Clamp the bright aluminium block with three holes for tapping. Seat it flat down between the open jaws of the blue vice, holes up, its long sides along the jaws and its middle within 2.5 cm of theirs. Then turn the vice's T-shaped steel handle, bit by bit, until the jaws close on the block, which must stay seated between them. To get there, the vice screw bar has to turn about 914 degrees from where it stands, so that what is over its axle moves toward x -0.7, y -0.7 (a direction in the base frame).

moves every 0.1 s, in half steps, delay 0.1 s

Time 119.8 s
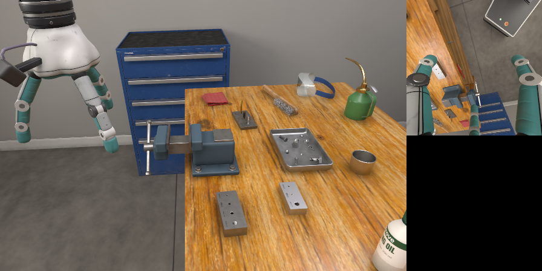C532 R451557346500600500425500566142t500418647i571541647m429541647e430496333

hold
R517500505502506499500t500504500i497498500m503498500
R541500511503514500500t500505500i496498500m504498500
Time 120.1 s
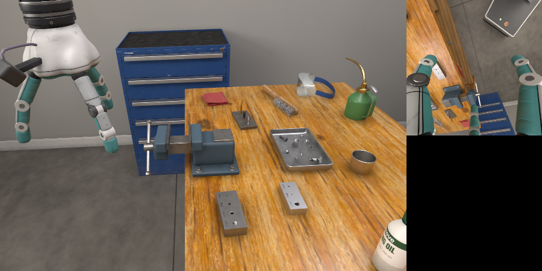C532 R451557346500600500425500567142t500418647i571541647m429541647e430496333

R572500520504524499500i496498500m504498500
R594500525506532498500t500504500i497498500m503498500
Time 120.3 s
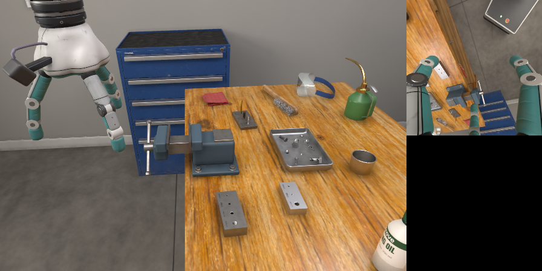C532 R456557347500600502429499571140t500422647i567539647m433539647e433496333

R606500528508538497500t500504501i494497502m506497502
R612498529508538497500t500516503i478487504m522487504
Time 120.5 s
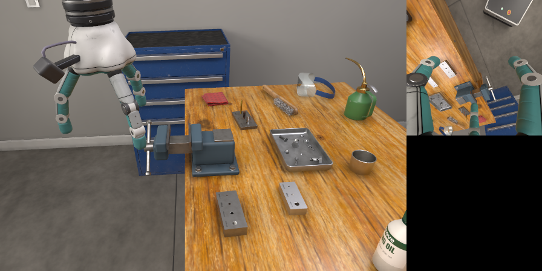C532 R466557350501600504438498579136t500424647i566538647m434538647e441496335

R610498530506538495500t500500499i500500499m500500499
R610498530506538495500t500506501i491494501m509494501
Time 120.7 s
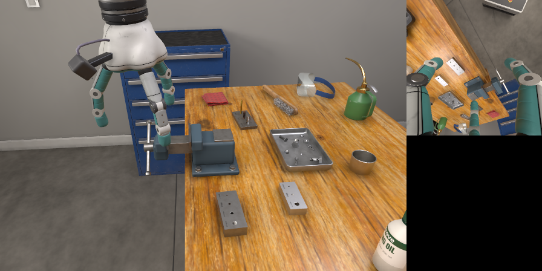C532 R475557352502600505447497585125t500428648i561535649m439535649e451496337

R609498528506540495500t500492498i511506497m489506497
R609498528506538495500
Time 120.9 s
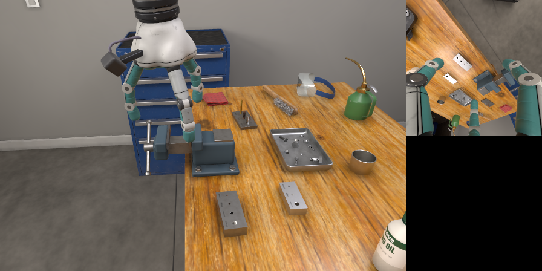C532 R489557356505600507462495592117t500431648i557532649m444532649e461496340

R609498531505538493500
R609498531505538493500
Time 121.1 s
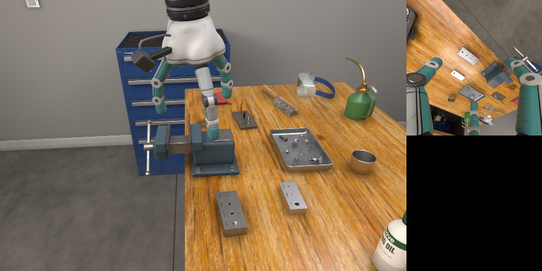C532 R500557359508599509474494596129t500427647i562536648m438536648e470496342

R609498531504538492500
R609498528504538492500
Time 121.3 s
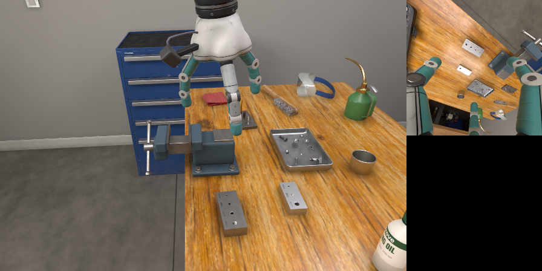C532 R511556363511599509488493599132t500426647i564537647m436537647e479496345

R608496530504538492500
R609496528504538492500
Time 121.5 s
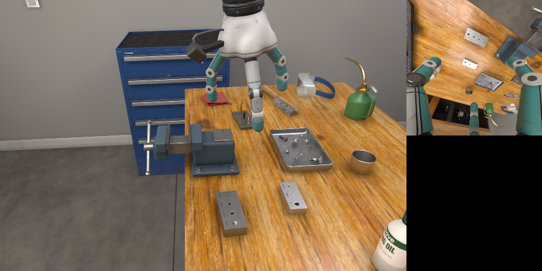C532 R522556366515599508501492600133t500425647i564537647m436537647e488496349

R609496531504538492500
R609496531504538492500
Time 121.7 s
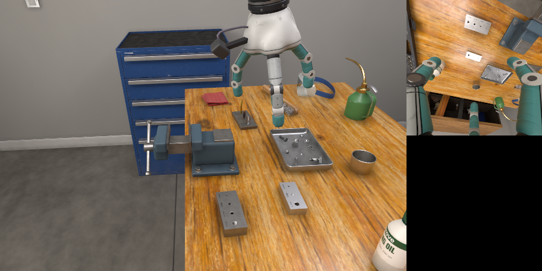C532 R533556369518598507514490599133t500425647i564537647m436537647e497496352

R602496529502536493500
R588496525501532494500
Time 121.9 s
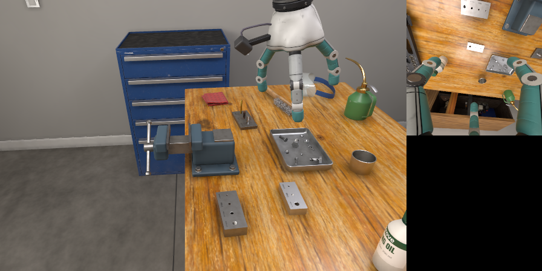C532 R544556372521597506527489596133t500425647i564537647m436537647e506496356

R569496519501524494500
R551496516501518494500
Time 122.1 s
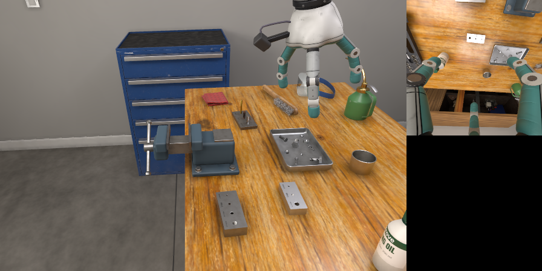C532 R553555374524597503536488592133t500425647i564537647m436537647e514496360

R530498509500510497500
R514498504499504498500
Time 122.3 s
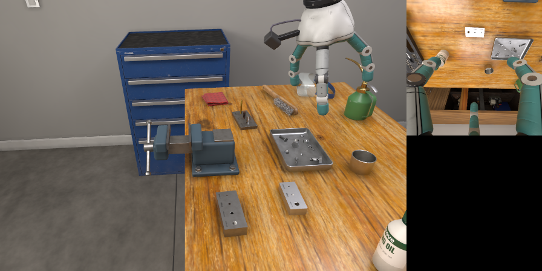C532 R557555376525597502541487590133t500425647i564537647m436537647e519496362

hold
hold
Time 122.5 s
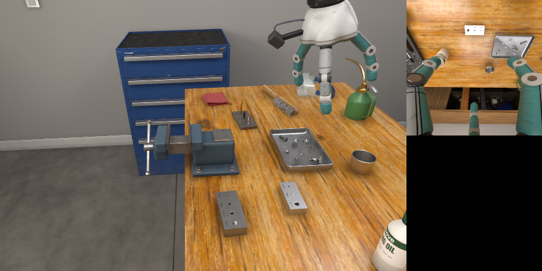C532 R558555376526597502542487590133t500425647i564537647m436537647e521496363

R499500498
hold
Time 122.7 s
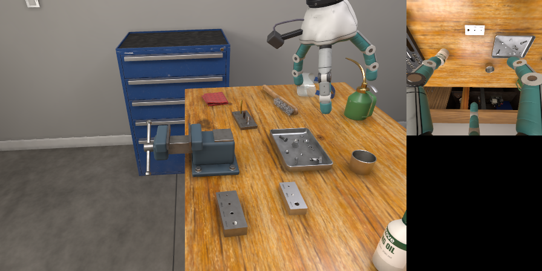C532 R558555376526597502542487590133t500425647i564537647m436537647e520496363

R500506500
R500514500e500516500
R500526500e500526500
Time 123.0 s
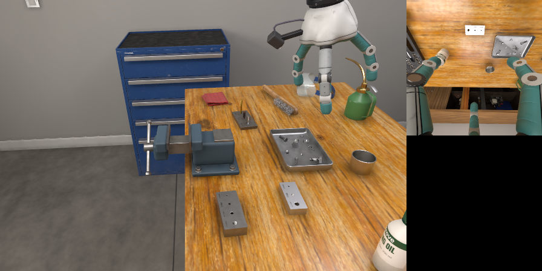C532 R558555376526597502542487590133t500425647i564537647m436537647e520496363

R500536500e500536500
R500546500e502544499
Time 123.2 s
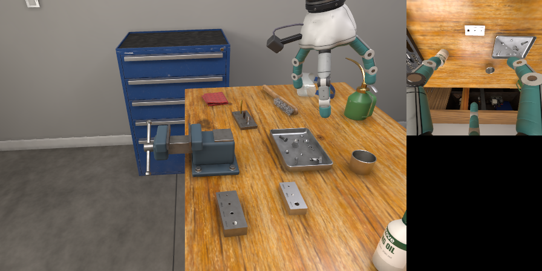C532 R558558376526597502542487590133t500425647i564537647m436537647e520498363

R500556500e504548499
R500560500e506548501
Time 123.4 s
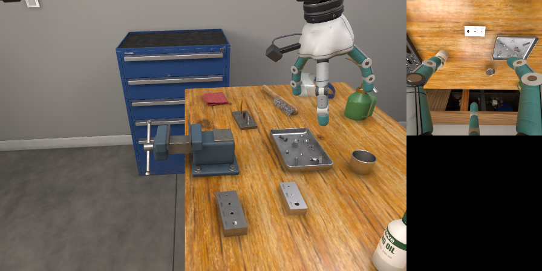C532 R558562376526597502542487590133t500425647i564537647m436537647e520502363

R500560500e504548499
R500560500e503548500
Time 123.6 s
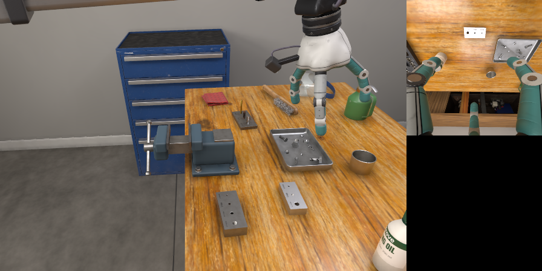C532 R558567376525597502542488590133t500425647i564537647m436537647e521508363

R500558500e502548499
R500560500e502548499
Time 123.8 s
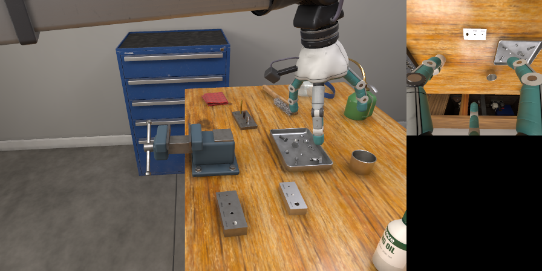C532 R558572376525597502542488590133t500425647i564537647m436537647e521513363

R500560500e502548499
R500560500e502548499
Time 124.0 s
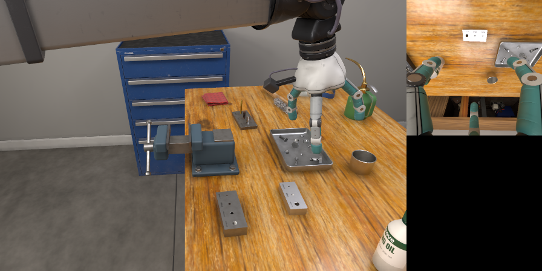C532 R558577376525597502542488590133t500425647i564537647m436537647e521518363

R500560500e500548500
R500558500e500548500
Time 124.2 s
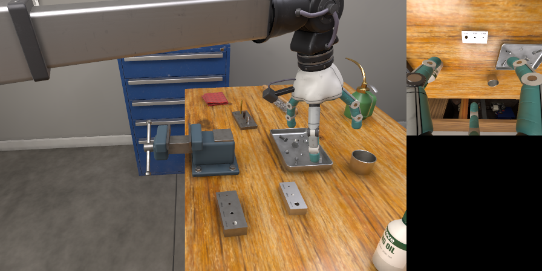C532 R558582376524597502542488590133t500425647i564537647m436537647e521523363

R500558500e500548500
R498560501e500548500
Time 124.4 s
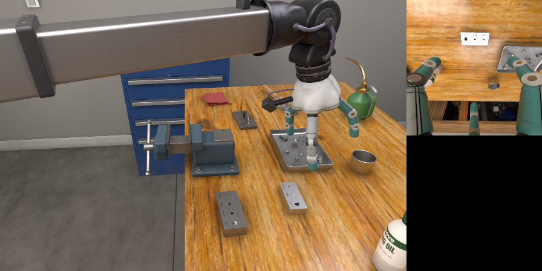C532 R558587376525597502542488590133t500425647i564537647m436537647e521528363

R498558501e500548500
R500558500e500548500
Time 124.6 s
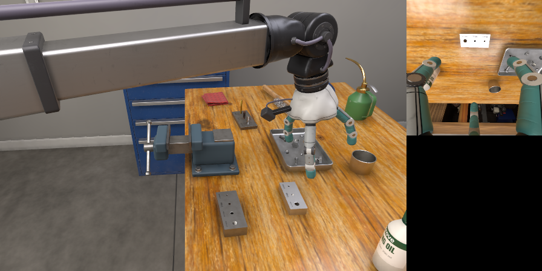C532 R558592376525597502542488590133t500425647i564537647m436537647e521533363

R500558500e502548499
R500558500e502548499
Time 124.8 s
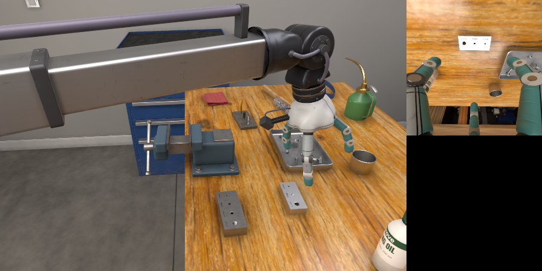C532 R558597376525597502542488590133t500425647i564537647m436537647e521538363

R500560500e502548499
R500560500e502548499
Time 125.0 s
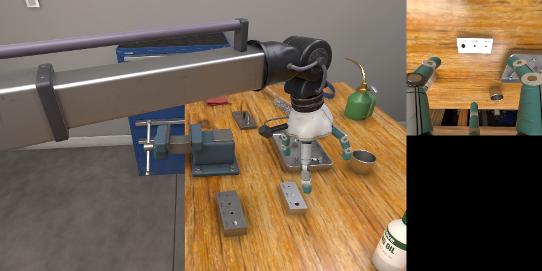C532 R558602376525597502542488590133t500425647i564537647m436537647e521543363

R500556500e499548498
R500546500e494548499
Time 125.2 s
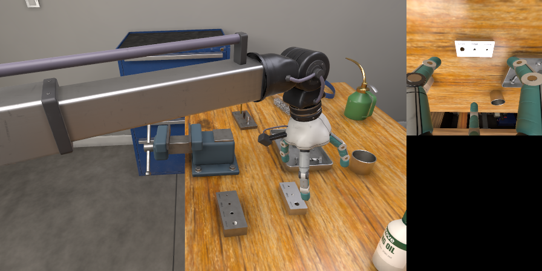C532 R558607376524597502542488590133t500425647i564537647m436537647e521548363

R500534500e494536499
R500518500e497520500
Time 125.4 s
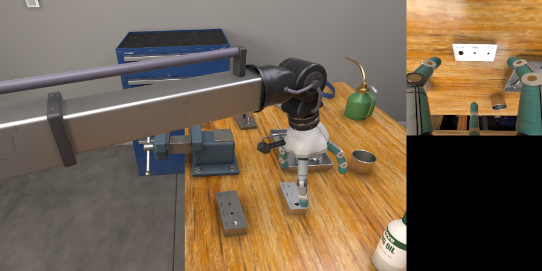C532 R558612376525597502542488590133t500425647i564537647m436537647e521553363

hold
R500500500
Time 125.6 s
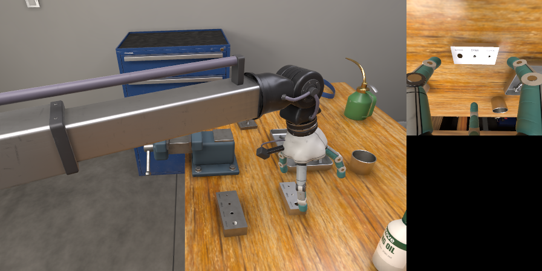C532 R558614376526597502542487590133t500425647i564537647m436537647e520555363

hold
hold
R497500500500502500500
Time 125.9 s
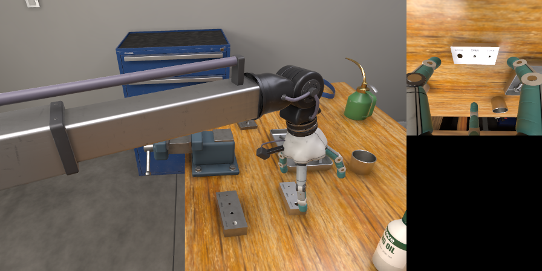C532 R558614376526597502542487590133t500425647i564537647m436537647e520555363

R496500501503504500500
R496500501
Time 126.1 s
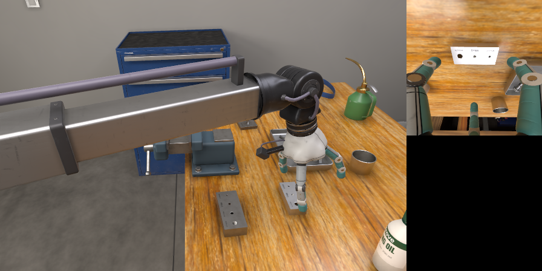C532 R558614376526597501542487590133t500425647i564537647m436537647e520555363

hold
hold
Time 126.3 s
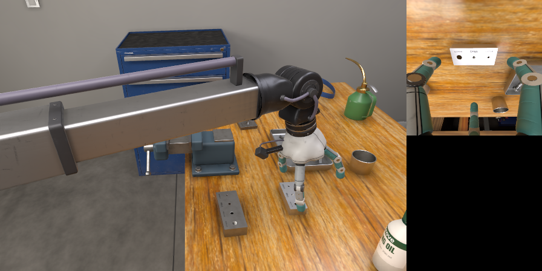C532 R558614376526597502543486589133t500425647i564537647m436537647e520555363

R500502500
R500512500e500512503
R500526500e500526503
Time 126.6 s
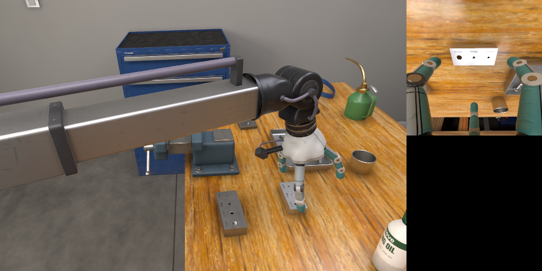C532 R558615376526597502543486589133t500425647i564537647m436537647e520555363

R500540500e500540503
R500542500e500542503
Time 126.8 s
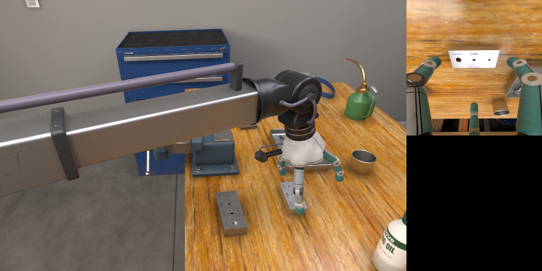C532 R558618376526597502543486589133t500425647i564537647m436537647e520557363

R500532500e500532503
hold
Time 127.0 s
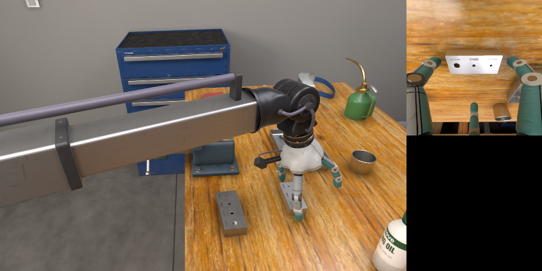C532 R558622376526597502543486589133t500425647i564537647m436537647e520562363

hold
hold
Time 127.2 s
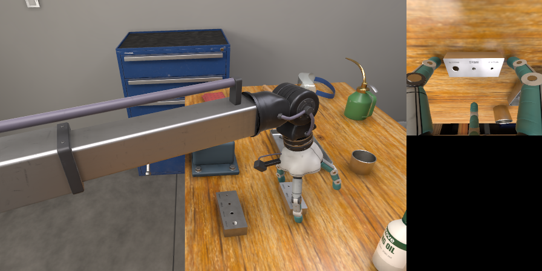C532 R558623376526597502543486589133t500425647i564537647m436537647e520564363

hold
Rt500503500i497499500
Rt500514502i487493502
Rt500514502
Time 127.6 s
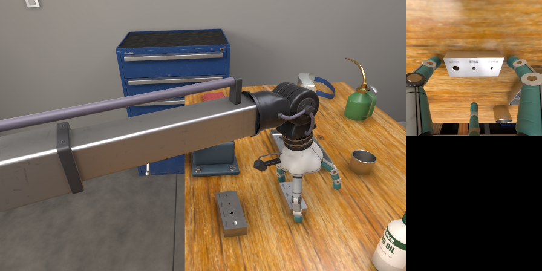C532 R558623376526597502543486589132t500426647i564537647m436537647e520563363

Rt500513501i488493501
Rt500510499i491495499
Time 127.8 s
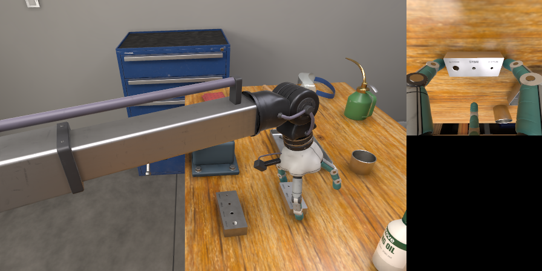C532 R558623376526597502543486589119t500436648i555532648m436537647e520563363

Rt500508499i493496499
Rt500509499i493495499
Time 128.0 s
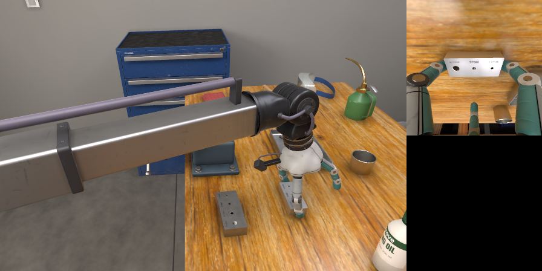C532 R558623376526597502543486589113t500440648i551530648m436537647e520563363

Rt500511499i491492499
Rt500513499
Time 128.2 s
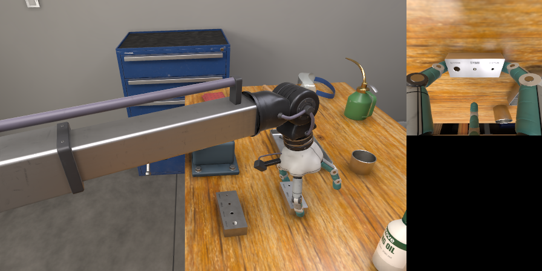C532 R558623376526597502543486589111t500442648i550531648m436537647e520563363

Rt500516498
Rt500518497
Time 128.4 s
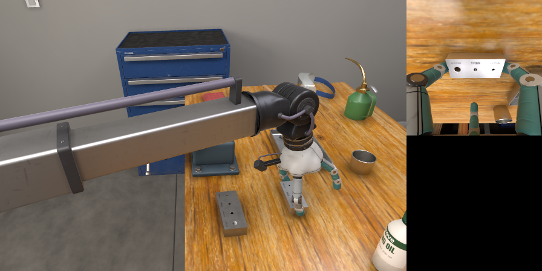C532 R558623376526597502543486589110t500444647i550532647m436537647e520563363

Rt500519497
hold
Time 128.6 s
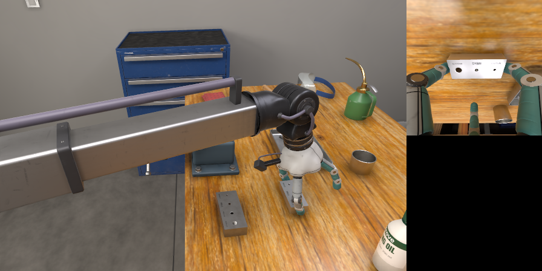C532 R558623376526597502543486589110t500447647i551534647m436537647e520563363

R500496500
R500486500e500486503
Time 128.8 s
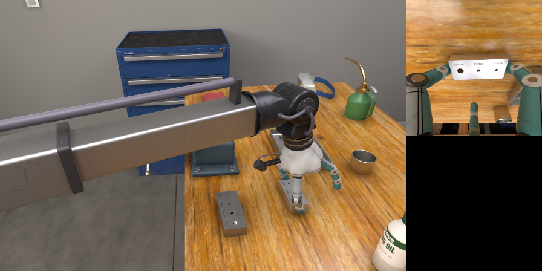C532 R558623376526597502543486589109t500450646i552536646m436537647e520563363

R500470500e500472503
R500454500e498458501
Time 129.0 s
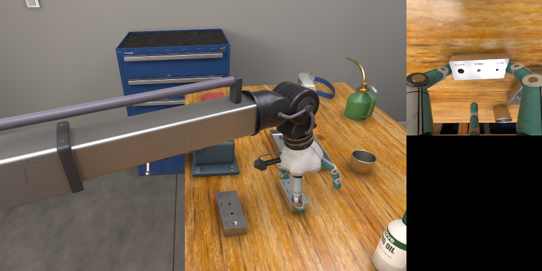C532 R558622376526597502543486589109t500451646i553536646m436537647e520562363

R499442498e494452502
R499436498e491452502
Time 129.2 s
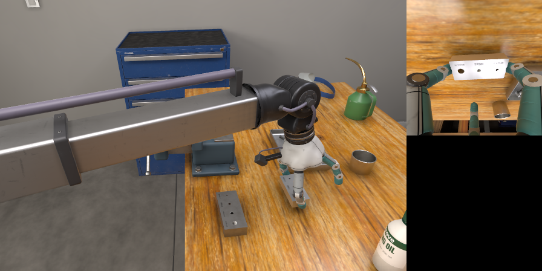C532 R558618376526597502543486589109t500451646i553536646m436537647e520558363

R498436501e493452501
R498438501e497452502
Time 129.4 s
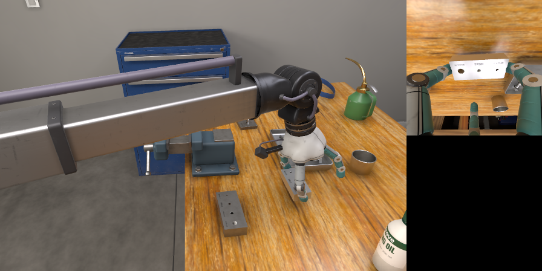C532 R558613376527596502543486589109t500451646i553536646m436537647e519553363

R500438500e498452501
R499440498e501452502
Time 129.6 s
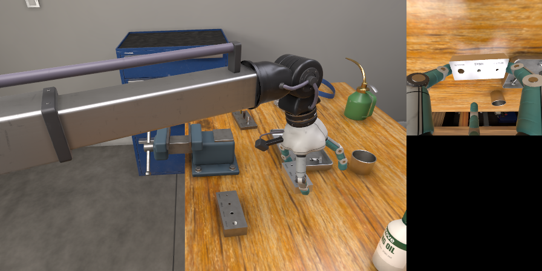C532 R558607376527596502543485589109t500451646i553536646m436537647e519548363

R500440500e501452502
R500442500e501452502
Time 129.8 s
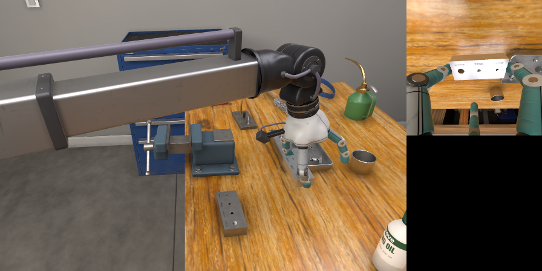C532 R558602376527596502543486589109t500451646i553536646m436537647e519543363

R500450500e504452502
R499464498e506464501
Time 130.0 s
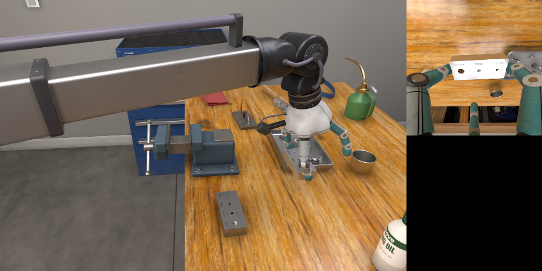C532 R558598376527596502543486589109t500451646i553536646m436537647e519538363

hold
R500498500
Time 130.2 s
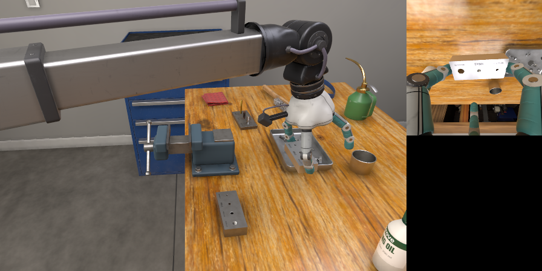C532 R558593376526597502543486589109t500451646i553536646m436537647e520534363

hold
hold
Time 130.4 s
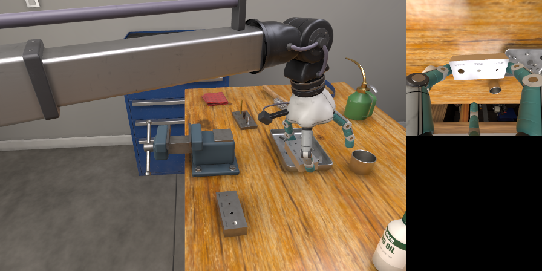C532 R558593376526597502543486589109t500451646i553536646m436537647e520534363

hold
R477498510
R455500523498502501500
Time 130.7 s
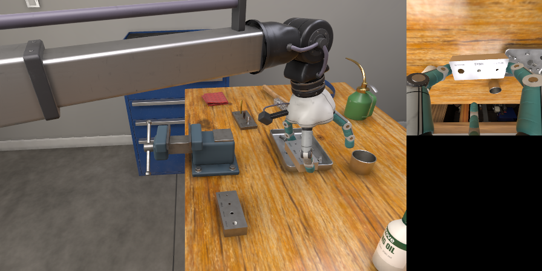C532 R558593376526597502543486589109t500451646i553536646m436537647e520534363

R427500537500502503500
R416500546
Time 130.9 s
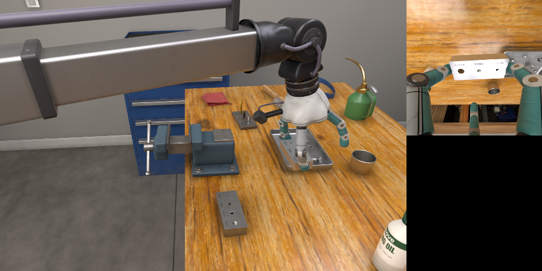C532 R555593377526597502544486589109t500451646i553536646m436537647e516533365

R409500546501502504500
R406500549
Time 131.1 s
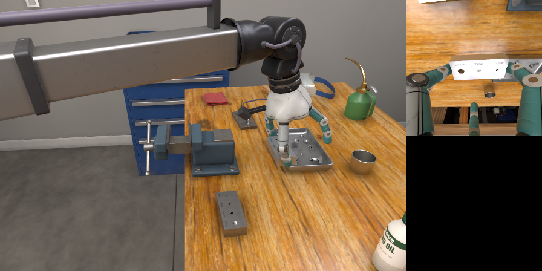C532 R545593382525597502544487589109t500451646i553536646m436537647e508534369

R408502548501502504500
R408502548501500504500
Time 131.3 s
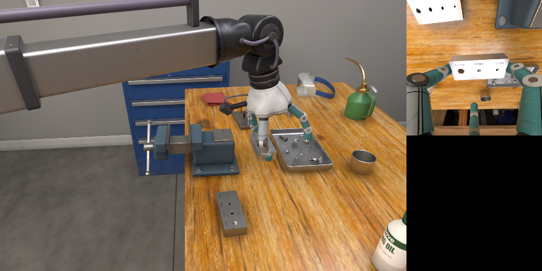C532 R536593387524597502545487588109t500451646i553536646m436537647e500533373

R409502546501500504500
R408502548501502504500
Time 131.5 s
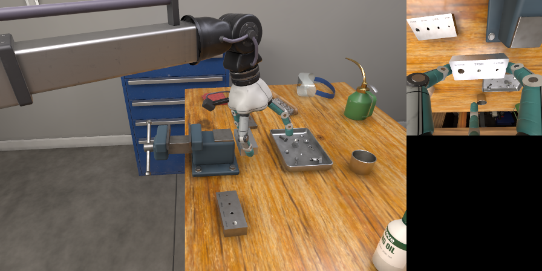C532 R529593391523597502546488588109t500451646i553536646m436537647e492533377

R408502548
R408502548500502503500
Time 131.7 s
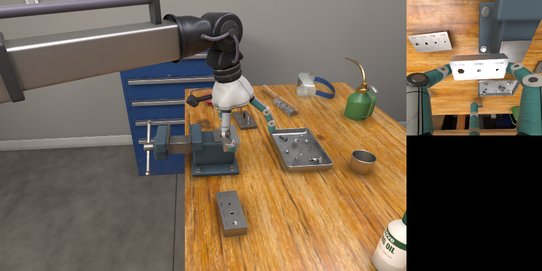C532 R517594397521598502546488588109t500451646i553536646m436537647e484533381

R409500549501500504500
R410500548499502506500
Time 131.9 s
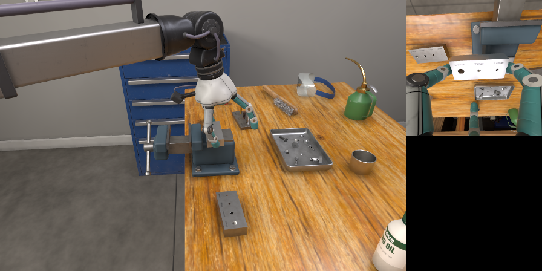C532 R508594401521598502547489588109t500451646i553536646m436537647e476534385

R420500540
R432502536
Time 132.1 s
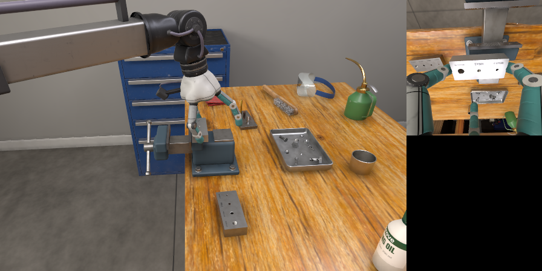C532 R499594406519598502548489587109t500451646i553536646m436537647e468533389

R448502528501500502500
R462500520
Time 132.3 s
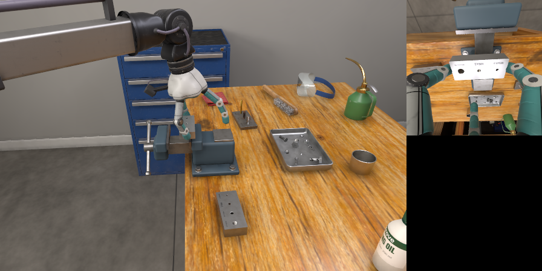C532 R491594410519598501548490587109t500451646i553536646m436537647e462533392

R480500511
R492500503501500502500
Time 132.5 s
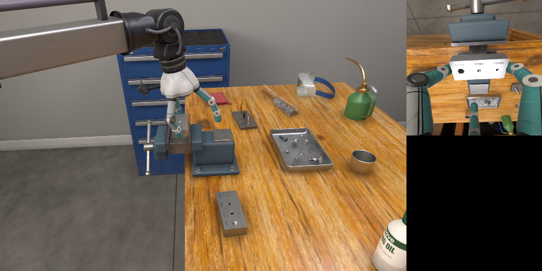C532 R487594412518598501548490587109t500451646i553536646m436537647e458534394

hold
hold
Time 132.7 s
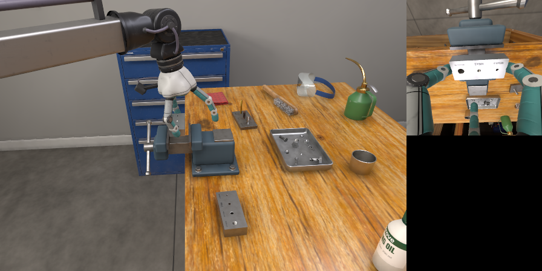C532 R486594413518598502548490587109t500451646i553536646m436537647e457534394

hold
R500500500
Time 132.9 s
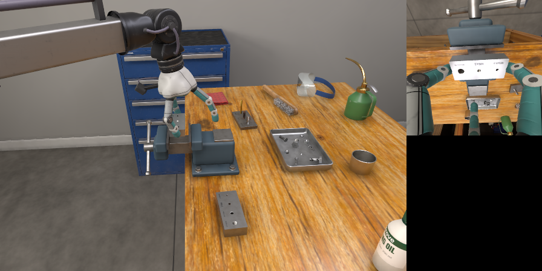C532 R486594412518598502548490587109t500451646i553536646m436537647e458534394

R500510500e498512501
R500526500e498528501
R500542500e500540500
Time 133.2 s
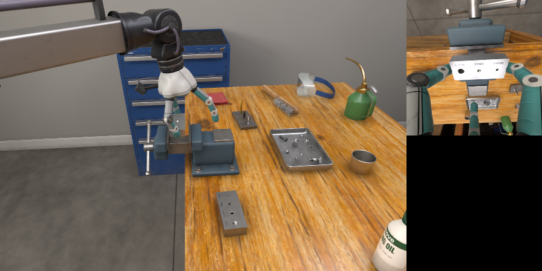C532 R486595412518598502548490587109t500451646i553536646m436537647e458534394

R500546500e498546501
R499538498e498540501
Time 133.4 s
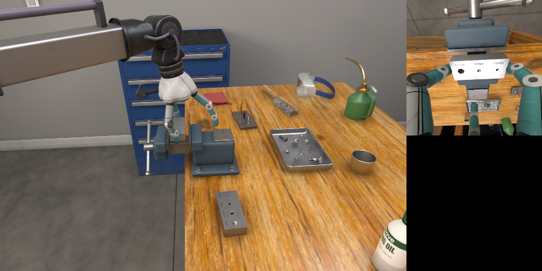C532 R486599413518598502548490587109t500451646i553536646m436537647e458538394

R499522498e498524501
hold
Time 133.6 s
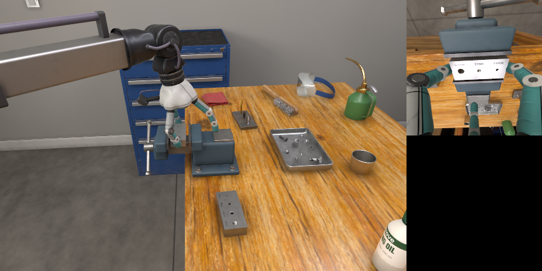C532 R486603412518598502548490587109t500451646i553536646m436537647e458542394

hold
hold
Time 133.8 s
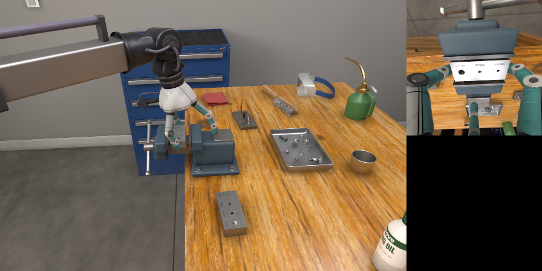C532 R486604412517598502548490587109t500453646i553538646m436537647e458543394

hold
R501502502499500498500t500498501i492492501
Rt500499500i499498500
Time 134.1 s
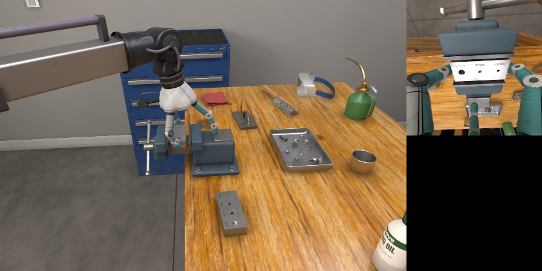C532 R486604412517598502548490587109t500453646i553538646m436537647e458543394

R501500502499500496500i501500500
Ri502501500m499501500
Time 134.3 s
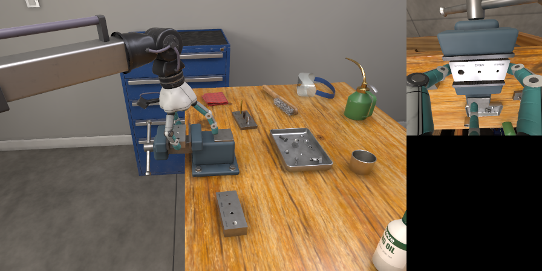C532 R486604412517598502548490587110t500450646i552538646m436537647e458543394

R499496498501500494500t500501500i502501500m498501500
R500496500501500494500
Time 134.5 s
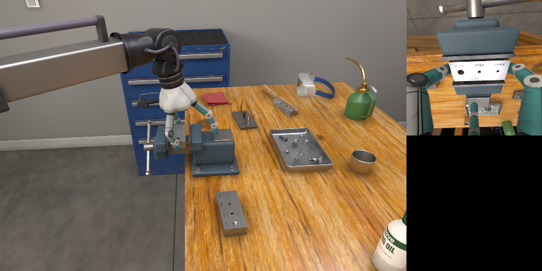C532 R486604412519598502548489587111t500450646i554539645m435537647e457543394

R497496500501500492500t500497500i504502500m496502500
R497494500500500490500t500484501i509501501m496503500
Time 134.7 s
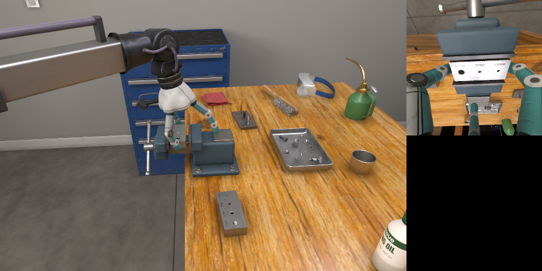C532 R486604412521598502548488587113t500450646i555539645m434538647e456543394

R496490501501500482500t500474501i511501501m496502500
R496484501500500474500t500478501i511501501m498501500
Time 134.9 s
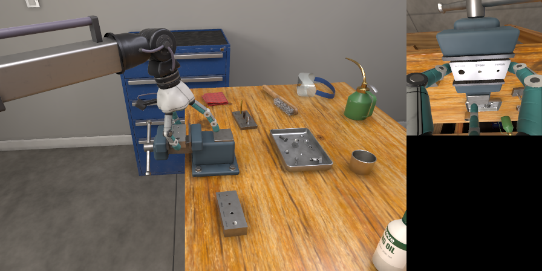C532 R486603412524597502547486587120t500446646i558540646m431540647e453543393

R492476499501500466500t500486501i508501501
R486470498501500463500t500492500
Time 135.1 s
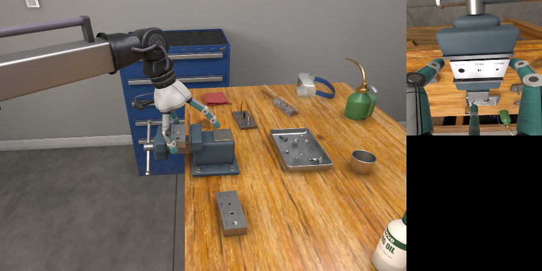C532 R486602412532595502546482587139t500427647i566541646m429541647e449543393

R472464494502502460500t500494499
R456458489500504462500i500499500
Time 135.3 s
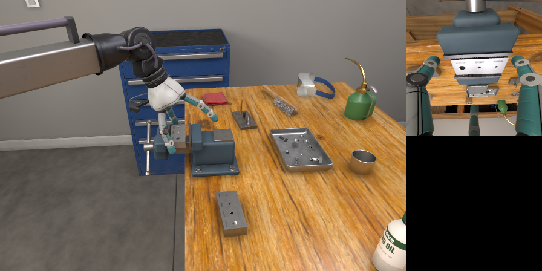C532 R485599412544590503544476587142t500422648i571542647m429541647e441543392

R428458480499508463500
R405460473498512468500
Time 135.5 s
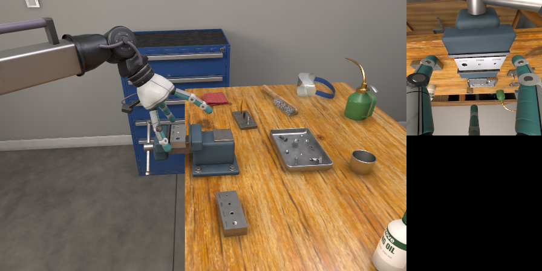C532 R481594411555583502541470586142t500419647i571542647m429541647e431543391

R392466470496514475500
R392472470495514481500
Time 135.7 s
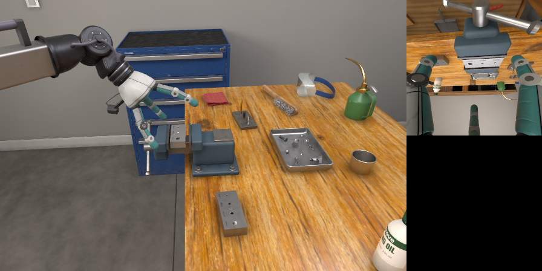C532 R473590409565576500541466585142t500418646i570541647m429541647e418543389

R405480473496514485500
R419488475498512491500
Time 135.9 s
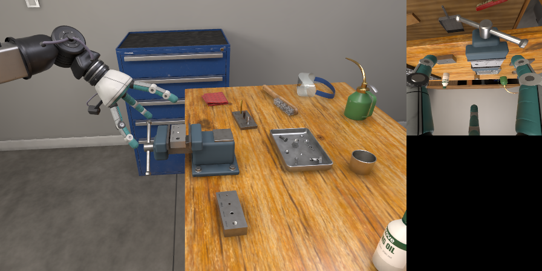C532 R462587405570571495542464583142t500418646i571541647m429541647e405543388

R440494482498510497500
R459498487
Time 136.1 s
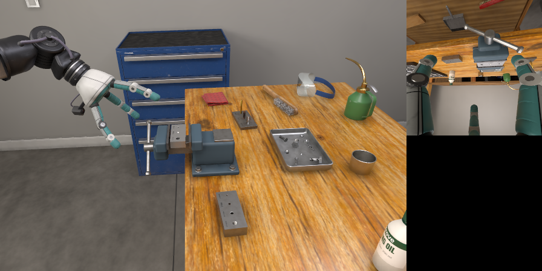C532 R453585403572569492545463582142t500418646i571541647m429541647e396543386

R479500493
R493500498500502500500
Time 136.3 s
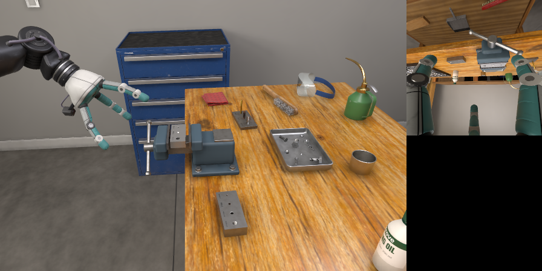C532 R449585401572568489546464581142t500418646i571541647m429541647e392543386

hold
hold
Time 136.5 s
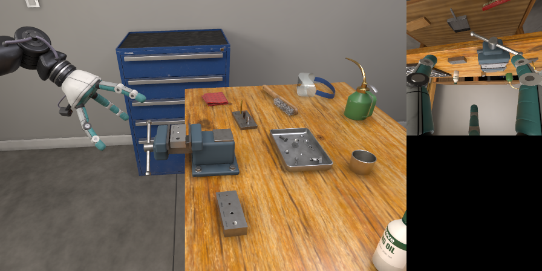C532 R448585401572568489546464581142t500418646i571541647m429541647e391543386

hold
R502504499
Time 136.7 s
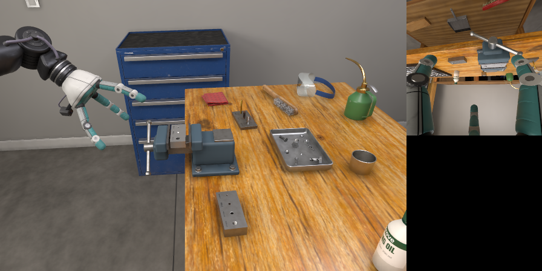C532 R448585401572568489547464580142t500418646i571541647m429541647e391543386

R500512500e502512499
R500524500e500522500
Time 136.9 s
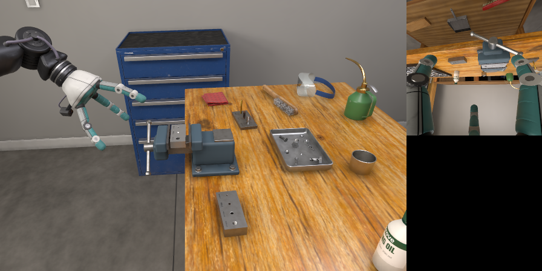C532 R448586401572568489547464580142t500418646i571541647m429541647e391543386

R500536500e500536500
R500546500e502544499
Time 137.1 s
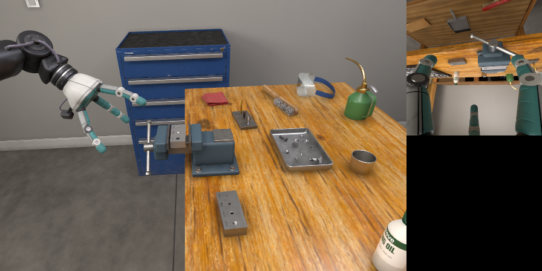C532 R448588401572568489547464580142t500418646i571541647m429541647e391545386

R500556500e504548499
R500562500e507548499
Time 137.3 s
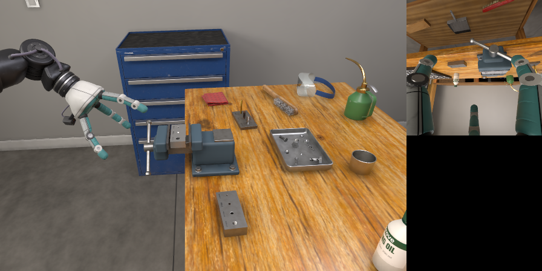C532 R448593401572568489547464580142t500418646i571541647m429541647e391550386

R500562500e506548498
R500556500e503548500
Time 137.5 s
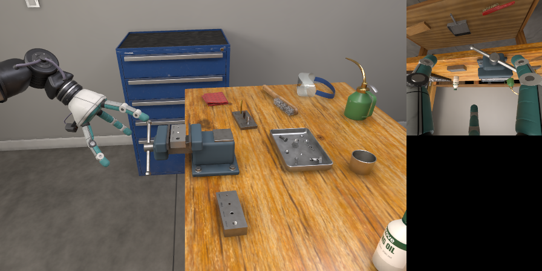C532 R448599401571570489548464580142t500418646i571541647m429541647e391555386

R500552500e500548500
R500554500e502548499
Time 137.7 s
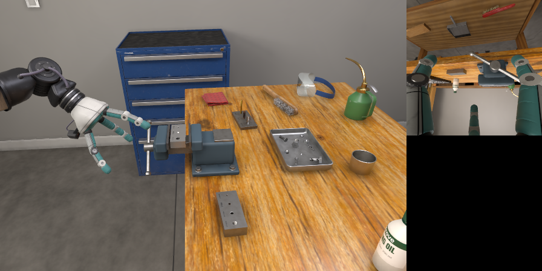C532 R448604401571570489548464580142t500418646i571541647m429541647e392560386

R500554500e502548499
R500556500e502548499
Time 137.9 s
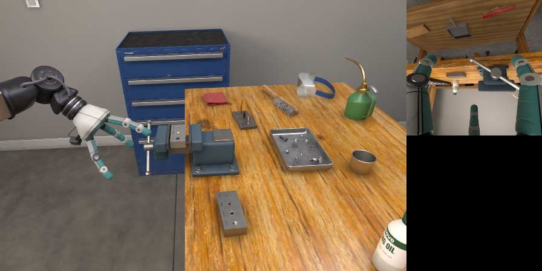C532 R448609401571570489547464580142t500418646i571541647m429541647e392565386

R500554500e500548500
R500554500e500548500
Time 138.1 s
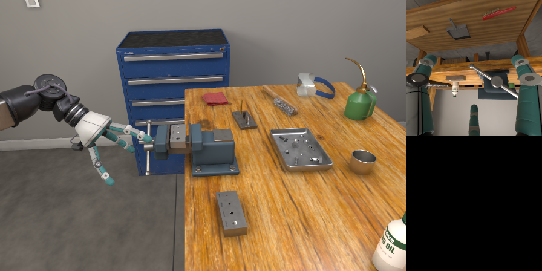C532 R448614401571570489548464580142t500418646i571541647m429541647e392570386

R500554500e502548499
R500554500e502548499
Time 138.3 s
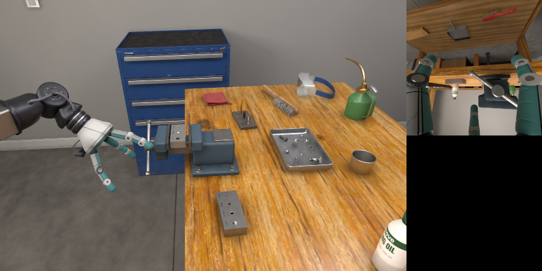C532 R448619401571570489547464580142t500418646i571541647m429541647e392575386

R500554500e502548499
R500550500e500548500
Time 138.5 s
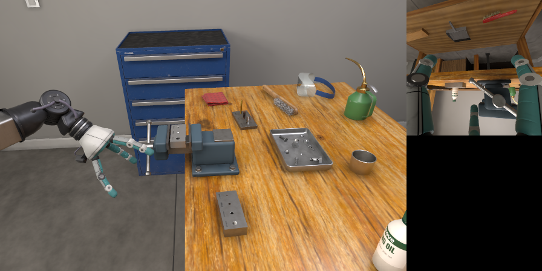C532 R448624401571569489547464580142t500418646i571541647m429541647e392580386

R500542500e494548499
R500528500e497534500
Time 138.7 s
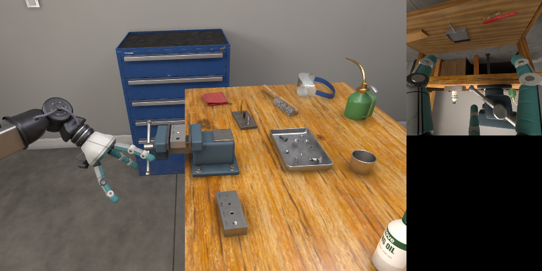C532 R448629401572569489547464580142t500418646i571541647m429541647e391585386

R500514500
hold
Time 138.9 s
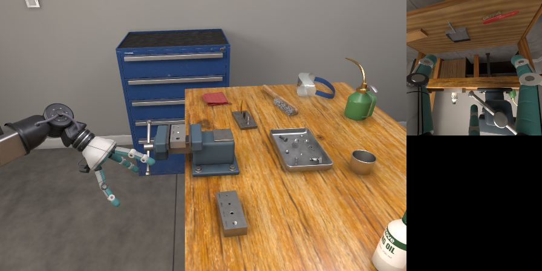C532 R448631401572568489547464581142t500418646i571541647m429541647e391589386

hold
hold
R496508501501498507500
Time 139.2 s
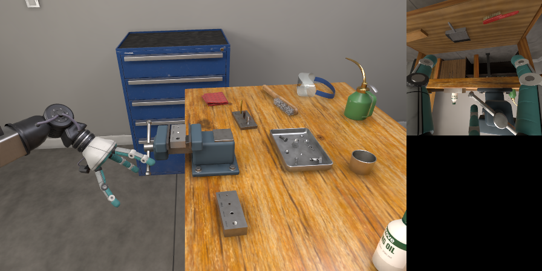C532 R448631401572568489547464581142t500418646i571541647m429541647e391589386

R494516505502496512500
R492524512502494519500
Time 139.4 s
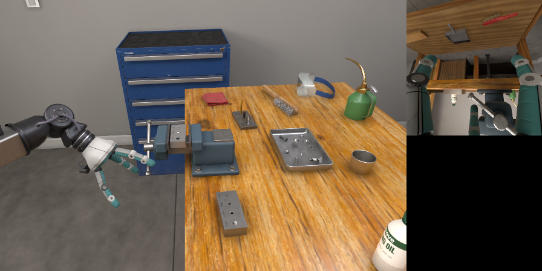C532 R447632401571570490547465581142t500418646i571541647m429541647e391589386

R491530520503490523500
R489532534501484524500
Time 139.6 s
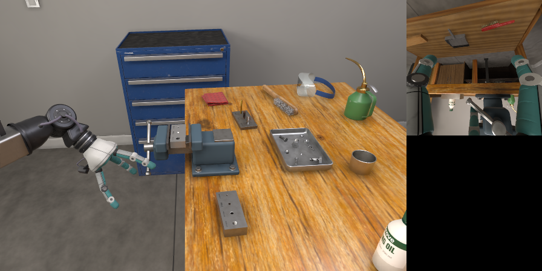C532 R446635402566575492548467582142t500418646i571541647m427541646e392589386

R488530546502476522500
R491520556501470514500m505500501
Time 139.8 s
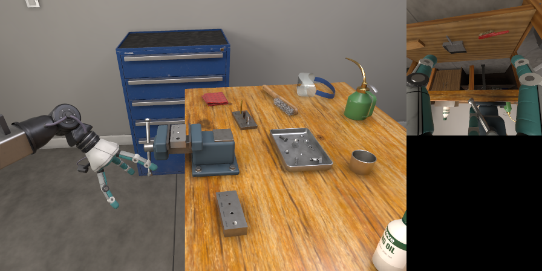C532 R445638406560580496545470584142t500418646i571541647m425540645e395589387

R493506556499466506500m506501502
R499492557499466493500
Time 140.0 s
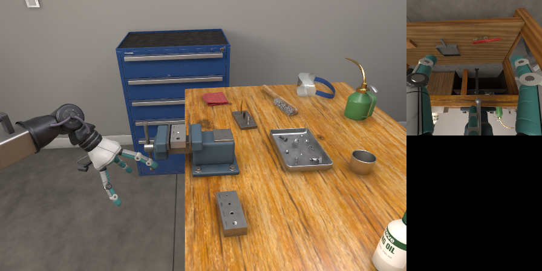C532 R444640411557582503537471588142t500418646i571541647m427539646e396589388

R505478555502468483500m504504501
R509466547505476473500m502505500
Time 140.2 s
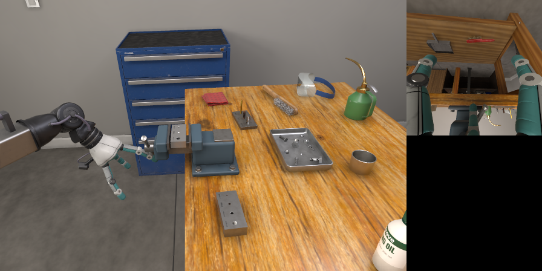C532 R444639417559580509526470592142t500418646i571541647m431538648e395589390

R513454536507484467500m500506499
R515446522507494464500m498505498
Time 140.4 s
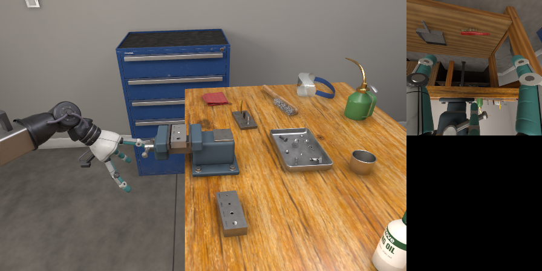C532 R445635422565574516516466593142t500418646i571541647m434539649e393589391

R517442505509502463500m496504497
R517442486508510465500m494503497
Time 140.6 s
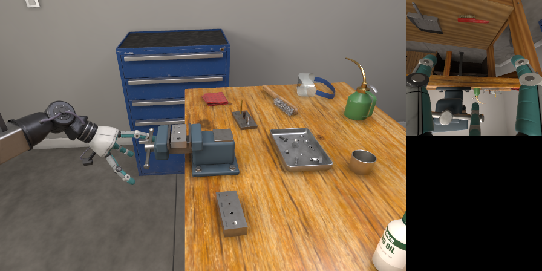C532 R446629424574565518510462592142t500418646i571541647m435541649e390589391

R518448471506516469500m492503497
R516456456504522476500m492503497
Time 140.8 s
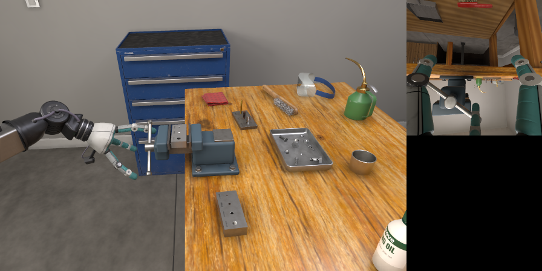C532 R449623422582555517509458590142t500418646i571541647m434542648e387589390

R514468443502526483500m492502497
R510486436501528492500m493500497
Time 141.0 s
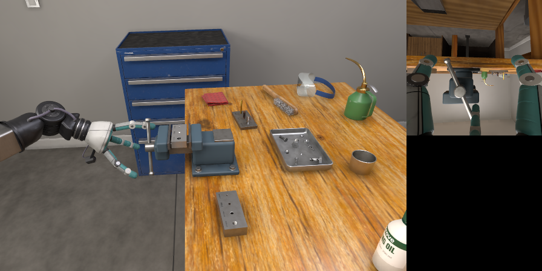C532 R450619418587548511513457589142t500418646i571541647m432544647e386589389

R506502434501528502500m494499498
R500520439502526512500m495498499
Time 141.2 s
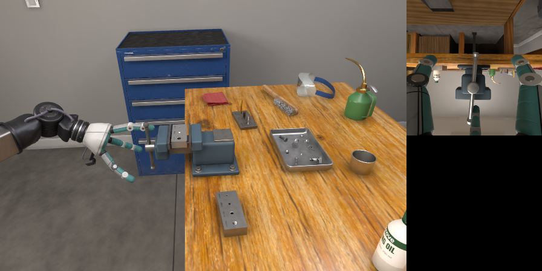C532 R451618411588547503520456588142t500418646i571541647m429545646e385589387

R496534447502524522500m496496499
R493548462502520529500m497495500
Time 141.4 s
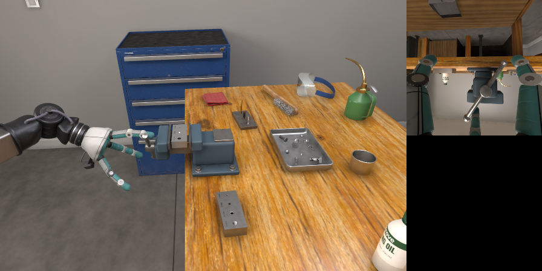C532 R451621405586551496530457585142t500418646i571541647m426546644e386589386

R490556477503516533500m500494501
R485560497506508536500m502494502
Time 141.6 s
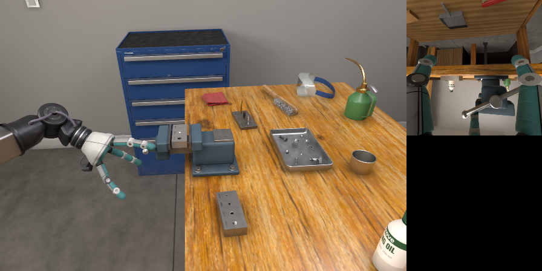C532 R450626401580560490540460583142t500418646i571541647m423544643e389589385

R484558512507500538500m504494503
R484550528506490536500m506494504
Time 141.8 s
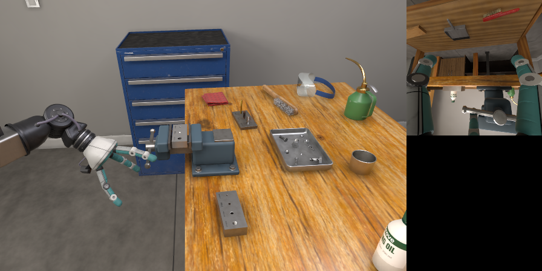C532 R449632401572569490546464581142t500418646i571541647m422543643e391589386

R485542540502482532500m508495504
R488530550501474524500m509496505
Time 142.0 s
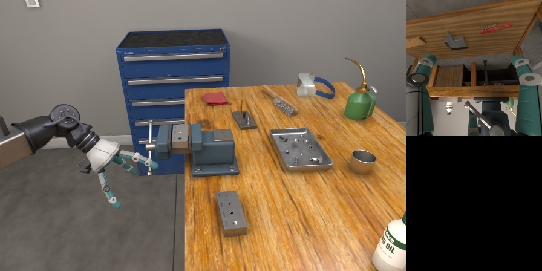C532 R447637404563577494547468583142t500418646i571541647m422540644e394589386

R491518556500468516500m510496504
R495502558500464503500m509497504
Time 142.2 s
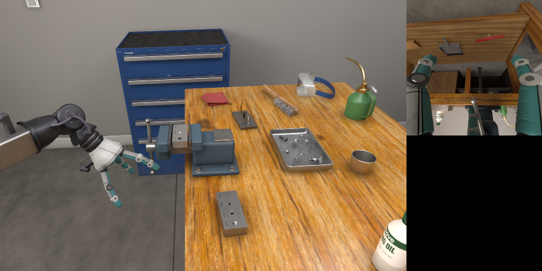C532 R445640409558582500541471586142t500418646i571541647m425537646e397589388

R501488556501466492500
R505474552502472480500m503502501
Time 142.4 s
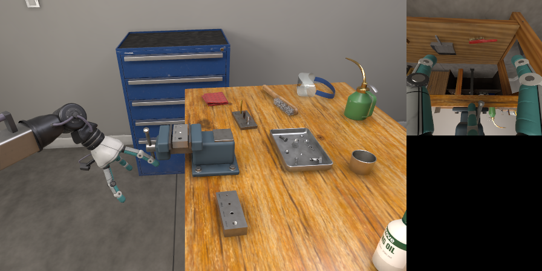C532 R445639415558581507530471591142t500418646i571541647m431533648e397589389

R510464545505478473500m501505500
R513454533507486467500m498507498
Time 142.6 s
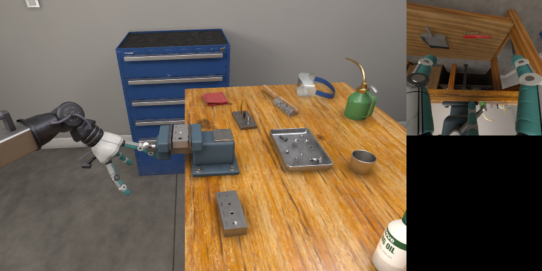C532 R446636420562577513520468593142t500418646i571541647m434532650e395589390

R516446518509494463500m496509497
R517442502509504463500m495510496
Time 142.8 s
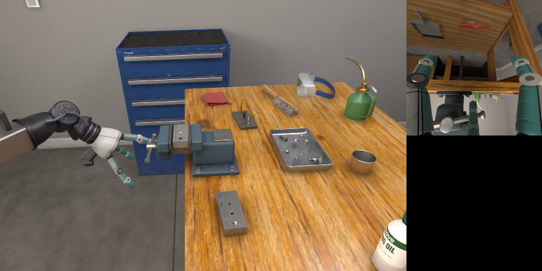C532 R447631423570569518512464592142t500418646i571541647m436534650e393589391

R517442486505510465500m493509496
R520448467505518471500m492507496
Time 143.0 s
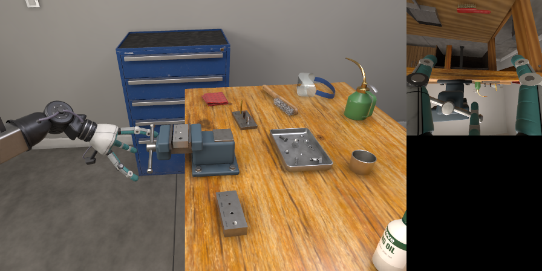C532 R449626424579559518509460591142t500418646i571541647m435540649e389589390

R516458452504522476500m491505496
R512472442502526486500
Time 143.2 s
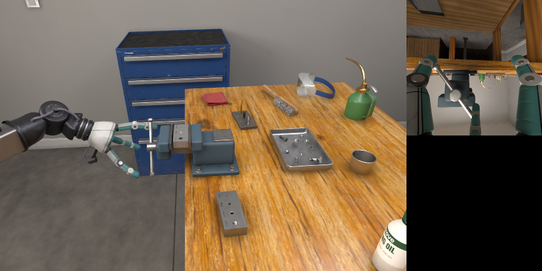C532 R451620420585550514511457590142t500418646i571541647m433544647e387589390

R509488434501528494500m493502497
R505506435501530504500
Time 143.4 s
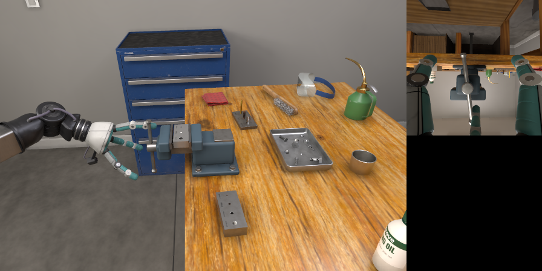C532 R452618414588547506517457589142t500418646i571541647m430546646e386589388

R500522439503528513500m496499499
R494538451503524523500m497497500
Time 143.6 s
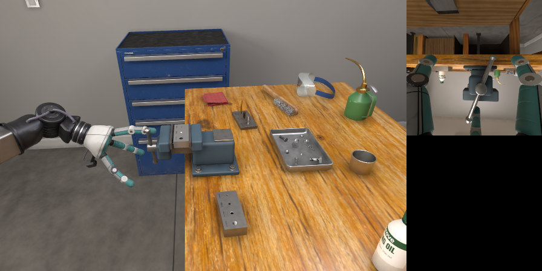C532 R453619407587548498526457586142t500418646i571541647m427548644e387589387

R491550463504518530500m499496501
R489556483505512535500m501494502
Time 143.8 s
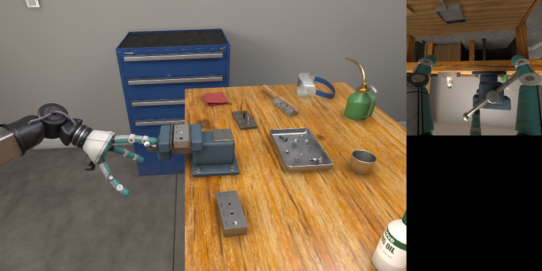C532 R452623402583555492536459584142t500418646i571541647m425548644e388589386

R487558500504506538500m503492502
R485556517505498539500m504492503
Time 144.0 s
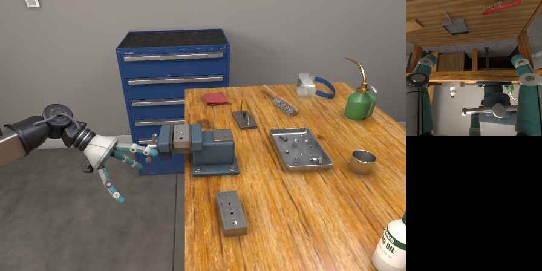C532 R451629401576565490544462582142t500418646i571541647m423546643e391589385

R484552531504488538500m506492503
R485540542504480530500m507494504
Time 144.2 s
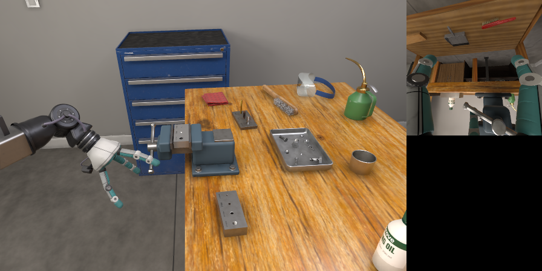C532 R449634402569572491547466581142t500418646i571541647m423543644e394589386

R488530550502472522500m509495504
R492514555500468510500m509496504
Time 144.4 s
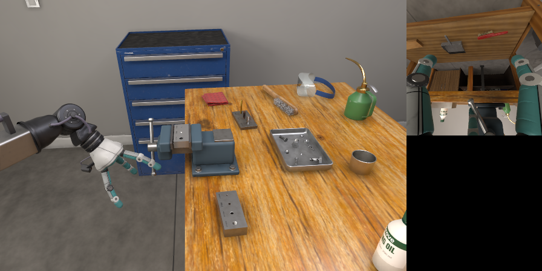C532 R447639407559581497544471585142t500418646i571541647m424539645e397589387

R496502557500466500500m508497504
R502486557501468489500
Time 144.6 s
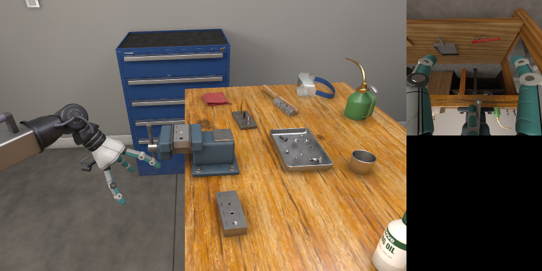C532 R446640411557582502537471588142t500418646i571541647m427536646e398589389

R508472552502472480500m503502501
R511460543505480471500m500505499
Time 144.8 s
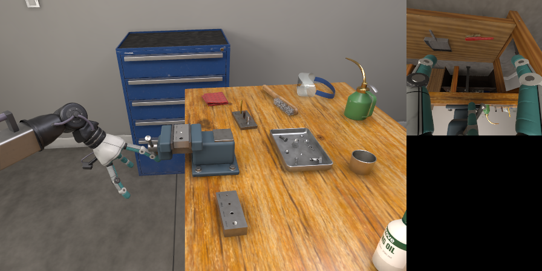C532 R446639417559580509527470592142t500418646i571541647m432532649e397589390

R512452531507486467500m498507498
R514450517507494467500m495509497
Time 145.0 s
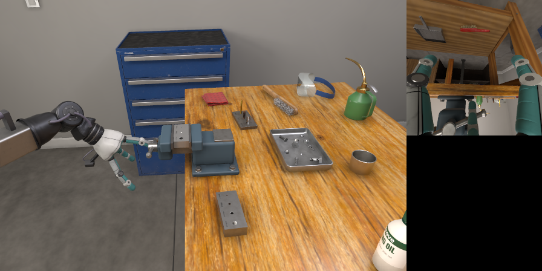C532 R448634423567572516515465593142t500418646i571541647m435533650e395589391

R514450504506502469500m494510497
R513458494506506475500m493509496
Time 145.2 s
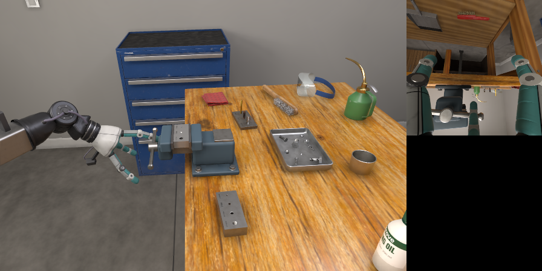C532 R449629424575564519509462592142t500418646i571541647m435536649e392589391

R511466489505508481500m492508496
R510472484503508485500m493505496
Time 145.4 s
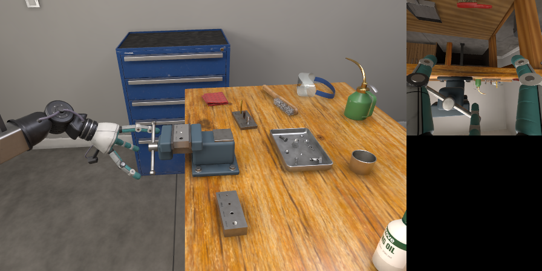C532 R451624424580557518508459591142t500418646i571541647m433542648e390589391

R508478484503508488500m493503496
R506482482501508492500
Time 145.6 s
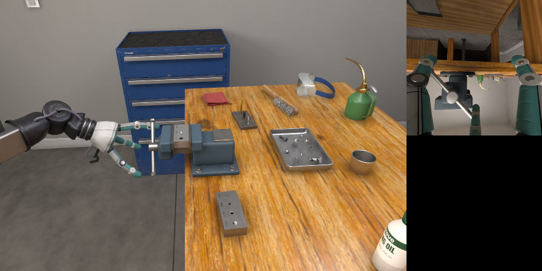C532 R452622422583553517509458590142t500418646i571541647m432544647e389589390

R505486483502508493500m493501497
R504490486502506496500m492501497
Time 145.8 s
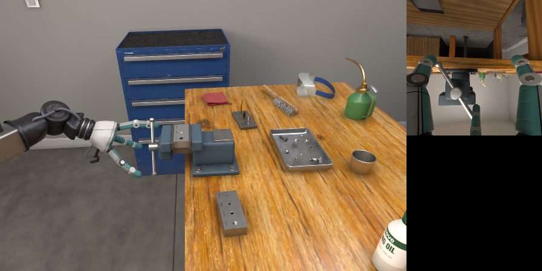C532 R452620421585550515510458590142t500418646i571541647m433545647e388589390

R503492488502506496500m491501497
R503494490m489500496
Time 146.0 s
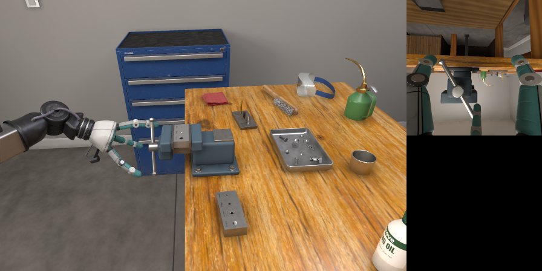C532 R452620420586549514510457590142t500418646i571541647m436546647e388589389

Rm486499496
Rm485498495
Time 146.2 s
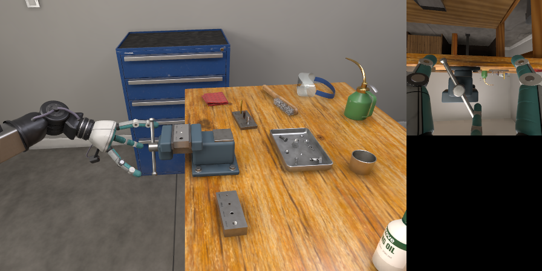C532 R453619420587548513511457590142t500418646i571541647m437546648e388589390

Rm483497495
Rm483497494
R499500496504500502500m482497494
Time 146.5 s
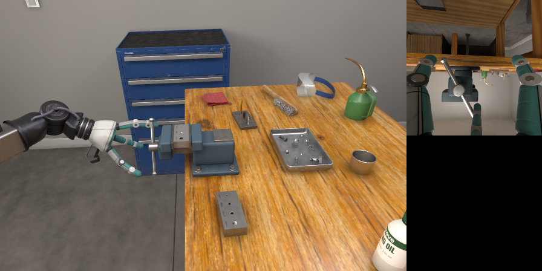C532 R453619420587548513511458590142t500418646i571541647m436546648e388589390

R498506501505496506500m481497493
R492512506505494509500m481497493
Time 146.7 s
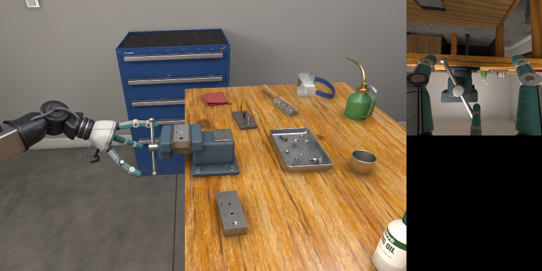C532 R452620420586549514510457590142t500418646i571541647m433545647e388589390

R479516509503494510500m483495493
R467514506502496509500m487495495
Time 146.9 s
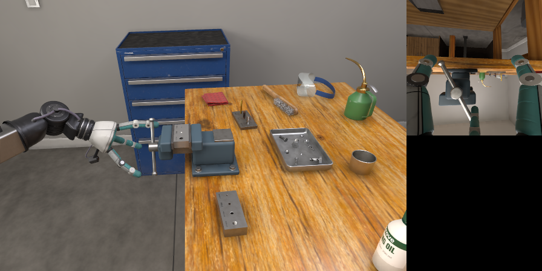C532 R452621421584551516509457590142t500418646i571541647m424544644e388589389

R456508502m493495497
R453502499m497495500
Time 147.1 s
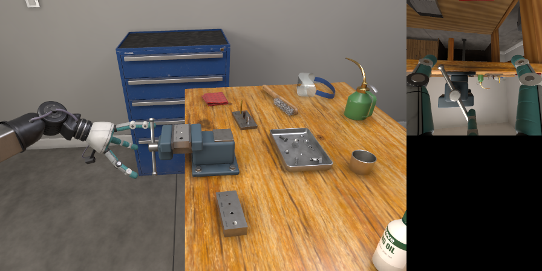C532 R448622422583554517509458590142t500418646i571541647m417540642e387589389

R449500497m506500503
R450500498m512502505
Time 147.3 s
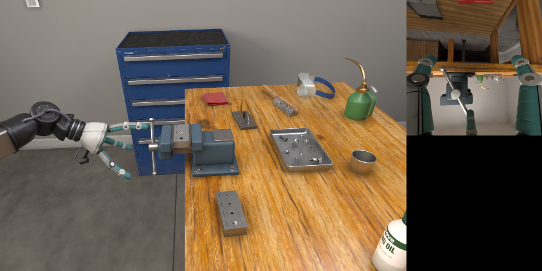C532 R443622421583554517509457590142t500418646i571541647m415537641e383589388

R457500501m512503505
R472500500m509502503
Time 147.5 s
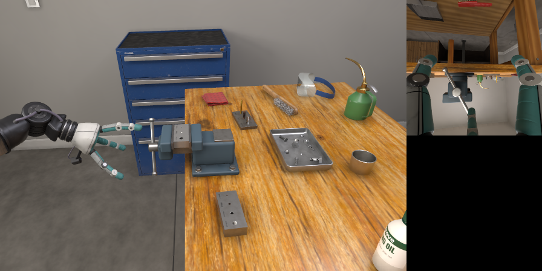C532 R438622421582554518509457590142t500418646i571541647m423539644e378589388

hold
hold
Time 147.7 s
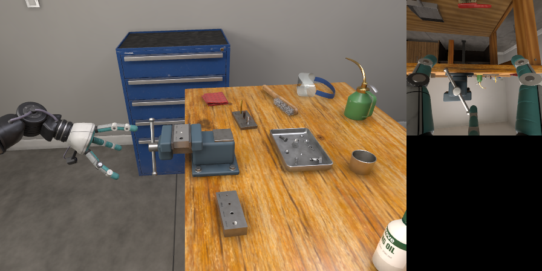C532 R436622421583554517509457590142t500418646i571541647m427540646e375589387

hold
hold
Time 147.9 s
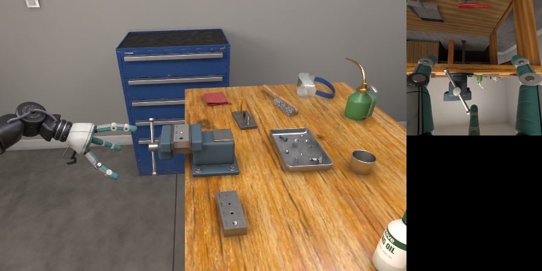C532 R435622421582554518509457590142t500418646i571541647m429541646e375589387

hold
hold
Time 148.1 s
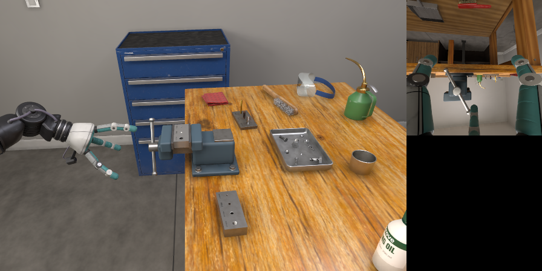C532 R435622421582554518509457590142t500418646i571541647m429541647e375589387

hold
hold
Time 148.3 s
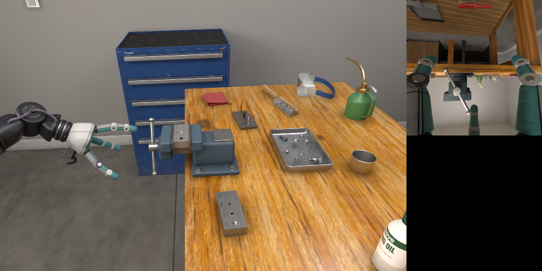C532 R435622421582554518509457590142t500418646i571541647m429541647e375589387

hold
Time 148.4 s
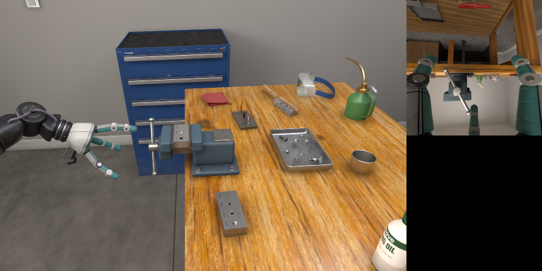C532 R435622421582554518509457590142t500418646i571541647m429541647e375589387

hold
R500500500
done
